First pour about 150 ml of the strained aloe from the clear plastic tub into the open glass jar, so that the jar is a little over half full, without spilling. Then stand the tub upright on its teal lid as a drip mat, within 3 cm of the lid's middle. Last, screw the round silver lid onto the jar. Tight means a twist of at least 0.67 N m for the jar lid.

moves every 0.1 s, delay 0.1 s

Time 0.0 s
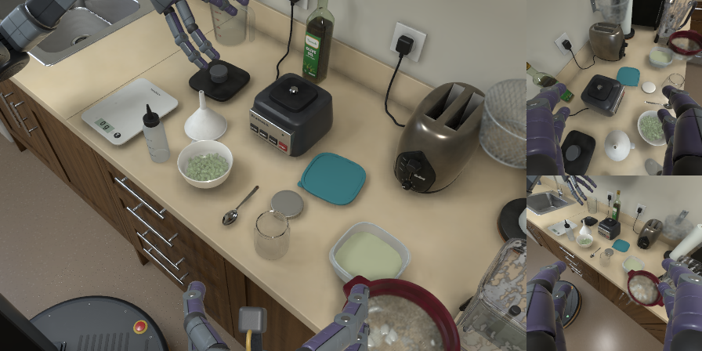C551 R505619300514558580599487492151t522413676i522587676m478587676r478413676e417650231 L480643463573566483469511406151t522588676i522412676m478412676r478588676e349665473

hold
R500502500 L500503500
R500509500e500509500 L500509500e500509500
R500518500e500518500 L500517500e500518500
R500524500e499523500 L500524500e499523499
R500524500e498523500 L501525500e498523498
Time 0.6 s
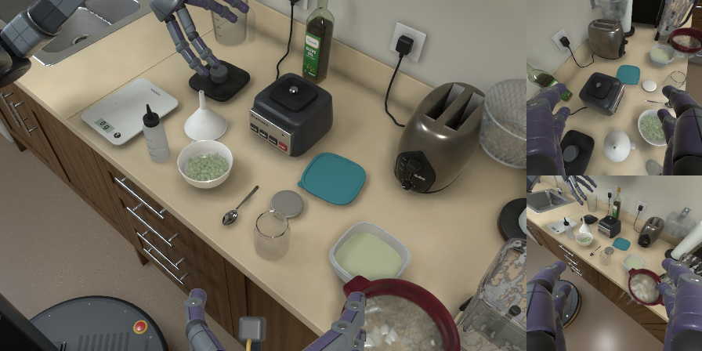C551 R505626300514558580599487492151t522413676i522587676m478587676r478413676e416656231 L480650463573566483469510406151t522588676i522412676m478412676r478588676e348672473

R500523500e499522500 L500523500e499522499
R500521500e500521500 L499520500e500521500
R500518500e502519500 L499517500e501519502
R500511500e503515500 L500511500e503515504
hold
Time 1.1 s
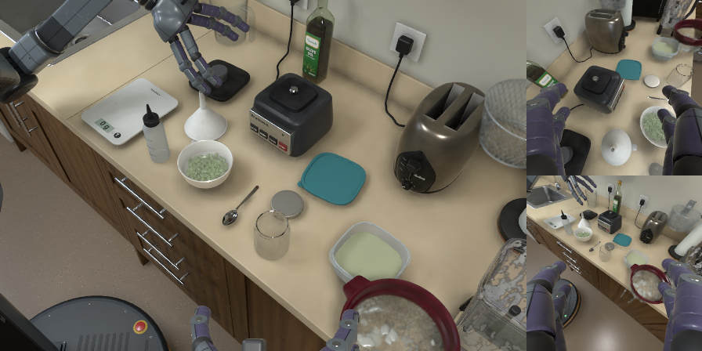C551 R505637300514558580599487492151t522413676i522587676m478587676r478413676e416667231 L480660463573566483469511406151t522588676i522412676m478412676r478588676e349682473

hold
hold
hold
hold
R499506505500501500500t500507500i500493500m500493500r500507500 L505501496501503501500
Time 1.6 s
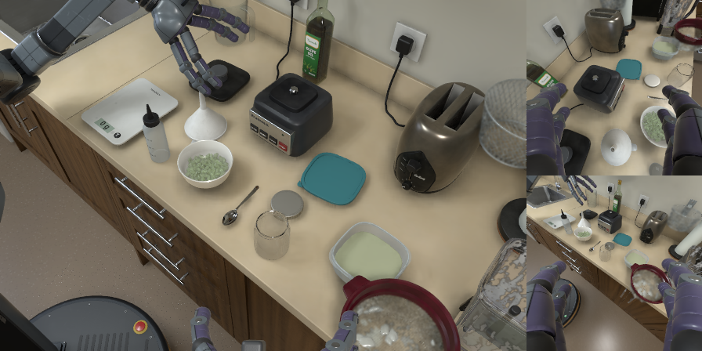C551 R505636300514558580599487492151t522413676i522587676m478587676r478413676e417667231 L480660463573566483469511406151t522588676i522412676m478412676r478588676e349682474

R498514512501502501500t500512500i500488500m500488500r500512500 L510501491502506502500
R496524520502503501500t500511500i500489500m500489500r500511500 L518502484503510503500
R495532527502504501500t500508499i500489499m500489499r500511499 L524502478504514504500
R495538532503505502500t500505500i500489500m500489500r500511500 L529503473504516505500
R494539533503505502500t500505500i500489500m500489500r500511500 L530504471504516506500
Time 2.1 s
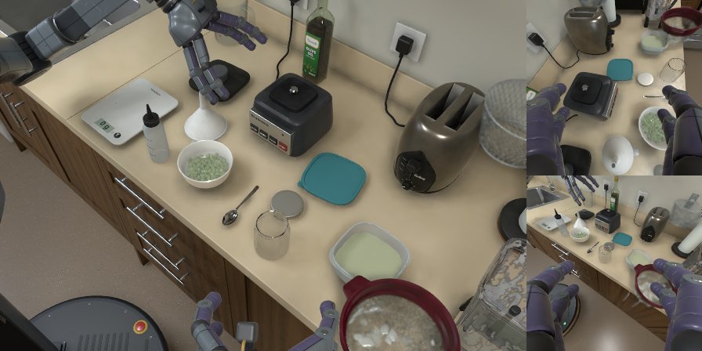C551 R503650312518556581598490485123t522428676i522569676m478569676r478431676e409676233 L491662453564572473449513415151t522588676i522412676m478412676r478588676e360671485

R494535529503505501500t500506500i500495500m500495500r500505500e480523511 L527504474504515505500
R495530525503504501500t500508500i500496500m500496500r500504500 L523503476504514504500
R495527522502504501500t500508500i500496500m500496500r500504500 L520503478503512503500
R496522518501503501500t500500501i500494500m500494500r500506500 L518503482502509502500e523472509
R497518515501502501500t500509501i500479500m500479500r500521500 L515503485502508502500e520478506
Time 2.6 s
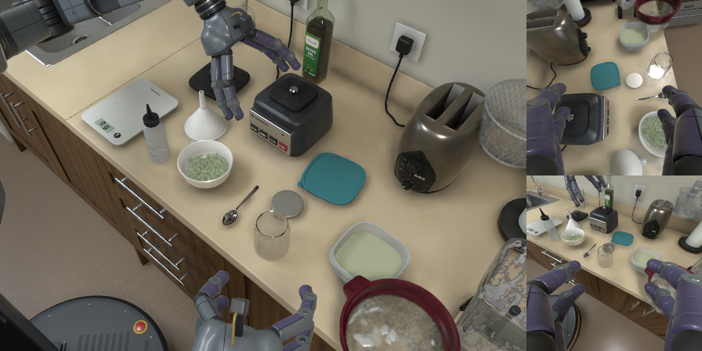C551 R500666325524553581597493477105t522437676i522561676m478561676r478439676e400685238 L502664440550580465430513430151t522588676i522412676m478412676r478588676e376651495

R497515513502502500500t500503500i500499500m500499500r500501500 L513503486502507502500e521490501
R497516513501502500500t500503499 L513503486501507501500e523504495
R497517514501503501500 L515503485501507501500
R497521518502503501500 L518505481502509503500
R496525521502503501500 L522507476503510504500
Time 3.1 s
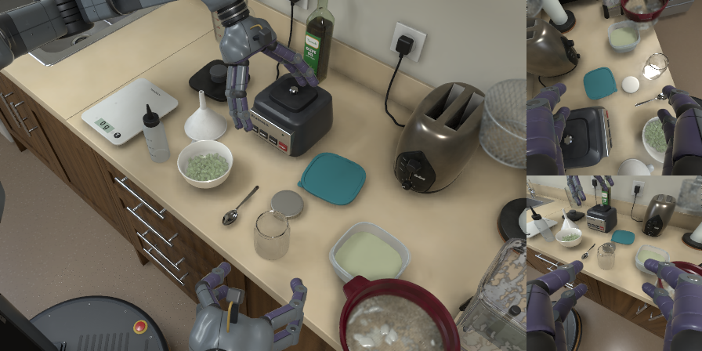C551 R499676334527551582596494472099t522441676i522559676m478559676r478441676e395690241 L510666432540583461420512442151t522588676i522412676m478412676r478588676e392653491

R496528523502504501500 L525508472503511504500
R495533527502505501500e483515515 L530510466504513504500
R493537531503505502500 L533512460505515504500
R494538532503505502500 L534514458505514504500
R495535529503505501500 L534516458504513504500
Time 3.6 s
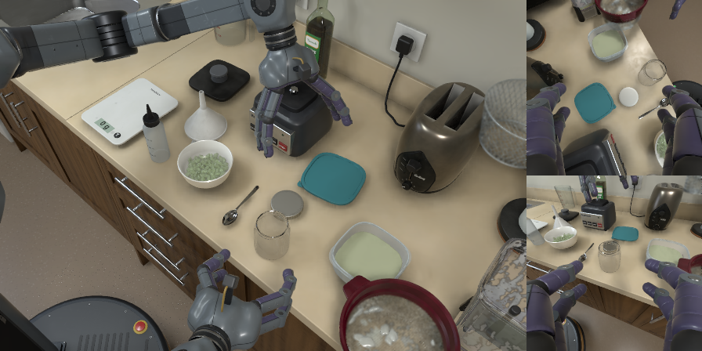C551 R497694349532548581593499464100t522441676i522559676m478559676r478441676e387697249 L526673413523589460407508465151t522588676i522412676m478412676r478588676e420657474

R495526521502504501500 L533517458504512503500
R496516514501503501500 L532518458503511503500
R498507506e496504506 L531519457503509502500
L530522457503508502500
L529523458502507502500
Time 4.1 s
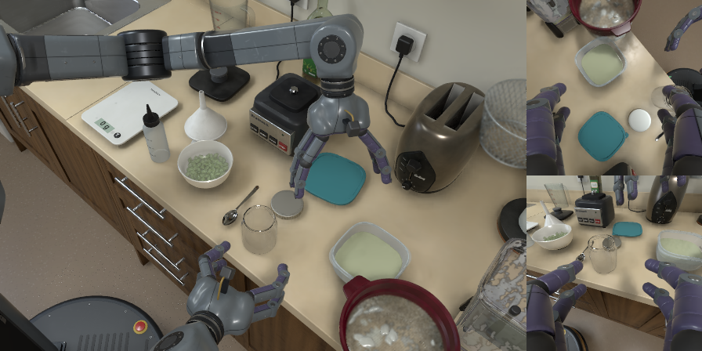C551 R495702356536547581591500459100t522441676i522559676m478559676r478441676e383700253 L543683389508592462401502486151t522588676i522412676m478412676r478588676e442652450

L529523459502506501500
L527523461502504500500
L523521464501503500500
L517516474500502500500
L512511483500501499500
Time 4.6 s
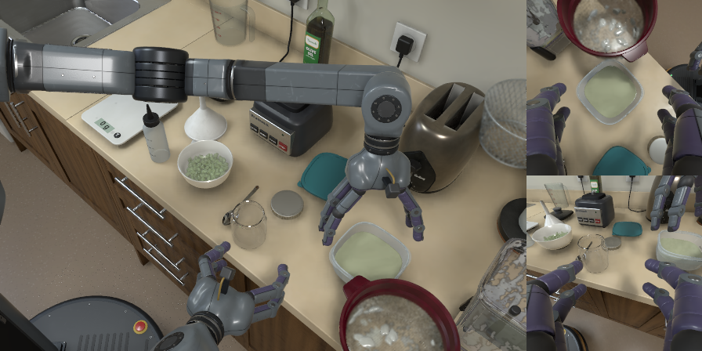C551 R495702356536547581591500460100t522441676i522559676m478559676r478441676e383700253 L555694369501593464400499495151t522588676i522412676m478412676r478588676e453642424

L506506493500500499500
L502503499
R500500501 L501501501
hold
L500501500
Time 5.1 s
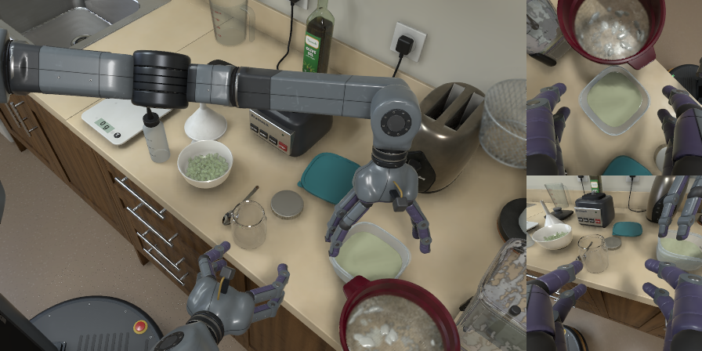C551 R495702356535547581591500460100t522441676i522559676m478559676r478441676e383700253 L557696368501593464400500496151t522588676i522412676m478412676r478588676e454641421

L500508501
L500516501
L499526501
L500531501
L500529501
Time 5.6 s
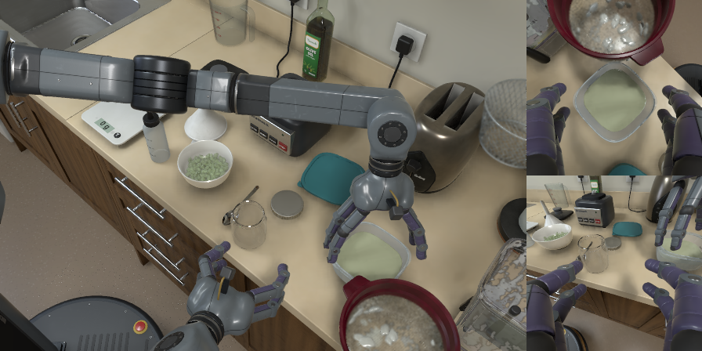C551 R495702356535547581591500460100t522441676i522559676m478559676r478441676e383700253 L557706368501593464400500496151t522588676i522412676m478412676r478588676e454644420

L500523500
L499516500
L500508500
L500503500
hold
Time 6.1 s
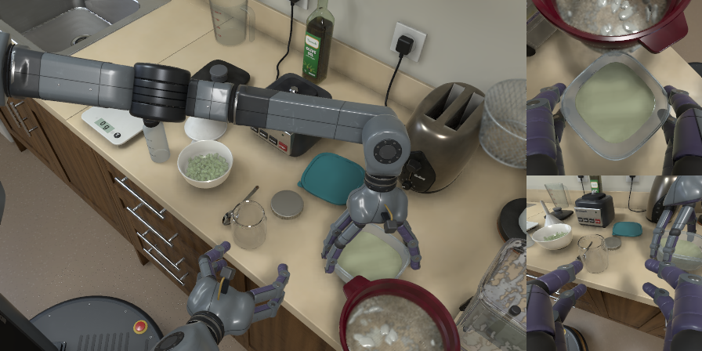C551 R495702356535547581591500460100t522441676i522559676m478559676r478441676e383700253 L557714368501593464400500496151t522588676i522412676m478412676r478588676e453646418

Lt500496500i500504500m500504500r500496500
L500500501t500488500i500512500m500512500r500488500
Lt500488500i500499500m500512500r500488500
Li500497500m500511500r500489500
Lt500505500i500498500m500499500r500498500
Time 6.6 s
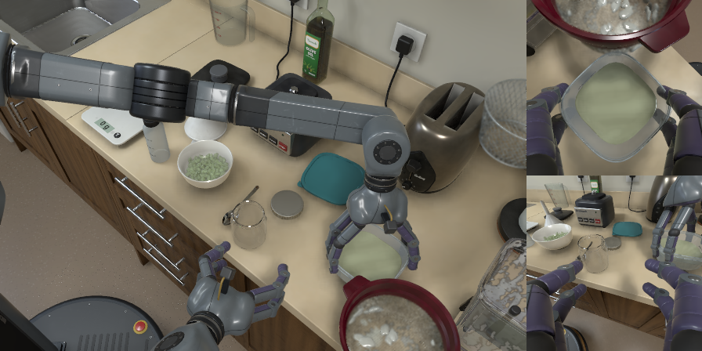C551 R495702356535547581591500460100t522441676i522559676m478559676r478441676e383700253 L557714368502593464400500495144t522577676i522413676m478424676r478575676e453646418

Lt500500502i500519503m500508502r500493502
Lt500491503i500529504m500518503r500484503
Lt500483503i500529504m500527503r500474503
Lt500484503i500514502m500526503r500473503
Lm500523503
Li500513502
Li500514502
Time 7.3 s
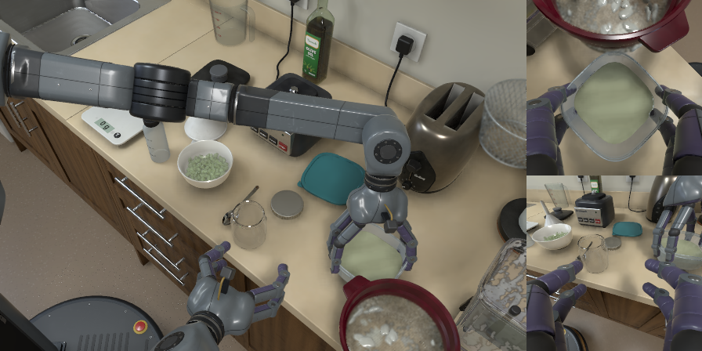C551 R495702356535547581591500460100t522441676i522559676m478559676r478441676e383700253 L557714368501593464400499495129t522576677i522428678m478428676r478571677e453646418

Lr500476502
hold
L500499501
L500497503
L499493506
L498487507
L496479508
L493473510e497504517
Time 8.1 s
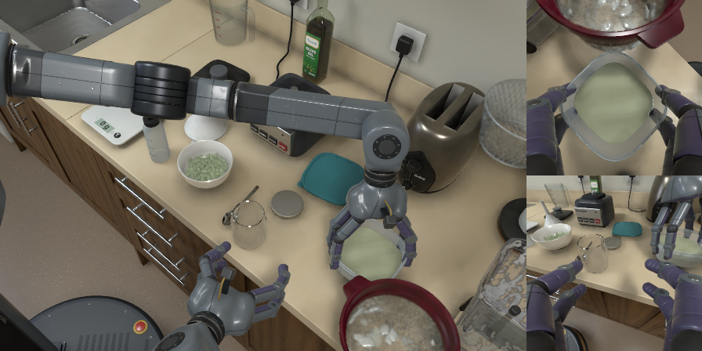C551 R496702356535547581591500460100t522441676i522559676m478559676r478441676e383700253 L556711371501593464400500495129t522576678i522428678m478428676r478571677e453647423

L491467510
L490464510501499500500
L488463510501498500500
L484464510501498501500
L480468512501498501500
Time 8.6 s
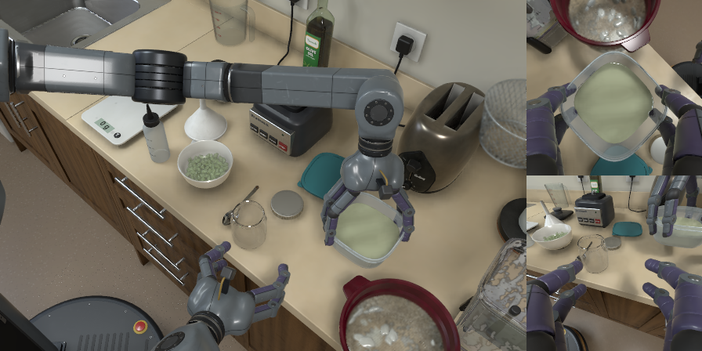C551 R495702356535547581592500460100t522441676i522559676m478559676r478441676e383700253 L551693376503594465400500493129t522576678i522428678m478428676r478571677e450648435

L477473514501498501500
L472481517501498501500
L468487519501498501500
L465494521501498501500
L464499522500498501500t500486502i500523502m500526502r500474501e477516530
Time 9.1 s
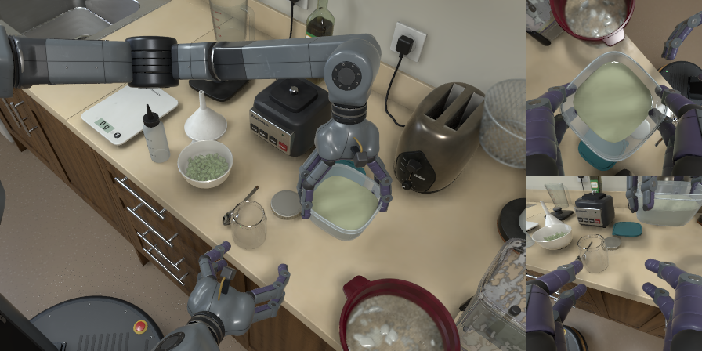C551 R495702356535547581592500460100t522441676i522559676m478559676r478441676e383700253 L536683385504595468401500489129t522576678i522428678m478428676r478571677e441652452

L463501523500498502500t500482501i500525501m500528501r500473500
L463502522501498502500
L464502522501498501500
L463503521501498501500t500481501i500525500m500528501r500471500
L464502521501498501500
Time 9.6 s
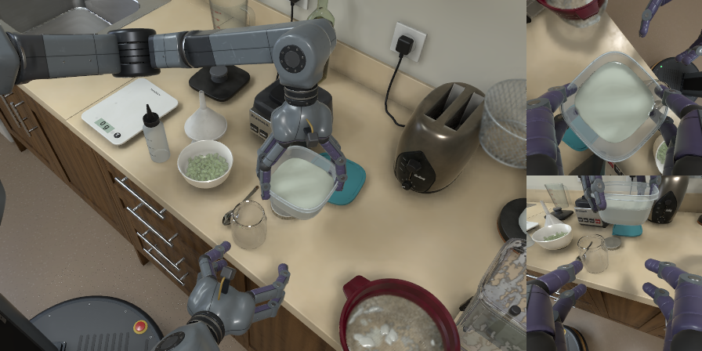C551 R495702356535547581592500460100t522441676i522559676m478559676r478441676e383700253 L517684397505595470401500484126t522575676i522430677m478430676r478571677e426658468

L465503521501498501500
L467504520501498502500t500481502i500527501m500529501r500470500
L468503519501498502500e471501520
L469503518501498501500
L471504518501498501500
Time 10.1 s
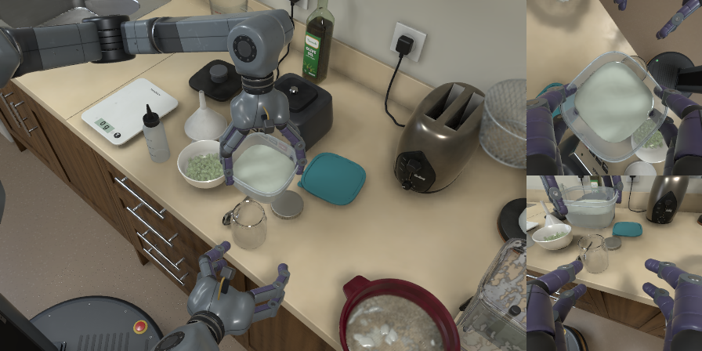C551 R495702356535547581592500460100t522441676i522559676m478559676r478441676e383700253 L498686408505596472402500480125t522573676i522430677m478429675r478570676e409658481

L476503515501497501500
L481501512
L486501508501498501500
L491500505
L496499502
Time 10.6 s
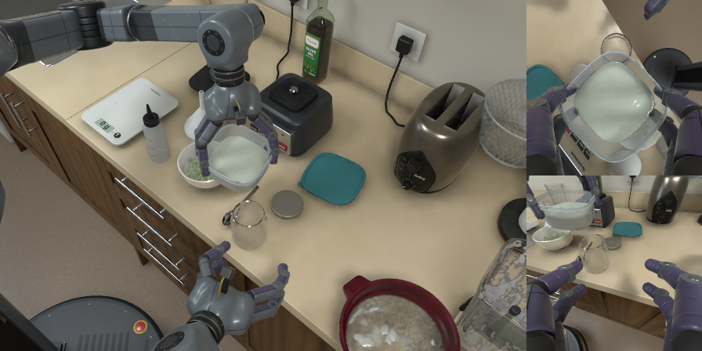C551 R495702356535547581592500460100t522441676i522559676m478559676r478441676e383700253 L487688415506596474403500476125t522573676i522430677m478429675r478570676e399655488

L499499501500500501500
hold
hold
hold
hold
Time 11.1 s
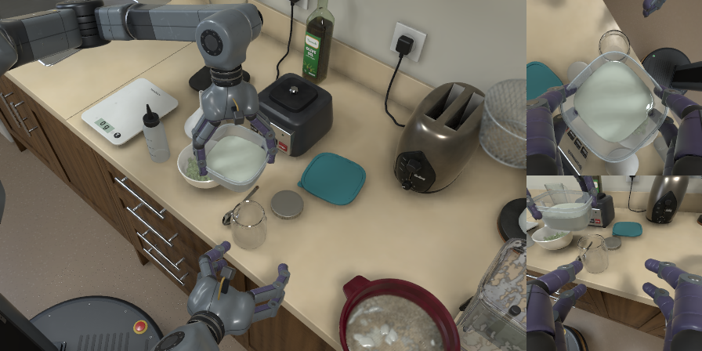C551 R495702356535547581591500460100t522441676i522559676m478559676r478441676e383700253 L487688415505597474403499476125t522573676i522430677m478429675r478570676e399655488

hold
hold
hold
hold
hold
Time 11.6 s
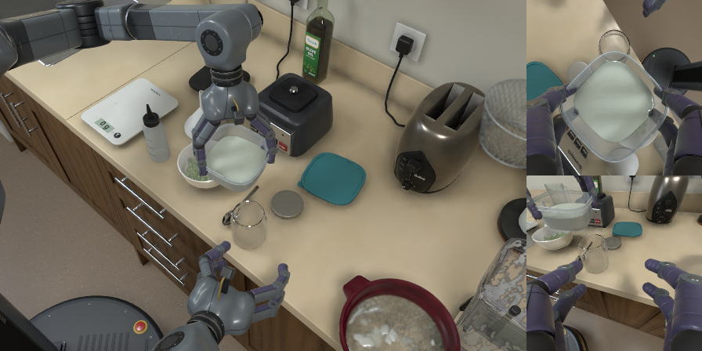C551 R495702356535547581591500460100t522441676i522559676m478559676r478441676e383700253 L487688415505597474403499476125t522573676i522430677m478429675r478570676e399655488

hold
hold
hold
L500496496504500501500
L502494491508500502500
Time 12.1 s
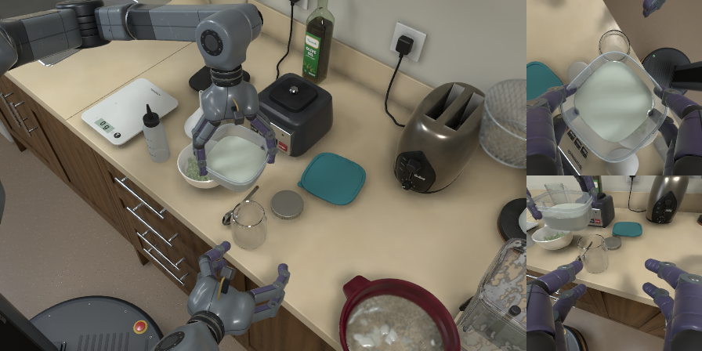C551 R495702356535547581591500460100t522441676i522559676m478559676r478441676e383700253 L487688415505597475403499475125t522573676i522430677m478429675r478570676e400655487

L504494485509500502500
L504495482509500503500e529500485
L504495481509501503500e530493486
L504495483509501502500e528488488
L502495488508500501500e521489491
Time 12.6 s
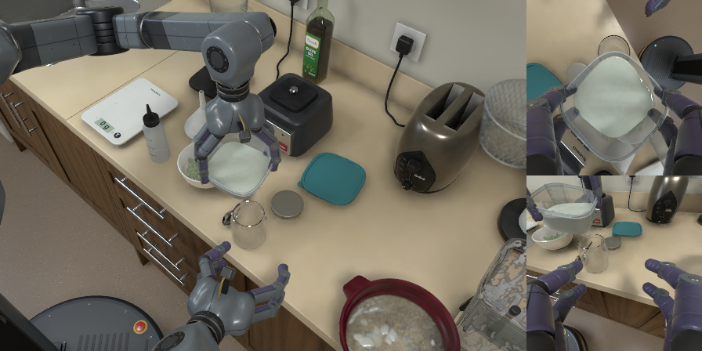C551 R495702356536547581591500460100t522441676i522559676m478559676r478441676e383700253 L489687407500600492403498476125t522573676i522430677m478429675r478570676e415653480

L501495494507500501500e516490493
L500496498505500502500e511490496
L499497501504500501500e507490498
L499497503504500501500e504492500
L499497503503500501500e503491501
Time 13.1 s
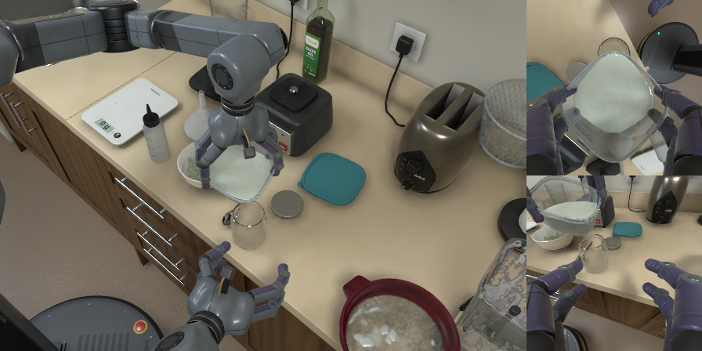C551 R495702356535547581591500460100t522441676i522559676m478559676r478441676e383700253 L489685406497600503403498476125t523573676i522430677m478429675r478570676e421648477

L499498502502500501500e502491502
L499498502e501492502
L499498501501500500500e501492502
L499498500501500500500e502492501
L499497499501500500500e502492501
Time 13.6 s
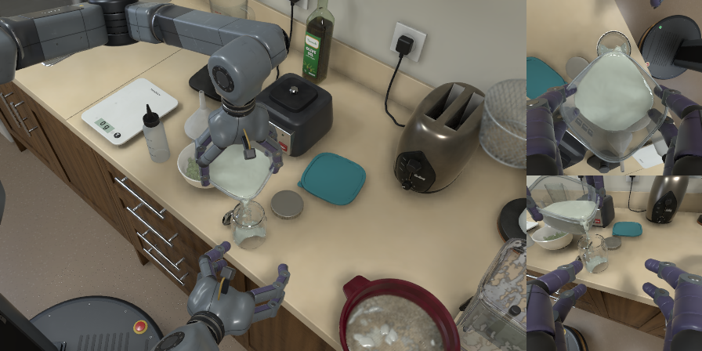C551 R495702356535547581591500460100t522441676i522559676m478559676r478441676e383700253 L489685407496600507403498476125t523573676i522430677m478429675r478570676e422644478

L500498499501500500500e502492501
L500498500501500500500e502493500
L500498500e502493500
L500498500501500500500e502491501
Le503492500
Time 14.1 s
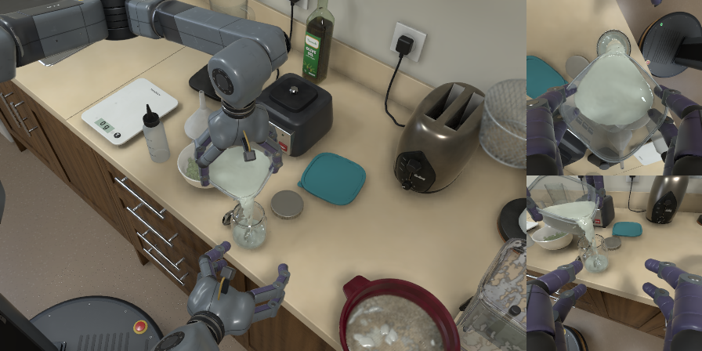C551 R495702356535547581591500460100t522441676i522559676m478559676r478441676e383700253 L489685407496600509403498476125t523573676i522430677m478429675r478570676e423640479

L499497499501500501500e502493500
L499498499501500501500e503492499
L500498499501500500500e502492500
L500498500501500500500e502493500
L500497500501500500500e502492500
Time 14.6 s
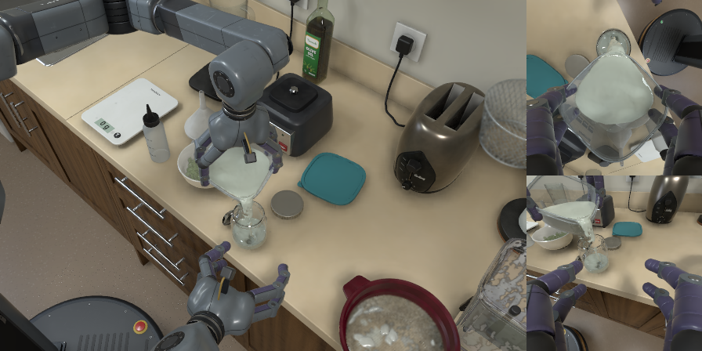C551 R495702356535547581591500460100t522441676i522559676m478559676r478441676e383700253 L489685407495599511403498475125t523573676i522430677m478429675r478570676e424636479

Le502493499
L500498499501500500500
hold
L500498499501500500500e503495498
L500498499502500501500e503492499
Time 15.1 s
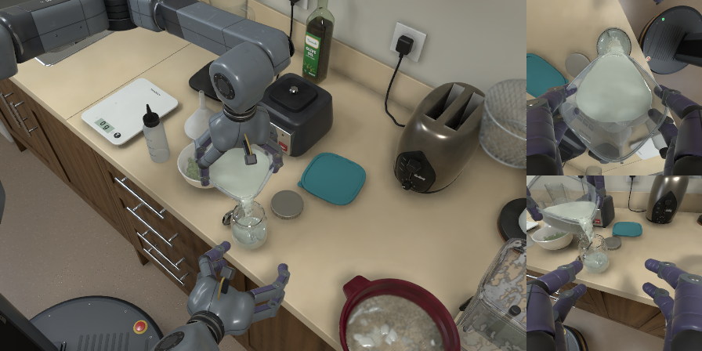C551 R495702356535547581591500460100t522441676i522559676m478559676r478441676e383700253 L489685407495599513403498475125t523573676i522430677m478429675r478570676e425634478

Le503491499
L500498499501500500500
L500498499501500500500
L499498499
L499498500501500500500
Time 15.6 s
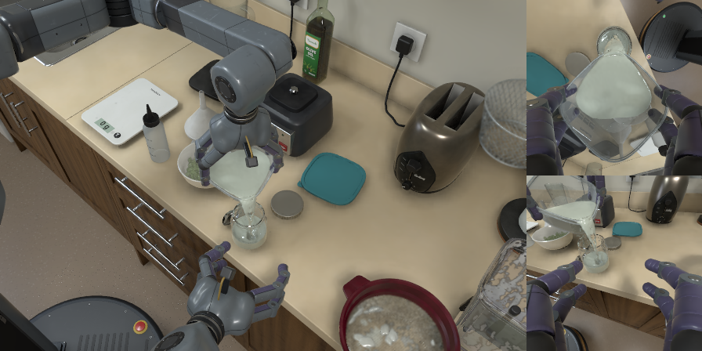C551 R495702356535547581591500460100t522441676i522559676m478559676r478441676e383700253 L489684406494599516403498475125t523573676i522430677m478429675r478570676e427632477

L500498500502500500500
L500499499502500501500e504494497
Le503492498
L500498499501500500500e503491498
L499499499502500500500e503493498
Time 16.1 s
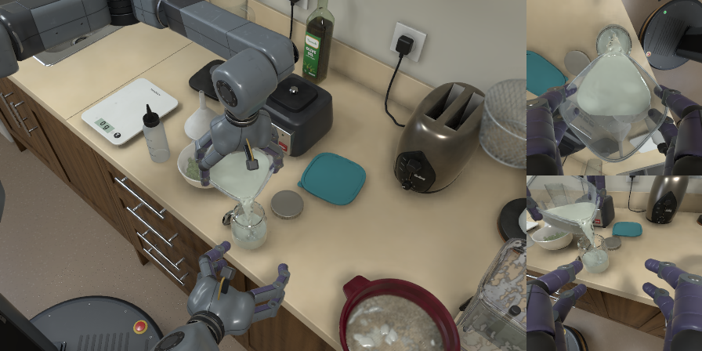C551 R495702356535547581591500460100t522441676i522559676m478559676r478441676e383700253 L489684406493598518403497475125t523573676i522430677m478429675r478570676e428629476

Le502494499
Re500500500 L500498499501500500500
L500498498502500501500
L501497497
L500500499497500499500e496496504
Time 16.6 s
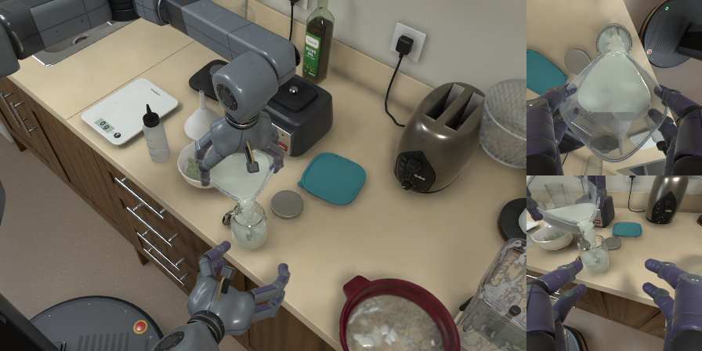C551 R495702356535547581591500460100t522441676i522559676m478559676r478441676e383700253 L489684406492597522403498475125t523573676i522430677m478429675r478570676e430626475

L500500500493500498500e489493511
L499500501490500497500
L499501500487500496500
L500501501486500496500
L499502501486500497500
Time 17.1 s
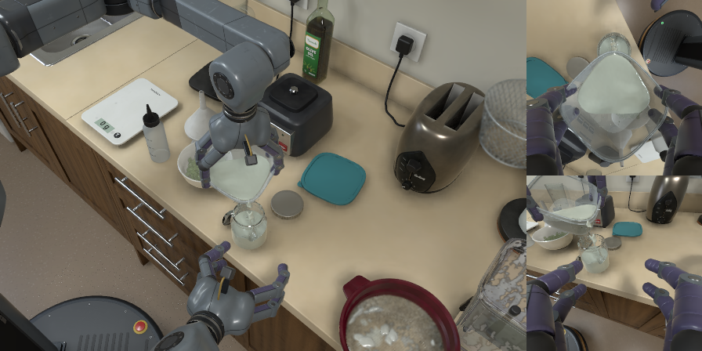C551 R495702356535547581592500460100t522441676i522559676m478559676r478441676e383700253 L489685405497600505403498476125t523573676i522430677m478429675r478570676e421627482

L499501501489500497500
L500501501492500498500
L500500500496500499500
hold
hold
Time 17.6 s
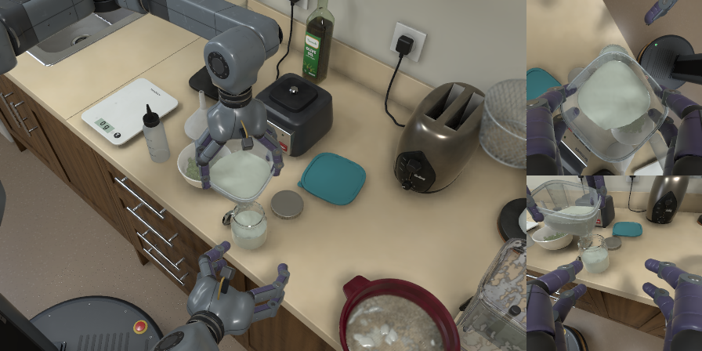C551 R495702356535547581591500460100t522441676i522559676m478559676r478441676e383700253 L489686405501600491403498476125t523573676i522430677m478429675r478570676e415628486

hold
hold
hold
hold
hold
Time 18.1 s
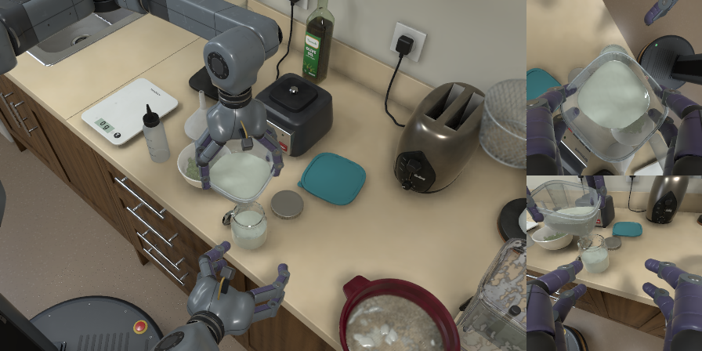C551 R495702356535547581591500460100t522441676i522559676m478559676r478441676e383700253 L489686405501600491403498476125t523573676i522430677m478429675r478570676e415628486

hold
hold
hold
hold
hold
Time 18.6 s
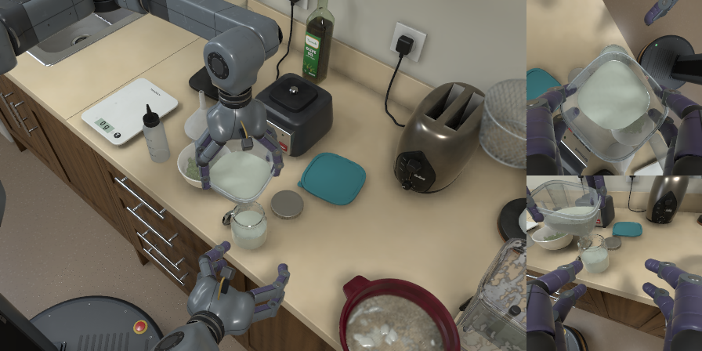C551 R495702356535547581591500460100t522441676i522559676m478559676r478441676e383700253 L489686405501600491403498476125t523573676i522430677m478429675r478570676e415628486

hold
hold
hold
hold
hold
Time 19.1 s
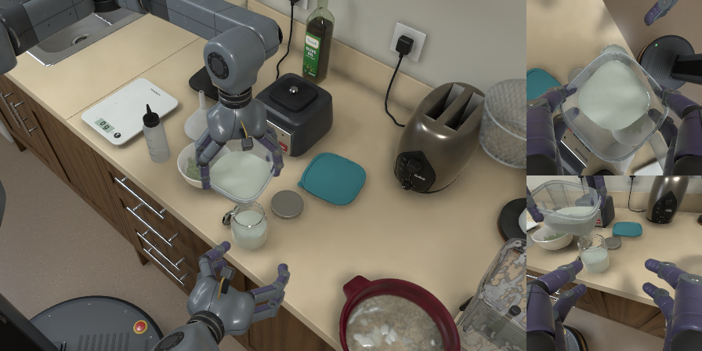C551 R495702356535547581591500460100t522441676i522559676m478559676r478441676e383700253 L489686405501600491403498476125t523573676i522430677m478429675r478570676e415628486

hold
hold
hold
hold
hold
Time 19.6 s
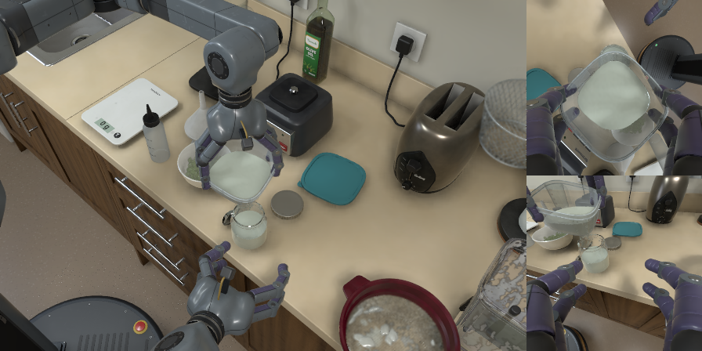C551 R495702356535547581591500460100t522441676i522559676m478559676r478441676e383700253 L489686405501600491403498476125t523573676i522430677m478429675r478570676e415628486

hold
hold
hold
hold
hold
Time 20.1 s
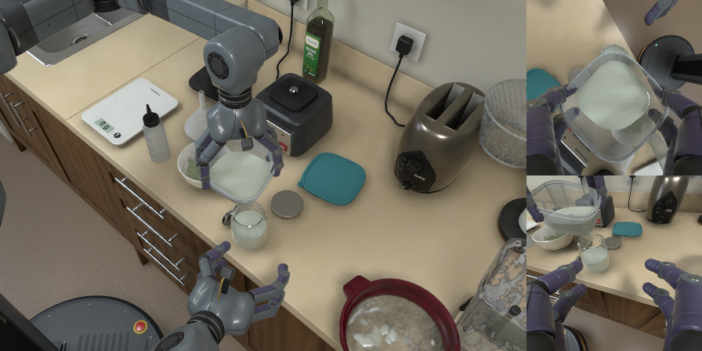C551 R495702356535547581591500460100t522441676i522559676m478559676r478441676e383700253 L489686405501600491403498476125t523573676i522430677m478429675r478570676e415628486

hold
hold
hold
hold
hold
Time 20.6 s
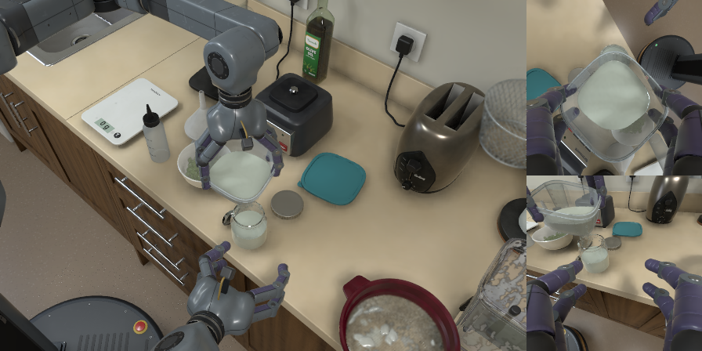C551 R495702356535547581591500460100t522441676i522559676m478559676r478441676e383700253 L489686405501600491403498476125t523573676i522430677m478429675r478570676e415628486

hold
hold
hold
hold
hold
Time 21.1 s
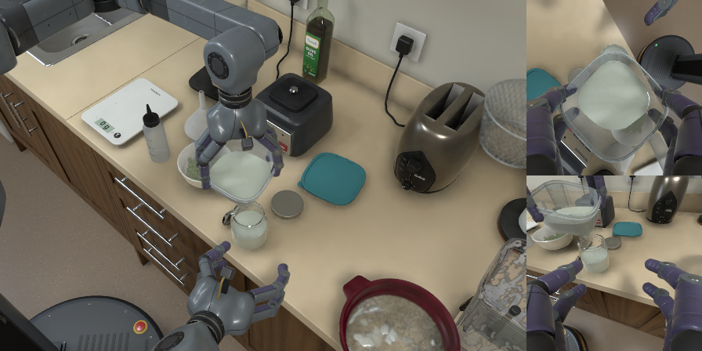C551 R495702356535547581591500460100t522441676i522559676m478559676r478441676e383700253 L489686405501600491403498476125t523573676i522430677m478429675r478570676e415628486

hold
hold
hold
hold
hold
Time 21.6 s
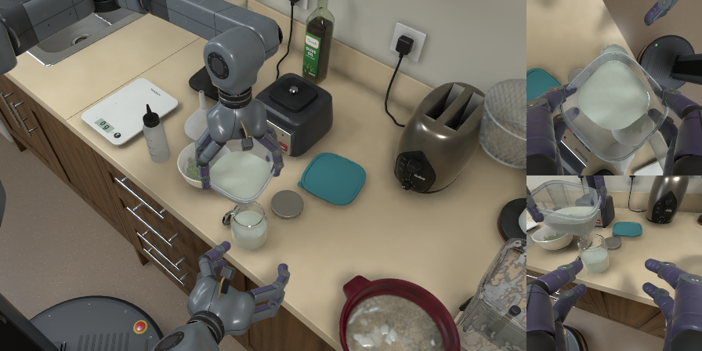C551 R495702356535547581591500460100t522441676i522559676m478559676r478441676e383700253 L489686405501600491403498476125t523573676i522430677m478429675r478570676e415628486

hold
hold
hold
hold
hold
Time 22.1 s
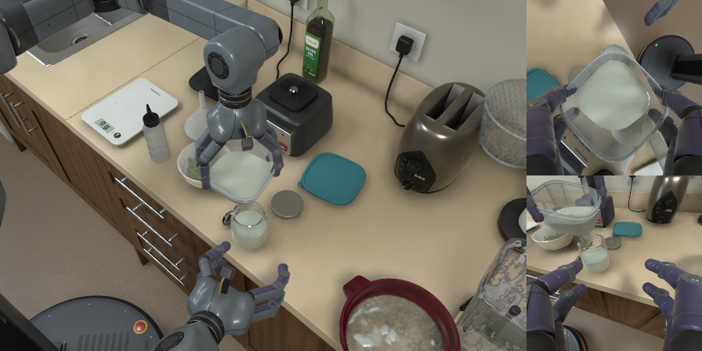C551 R495702356535547581591500460100t522441676i522559676m478559676r478441676e383700253 L489686405501600491403498476125t523573676i522430677m478429675r478570676e415628486

hold
hold
hold
hold
hold
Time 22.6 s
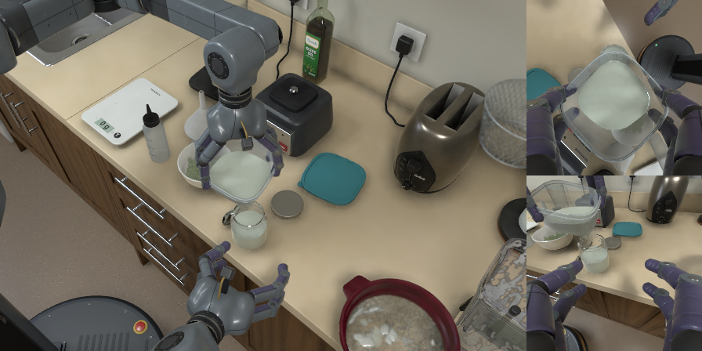C551 R495702356535547581591500460100t522441676i522559676m478559676r478441676e383700253 L489686405501600491403498476125t523573676i522430677m478429675r478570676e415628486

hold
hold
hold
hold
hold
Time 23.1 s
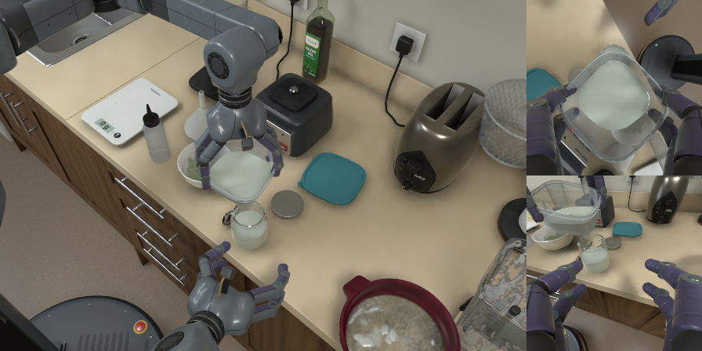C551 R495702356535547581591500460100t522441676i522559676m478559676r478441676e383700253 L489686405501600491403498476125t523573676i522430677m478429675r478570676e415628486

hold
hold
hold
hold
L501499502498500499500
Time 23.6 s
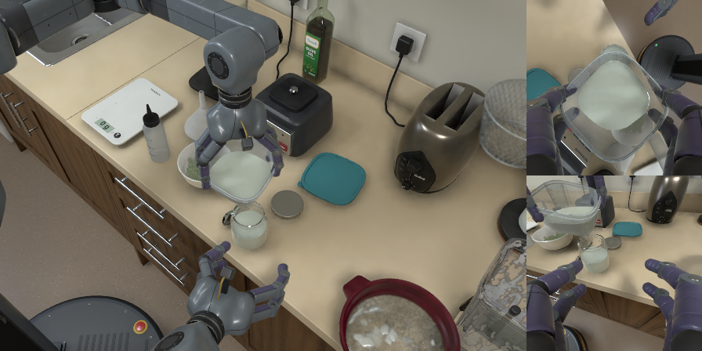C551 R495702356535547581591500460100t522441676i522559676m478559676r478441676e383700253 L489686405501600491403498476125t523573676i522430677m478429675r478570676e415628486

L504500505496500499500
L507501509493500498500
L511502512490500497500
L518504516488500497500
L524505518487500497500
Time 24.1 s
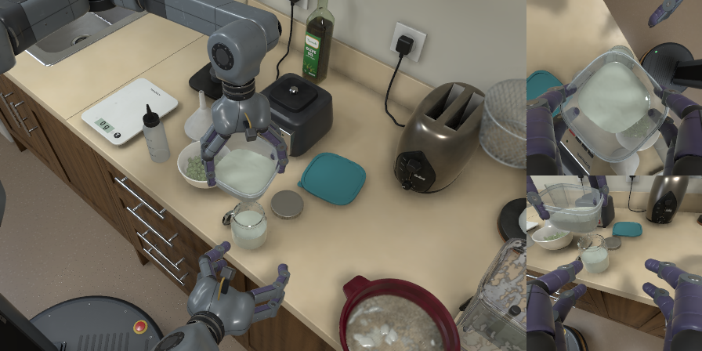C551 R495702356535547581591500460100t522441676i522559676m478559676r478441676e383700253 L494687408504598479403499476125t523573676i522430677m478429675r478570676e409630490

L532504519490501497500
L538503518493501497500
L544502516496501498500
L547502516
L548503515500500500500e532500479
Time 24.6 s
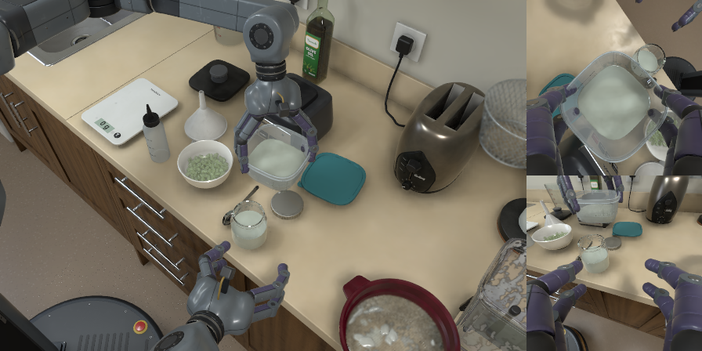C551 R495702356536547581591500460100t522441676i522559676m478559676r478441676e383700253 L514689418507593465402499478125t523573676i522430677m478429675r478570676e416634485

L547505514500500500500
L543509513500501499500
L538516512
L532522510
L525527508
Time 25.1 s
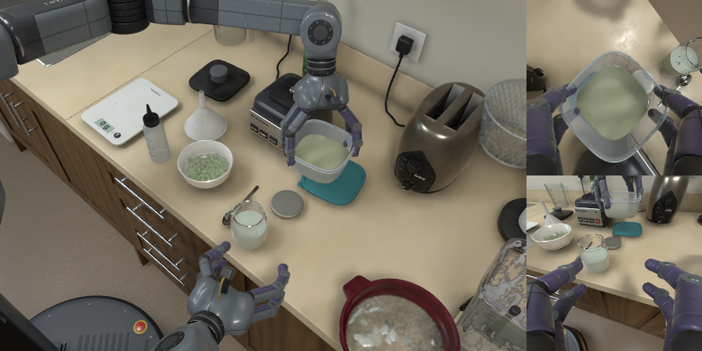C551 R495702356536547581591500460100t522441676i522559676m478559676r478441676e383700253 L537695425506593463402498480125t523573676i522430677m478429675r478570676e431636472

L517528505
L511526503
L506521502501500499500
L503514501
L501507500
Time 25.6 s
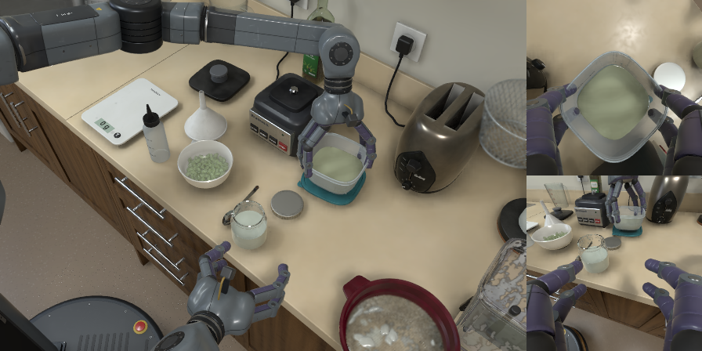C551 R495702356535547581591500460100t522441676i522559676m478559676r478441676e383700253 L545709428506593464402499480125t523573676i522430677m478429675r478570676e436640465

L499503499
hold
hold
hold
hold
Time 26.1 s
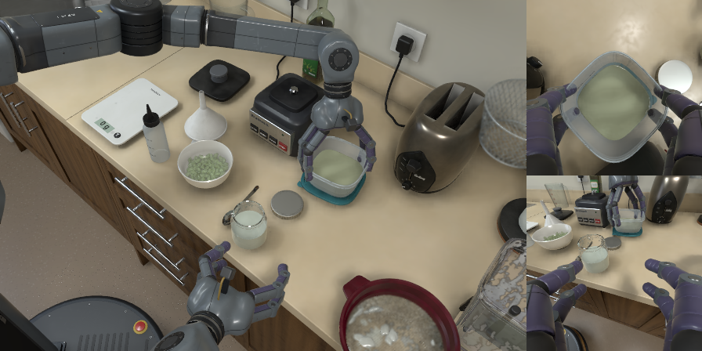C551 R495702356535547581591500460100t522441676i522559676m478559676r478441676e383700253 L545711428507593464402499480125t523573676i522430677m478429675r478570676e436641466

hold
hold
hold
hold
hold
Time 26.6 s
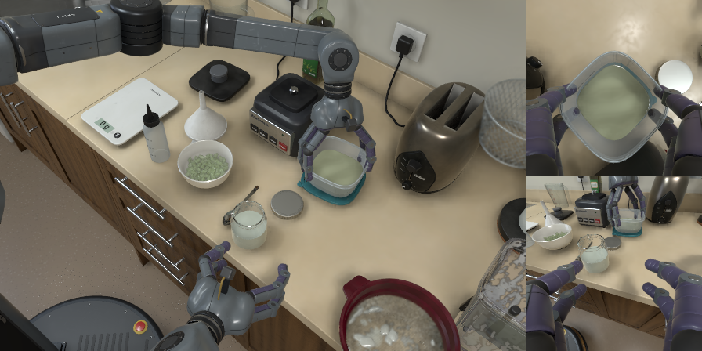C551 R495702356535547581591500460100t522441676i522559676m478559676r478441676e383700253 L545711428507593464402499479125t523573676i522430677m478429675r478570676e436641466

hold
hold
hold
hold
L500500500
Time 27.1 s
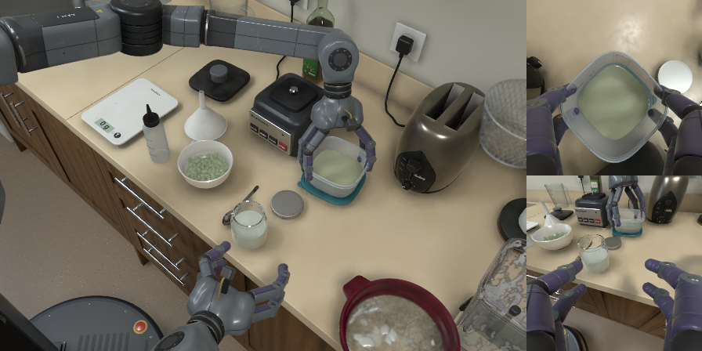C551 R495702356535547581591500460100t522441676i522559676m478559676r478441676e383700253 L545711428507593464402499479125t523573676i522430677m478429675r478570676e436641466

L500502500t500486502i500520501m500523502r500478501
Lt500495501i500507501m500508501r500492501
Lt500501500i500499500m500499500r500501500
Lt500502500i500498500m500499500r500502500
Lt500502500i500497500m500498501r500503500
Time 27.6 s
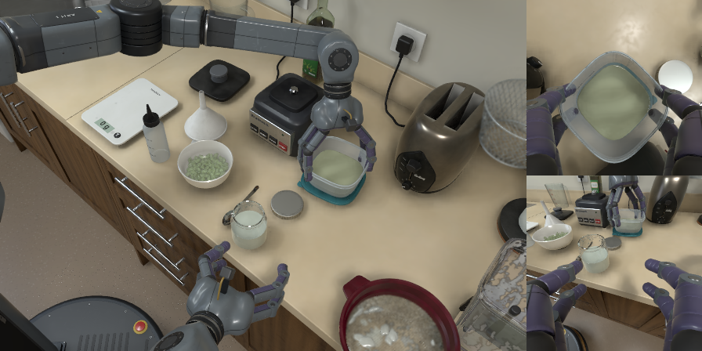C551 R495702356536547581591500460100t522441676i522559676m478559676r478441676e383700253 L545711427507593464402499480129t523576676i522427676m478426675r478573676e436641465

Lt500503500i500497500m500498501r500503500
Lt500509500i500488500m500490501r500511500
Lt499508500i500486499m500491501
Lt499504500i500486498m500493501r500506500
Lt500499500i500492498
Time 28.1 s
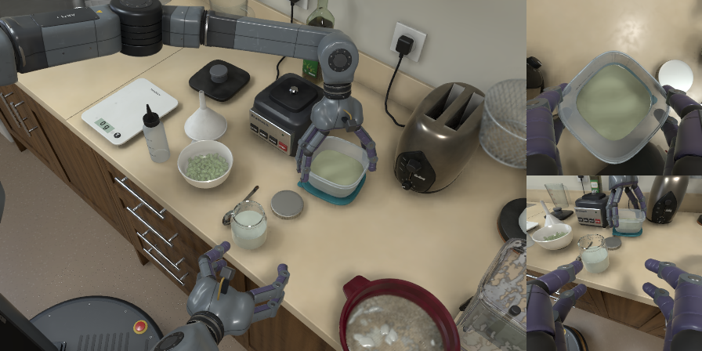C551 R495702356535547581591500460100t522441676i522559676m478559676r478441676e383700253 L545711428507593464402499480151t522586675i522415676m478413675r478584676e436641465

L500499500t500501500i500493498r500502500
L500493500i500499500r500503500
R499500500 L499485499i500503501
R496502503501502499500 L497474498501498500500
R492504508503505498500 L495467496502496501500t500494500i500508501m500505500r500495500
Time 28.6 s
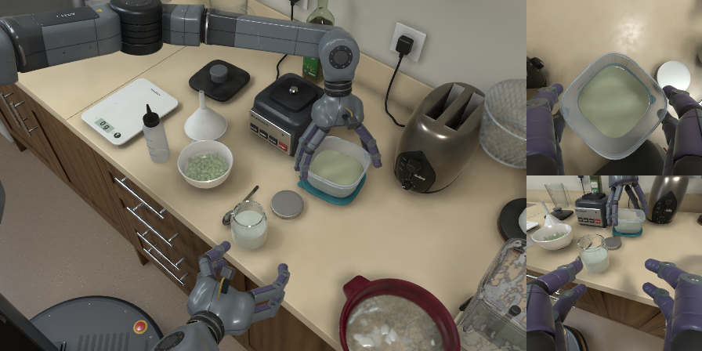C551 R495702356536547581591500459100t522441676i522559676m478559676r478441676e381700253 L545707427507593465402499479151t522587675i522410675m478412676r478588676e435639467

R486506515504510496500 L490470493503493502500t500487500i500514500m500501500r500487500
R481509521506513495500 L484479489505490503500t500488500i500512500r500488500
R478511524507515495500e448507524 L480489487506487504500t500491500i500511500r500488500
R477511525508516495500e444506531 L479496486506486505500t500495500i500512500r500488500
R477511525507516495500 L479501486506485505500t500496500i500512500r500488500
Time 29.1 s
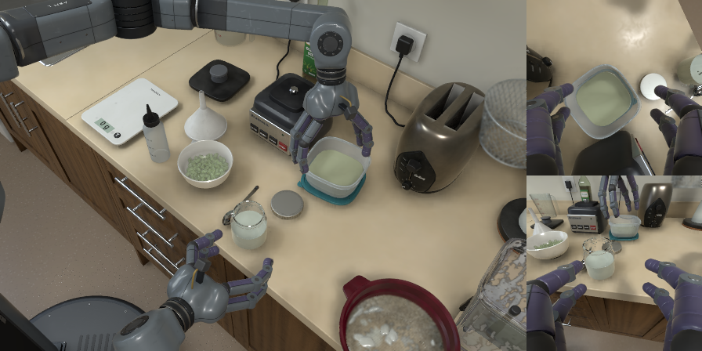C551 R487707366556536575580499441100t522441676i522559676m478559676r478441676e359703263 L537696422508596474408497461126t522572676i522427676m478413676r478572676e431633473

R480510522506515495500 L479502485506485504500t500496500i500512500r500488500
R485507517505511496500 L480502485507485504500t500495500i500512500r500488500
R490505511504507497500 L480502484507485505500t500494500i500512500r500489500
R495503505 L480502484507485505500t500494500i500505500r500495500e502491499
R499501501501501500500 L480503484506486505500t500494500i500505500r500496500
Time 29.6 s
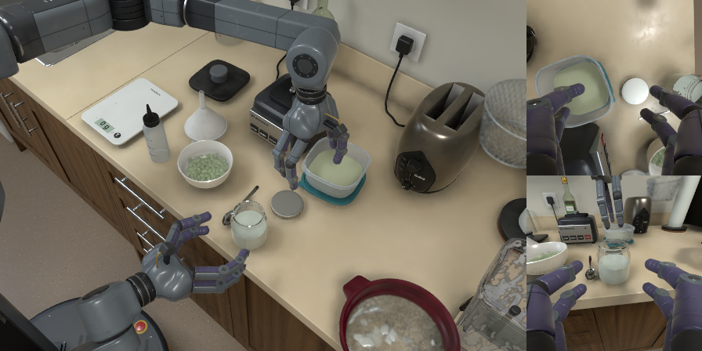C551 R479710375573524564566500425100t522441676i522559676m478559676r478441676e342702275 L526697415506599488423497436099t522564676i522446676m478413676r478553676e430630474

L481502486506486504500t500494500
L481502487506487504500t500493500
L486501490504490504500t500493500
L491501493503491503500t500494500
L496500496501484501500t500506500i500503500m500503501r500497500
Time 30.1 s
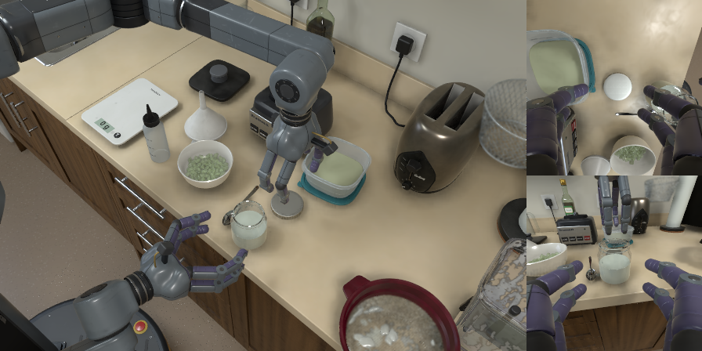C551 R479710375573524564566500425100t522441676i522559676m478559676r478441676e342702275 L517698409501600499440500420086t522554676i522449676m478413676r478551676e432629473

L499500499500473501500t500502500i500511499m500512503r500489499
L500500501500462500500t500499500i500499500m500508500r500500501
L500500500500454500500t500498500i500497500m500510499r500503500
L500500500500450500500m500508498
L500500500500450500500t500500501m500510499
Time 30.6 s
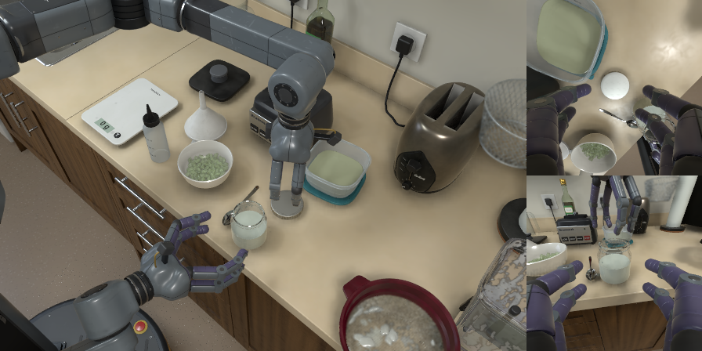C551 R479710375573524564566500425100t522441676i522559676m478559676r478441676e342702275 L516698408500600500502500400085t522555676i522451676m478425676r478549676e432629473

L500500500500450500500t500498500m500511500
L500500500500450500500t500496500m500512500
L500500500500450500500m500512500
L500500499500450500500m500512500e500499500
L500500499500450500500t500495500i500507500m500506501r500493500
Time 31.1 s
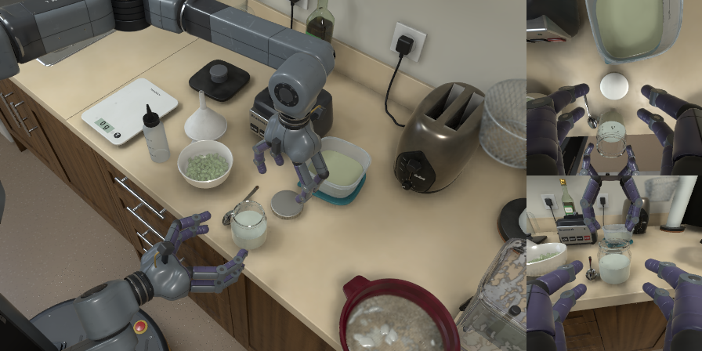C551 R479710375573524564566500425100t522441676i522559676m478559676r478441676e342702275 L516698408500600500582500443083t522552676i522450676m478442676r478551676e432630473

L500499500500450500500t500489499i500515499m500512500r500484499
L499500500500450500500t500499500i500501500m500503500r500499500
L499500500500450500500t500504500i500493500r500506500
L500500500500450500500
L501499500500450500500r500505500e500499500
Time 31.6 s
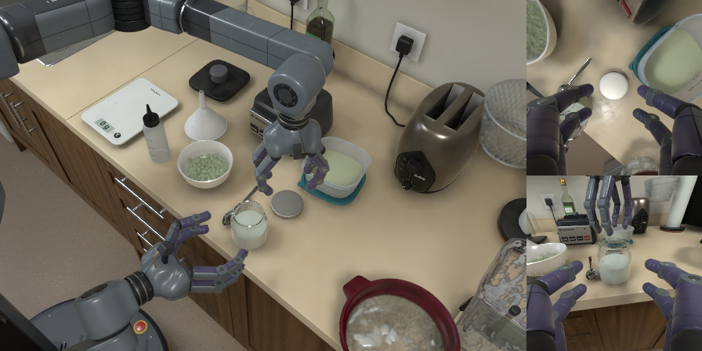C551 R479710375573524564566500425100t522441676i522559676m478559676r478441676e342702275 L516698408500600500594500534077t522549676i522453676m478450676r478547676e432631473

L500499500500450500500
L500499500500450500500
L500500500500450500500
L500500500500450500500
L500500500500452500500e500499500
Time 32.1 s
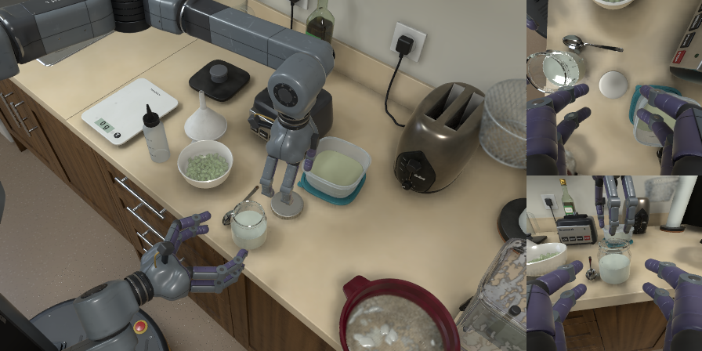C551 R479710375573524564566500425100t522441676i522559676m478559676r478441676e342702275 L516698408501600500527500596082t522550676i522450676m478450676r478550676e432631472

L500501500500459500500
L500500500500468500500
L499500500500483500500
hold
L500500500
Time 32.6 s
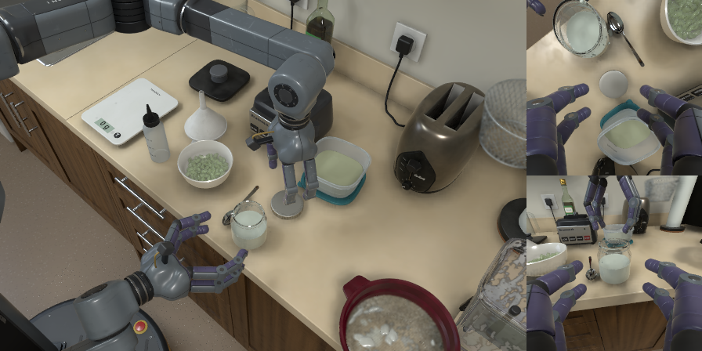C551 R479710375573524564566500425100t522441676i522559676m478559676r478441676e342702275 L516698408500600501471500596082t522550676i522450676m478450676r478550676e432631472

hold
R500500501t500504500i500496500m500496500r500504500 L500501500
R504501504500500499500t500507500i500492500m500492500r500508500 L500508500
R509502507501500498500t500503500i500497500m500497500r500503500 L500517500
R515503512503500497500t500506500i500492500m500492500r500508500 L500527499
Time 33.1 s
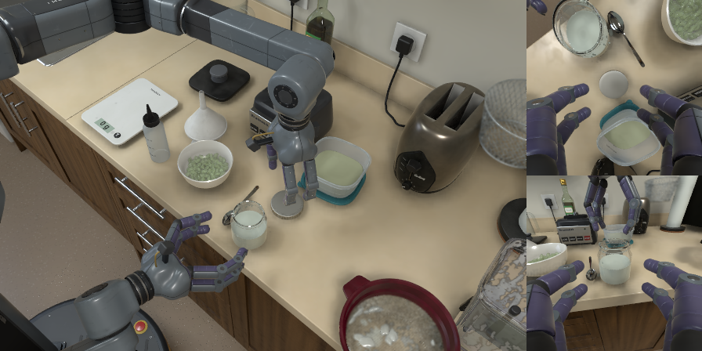C551 R480711376573523564566500425090t522445676i522555676m478555676r478445676e345703275 L516700408500600501471499596082t522550676i522450676m478450676r478550676e432633472

R519504516503500497500t500499500i500501500m500501500r500499500 L501533499
R519505516503500497500i500502500m500502500r500498500 L500534499
R516505515502500498500 L500530500
R513506512501500498500 L499523500
R511505510 L499516500
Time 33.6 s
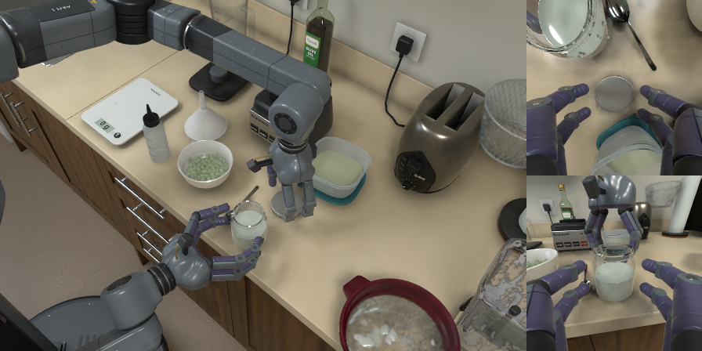C551 R490713384574516565566500425091t522445676i522555676m478555676r478445676e358707276 L516717408500600501471499596082t522550676i522450676m478450676r478550676e432638471

R507504506 L500510500
R504502504 L500505500
R502502502 L500503501500499500500
hold
Lm500499500
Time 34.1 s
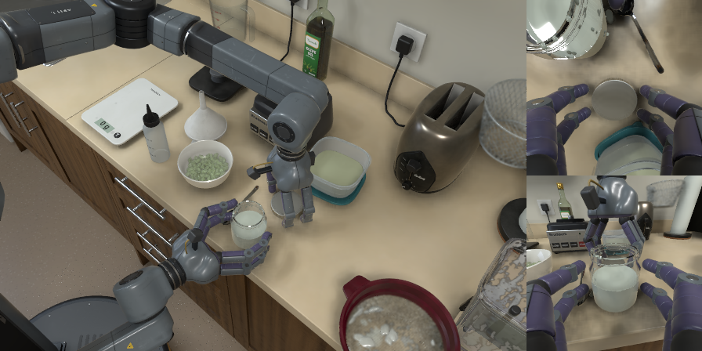C551 R493715387574515565566500425091t522445676i522555676m478555676r478445676e361708277 L516720408501600500471500596082t522550676i522450675m478450676r478550675e432639471

Rt500505500i500495500m500495500r500505500 Lt500495500i500505500m500505500r500495500
Rt500512500i500488500m500488500r500512500 Lt500488500i500512500m500512500r500488500
Rt500512500i500488500m500488500r500512500 Lt500488500
Rt500512500i500488500m500488500r500512500 Lt500488500i500512500m500512500r500488500
Rt500505499i500492499m500492499r500506499 Lt500499500i500510500m500510500r500490500
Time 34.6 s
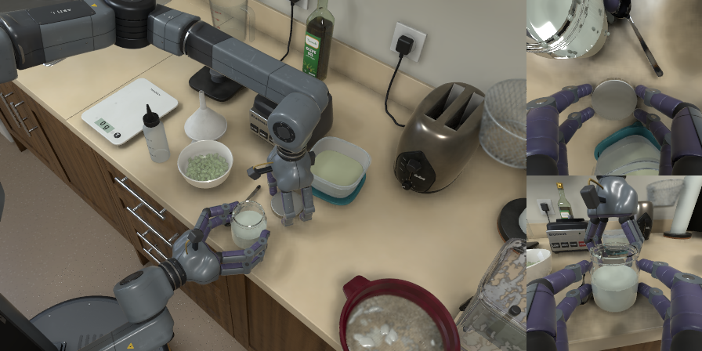C551 R493715387574516565566500425073t522454676i522546676m478547676r478454676e361708277 L516720408501600500471500596063t522540676i522458676m478459676r478541675e432639471

Rt500516497i500477496m500477496r500521496 Lt500490498i500515498m500515497r500487498
Rt500526493i500462489m500462489r500536490 Lt500479494i500529492m500529491r500473492
Rt500529492i500459488m500459488r500539488 L499504501t500470490i500539486m500539486r500462486
Rr500539489 Li500538487r500462487
Ri500461489 Lr500463488
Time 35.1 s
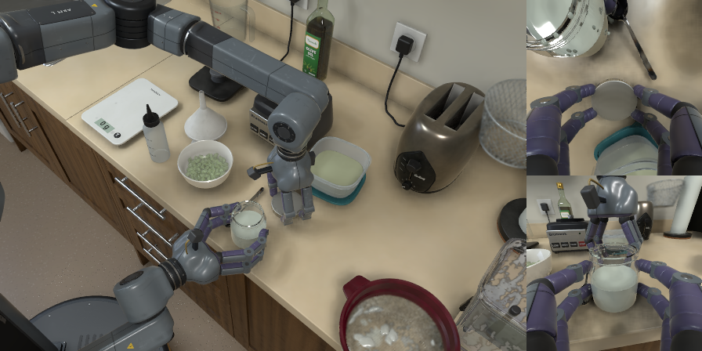C551 R493715387574516565566500425069t522456676i522544676m478544676r478456675e361708277 L516720408501600500470500596057t523538675i522461675m478462675r478538675e432639471

Lt499473492
hold
hold
hold
hold
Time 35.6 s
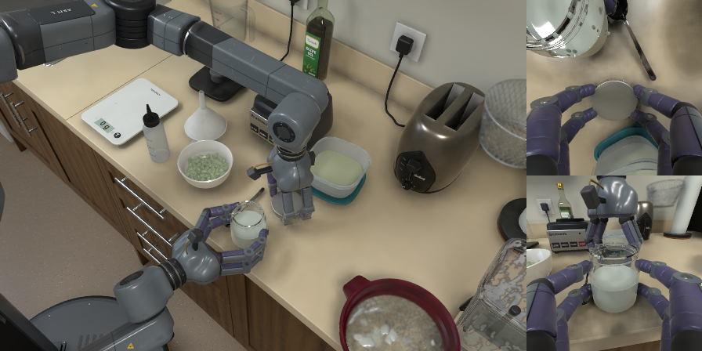C551 R493715387574516565566500425069t522456676i522544676m478544676r478456676e361708277 L516720408501600500470500595057t523538675i522461675m478462675r478537675e432639471

hold
hold
hold
hold
hold
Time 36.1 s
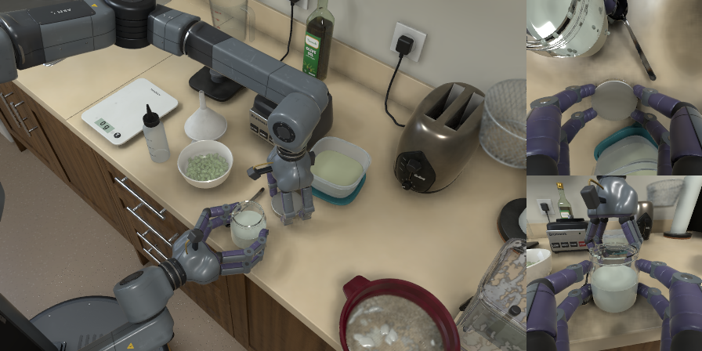C551 R493715387574516565566500425069t522456676i522544676m478544676r478456676e361708277 L516720408501600500470500595057t523538675i522461675m478462675r478537675e432639471

hold
L499495500
L498485499
L497470497
L494459495
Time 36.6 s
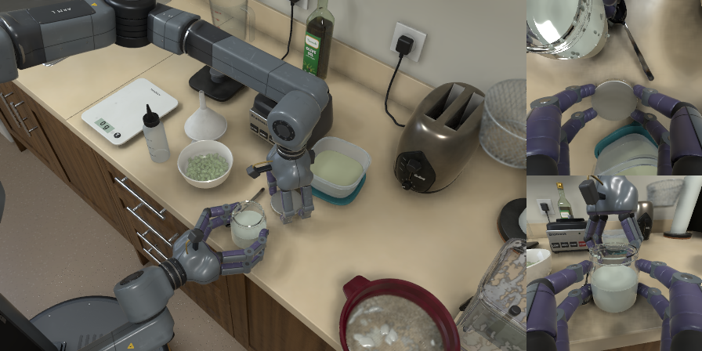C551 R493715387574516565566500425069t522456676i522544676m478544676r478456675e361708277 L516716408500600500470500596057t523538675i522461675m478462675r478538675e431637472

L491453492500499501500e500481504
L488454488500498501500
L482463483500497501500
L476473478500496500500
L472485474500496500500
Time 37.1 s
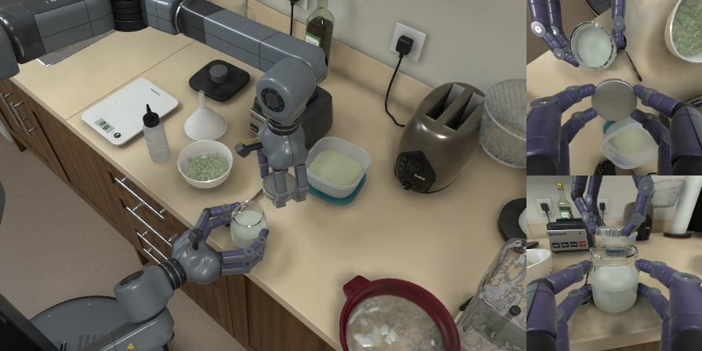C551 R493715387574516565566500425069t522456676i522544676m478544676r478456675e361708278 L508694401500600500467500594057t523538675i522461675m478462675r478537675e431630474

L470496473500496501500
L474506476500496501500
L480510481500496501500
L488510489500497501500
L495508495500498500500
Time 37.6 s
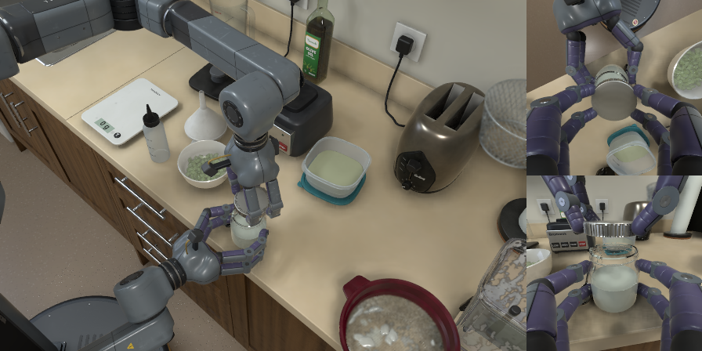C551 R493715387574516565566500425069t522456676i522544676m478544676r478456675e361708278 L495694389500600501460500592057t523538675i522461675m478462675r478537675e431631473

L499505499499498500500
L500502500
hold
hold
L500504499
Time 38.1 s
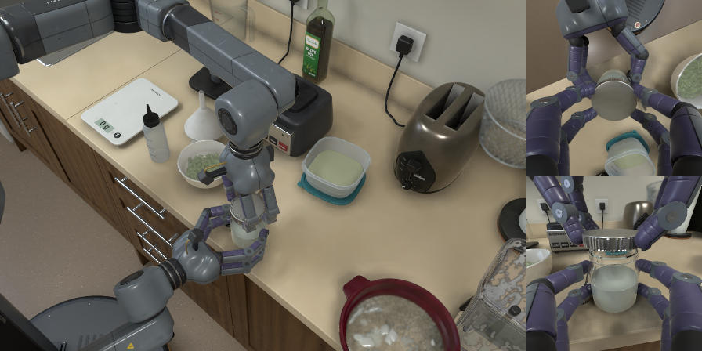C551 R493715387574516565566500425069t522456676i522544676m478544676r478456675e361708278 L494696388500600500458500591057t523538675i522461675m478462675r478537675e431632473

L499508500
L500511500
L500511500
L500508500
L500505500500502500500
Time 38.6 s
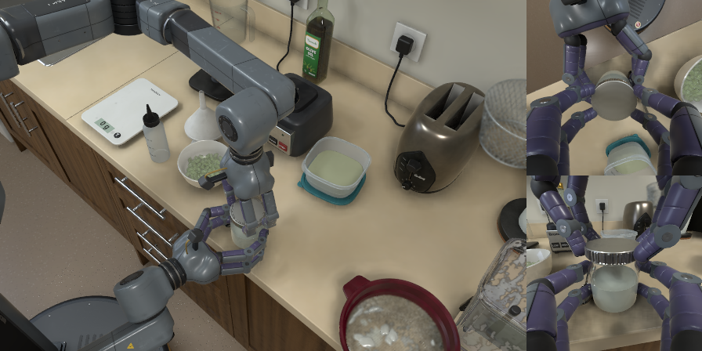C551 R493715387574516565566500425069t522456676i522544676m478544676r478456675e361708278 L494700388500600500458500591057t523538675i522461675m478463675r478537675e431633473

L500504500501513500500i501538488m501537488r501464489
L501504501501526501500i501538488m501536488r501464489
L501504501500538501500i501538488m501536488r501464489
L501504501500546500500i501538488m501536488r501464489e501496499
L500504501501550500500i501538488m501536488r501464489
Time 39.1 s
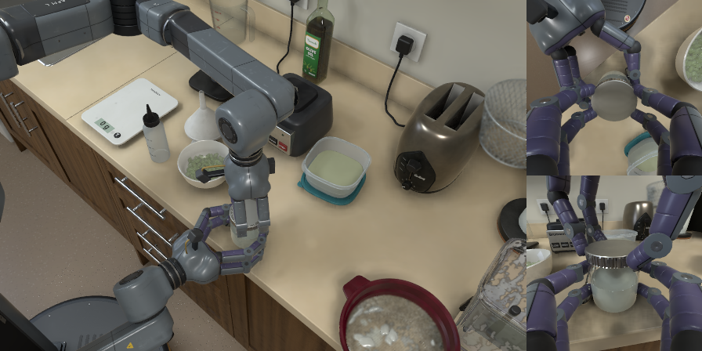C551 R493715387574516565566500425069t522456676i522544676m478544676r478456676e361708278 L494701388500600499501501600057t523538675i522461675m478463675r478537675e431633473

L500504501501550500500i501538488m501537488r501464489
L500504501501550500500i501538488m501537488r501464489
L500504502501550500500i501538488m501536488r501464489
L501504502501550500500i501538488m501536488r501464489
L501504502501550500500i502538487m502537487r502464488
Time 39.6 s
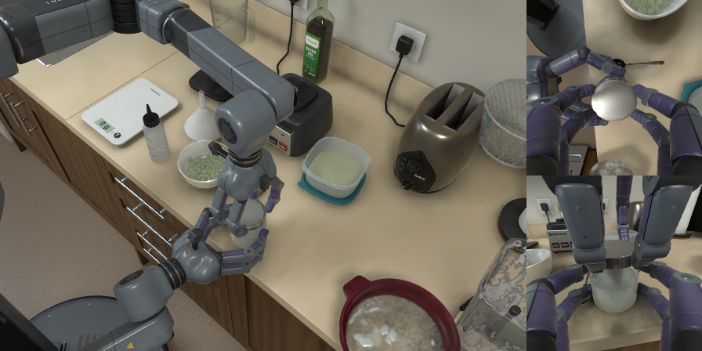C551 R493715387574516565566500425069t522456676i522544676m478544676r478456676e361708278 L494701388500600499581500559057t523538675i522461675m478463675r478537675e431632473

L501504502501550500500i502538487m502537487r502464488
L501504502501550500500i502538488m502537488r502464489e500496501
L501504502500550499500i502538488m502537488r502464489e499495502
L501504502500550499500i502538488m502537488r502464489
L501504502501550500500i502538488m502537488r502464489
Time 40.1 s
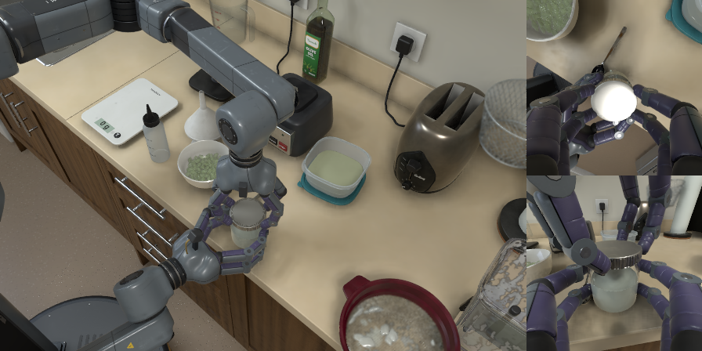C551 R493715387574516565566500425069t522456676i522544676m478544676r478456676e361708278 L494701388500600499596500470057t523538675i522461675m478463675r478537675e431630473

L502504502501550500500i502538488m502536488r502464489
L502504502500550499500i502538488m502536488r502464489
L502504502500550499500i502538488m502537488r502464489
L501504502500550500500i502538488m502536488r502464489
L502504502500550500500i502538488m502536488r502464489
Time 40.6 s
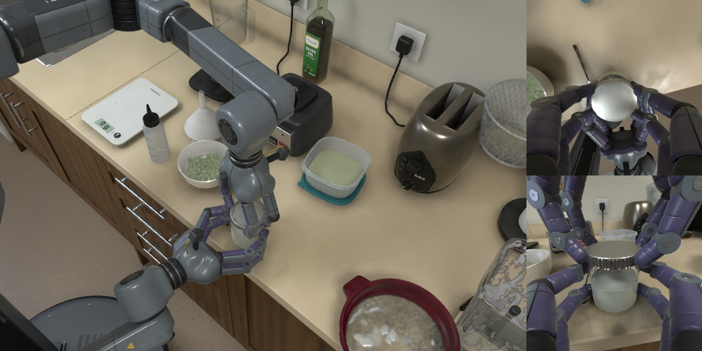C551 R493715387574516565566500425069t522456676i522544676m478544676r478456676e361708278 L494701388500600500533500406057t523538675i522461675m478463675r478537675e431630473

L502504501500550500500i502538488m502536488r502464489e499496502
L501504501500550499500i502538488m502536488r502464489
L502504501499550500500i502538488m502536488r502464489
L502504501499550500500i502538488m502536488r502464489
L501504501500550500500i502538488m502536488r502464489
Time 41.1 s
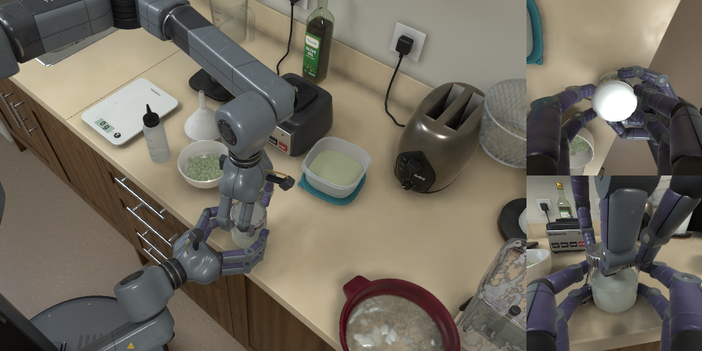C551 R493715387574516565566500425069t522456676i522544676m478544676r478456676e361709278 L494701388500600500444500417057t523538675i522461675m478463675r478537675e431629473

L501504501500544500500i502538488m502536488r502464489
L501504500500535500500i502538488m502536488r502464489
L501503500500522500500i502538488m502535488r502464488
Li502538487m502535488r502463488
Rm500462490 Lt497474492i502538487m502535488r502463488
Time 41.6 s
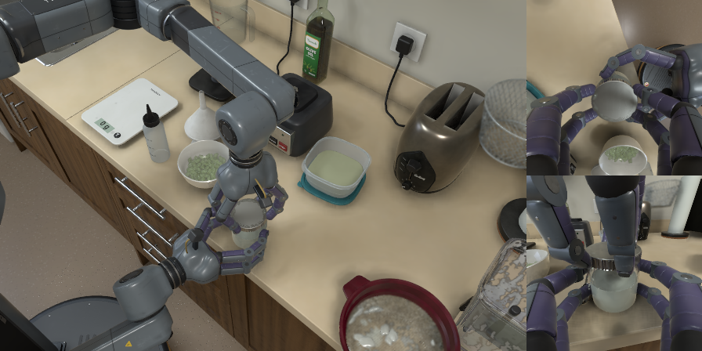C551 R493715387576516563564500423069t522455676i522544675m478544675r478455676e358709281 L494701388500600500408500462056t524537675i522462675m478464675r478538675e431629473

Li503538487m503535488r503463488
Rt500523495i500469493m500469493r500532492 L500503501t498479494i502531491m502528491r502470491
Rt500509499i500488499m500488499r500513499 Lt499492498i501512498m501511498r501488498
Rt500499500i500501500m500501500r500499500 Lt500501500i500499500m500499500r500501500
Rt500498500i500502500m500502500r500498500 Lt500502500i500498500m500498500r500502500
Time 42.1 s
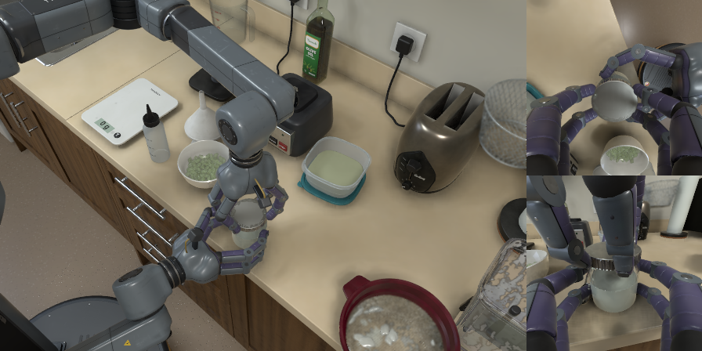C551 R493715387576516563564500423071t522454676i522544675m478544675r478454676e358709281 L494701388500600500408500462058t524538675i522461675m478463675r478538675e431629473

Rt500498499i500503500m500503500r500498499 L500503500t500503500i500498500m500497500r500502500
Rt500497500i500503500m500503500r500497500 Lt500503500i500497500m500497500r500503500
Rt500495500i500506500m500507500r500494500 Lt499506500i500494500m500493500r500506500
Rm500505500r500494500 Lt498505501i500495501m500492501r500506501
R500499500r500497500 Li500497501m500495501r500504501
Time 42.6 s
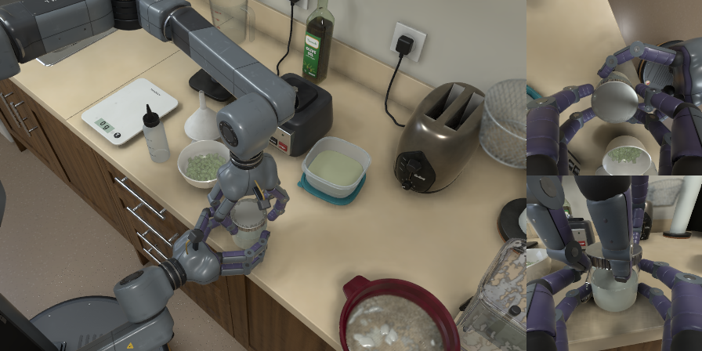C551 R493715387574516565566500425082t522449676i522550675m478551675r478449676e360709278 L494702388500600500407500464070t524544675i522455675m478457675r478544675e431629473

Lr500501500
Rt500497500i500503501m500503501r500498500 L500499500t499503500i500497500m500497500r500503500
R499498498 L500495500t500508500i500492500m500492500r500508500
R496496496t500497500i500503500m500503500r500498500 L500489500t500508500
R491493493t500495500i500505500m500505500r500495500 L500480502500500499500
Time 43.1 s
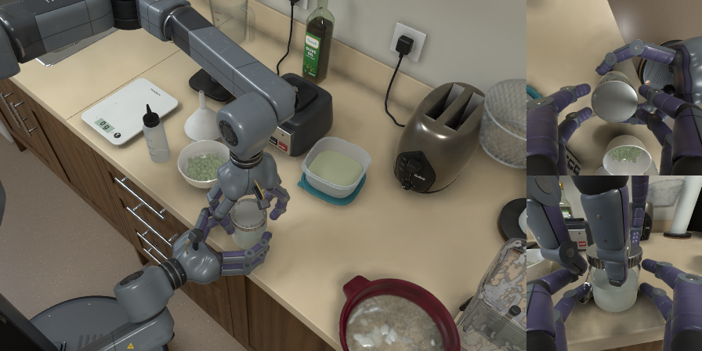C551 R493714387574516565566500425090t522445676i522555676m478555676r478446676e360708278 L494701388500600500407500464084t522552676i522449676m478449676r478551676e431629473

R486490488r500495500 L500472504499500498500
R479488483 L500466509499500494500e489485511
R474487478 L501465514498500491500
R472487476 L501467518498500489500
R473488477e476483474 L501472520498500488500
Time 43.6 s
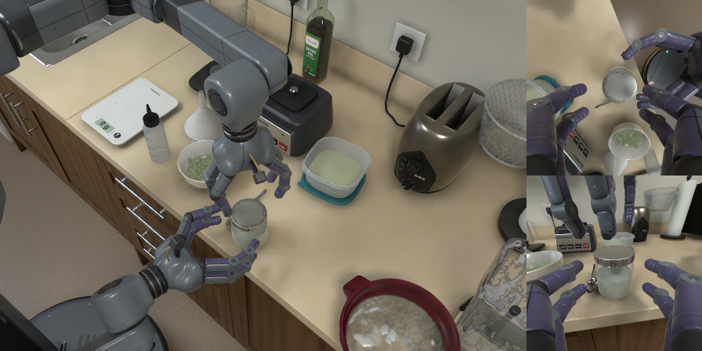C551 R482708378574516565566500425099t522441676i522559676m478559676r478441676e348702268 L495684393511599498407509464090t522555676i522446676m478446676r478554676e423622481

R480491482e482485479 L502478516498500490500
R487494488e489489484 L501486511499500494500
R494497494 L501494505
L502498502500500499500
L501500500
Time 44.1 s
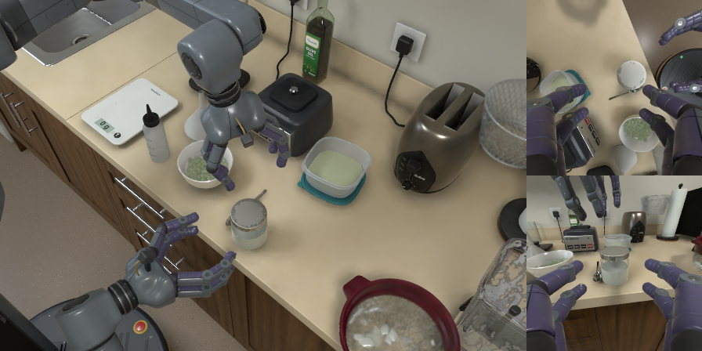C551 R474705371574516565566500425099t522441676i522559676m478559676r478441676e342697261 L496676399523597496409520464090t522555676i522446676m478446676r478554676e416621486

R500500500
hold
hold
hold
hold
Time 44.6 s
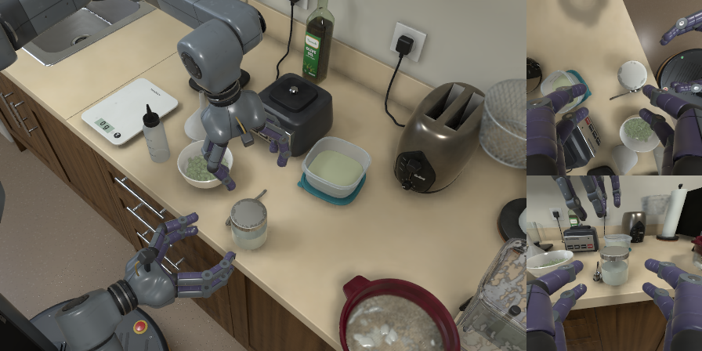C551 R474705371574516565566500425099t522441676i522559676m478559676r478441676e342697261 L496676399524597496409521464090t522555676i522446676m478446676r478554676e416621486

hold
hold
hold
hold
hold
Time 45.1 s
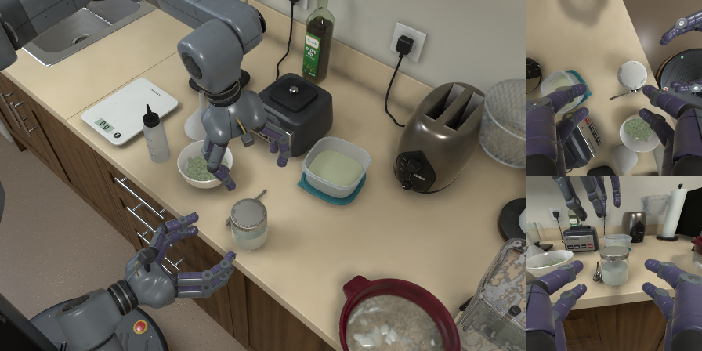C551 R474705371574516565566500425099t522441676i522559676m478559676r478441676e342697261 L496676399524597496409521464090t522555676i522446676m478446676r478554676e416621486

hold
hold
hold
hold
hold
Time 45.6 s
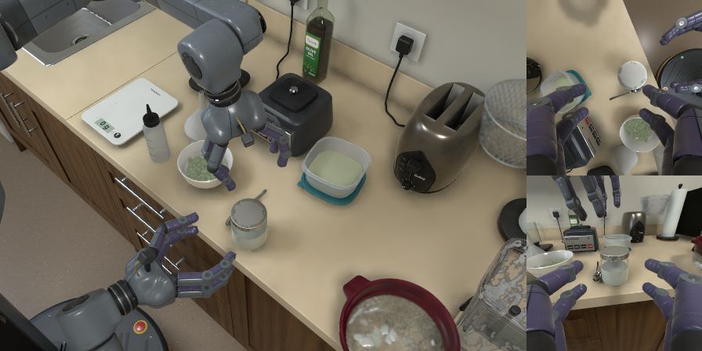C551 R474705371574516565566500425099t522441676i522559676m478559676r478441676e342697261 L496676399524597496409521464090t522555676i522446676m478446676r478554676e416621486

hold
hold
hold
hold
hold
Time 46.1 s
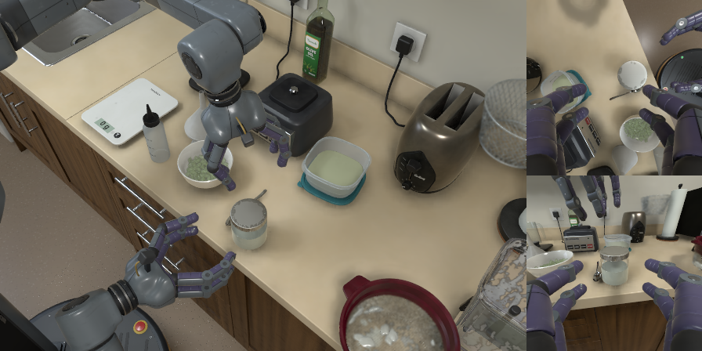C551 R474705371574516565566500425099t522441676i522559676m478559676r478441676e342697261 L496676399524597496409521464090t522555676i522446676m478446676r478554676e416621486

done
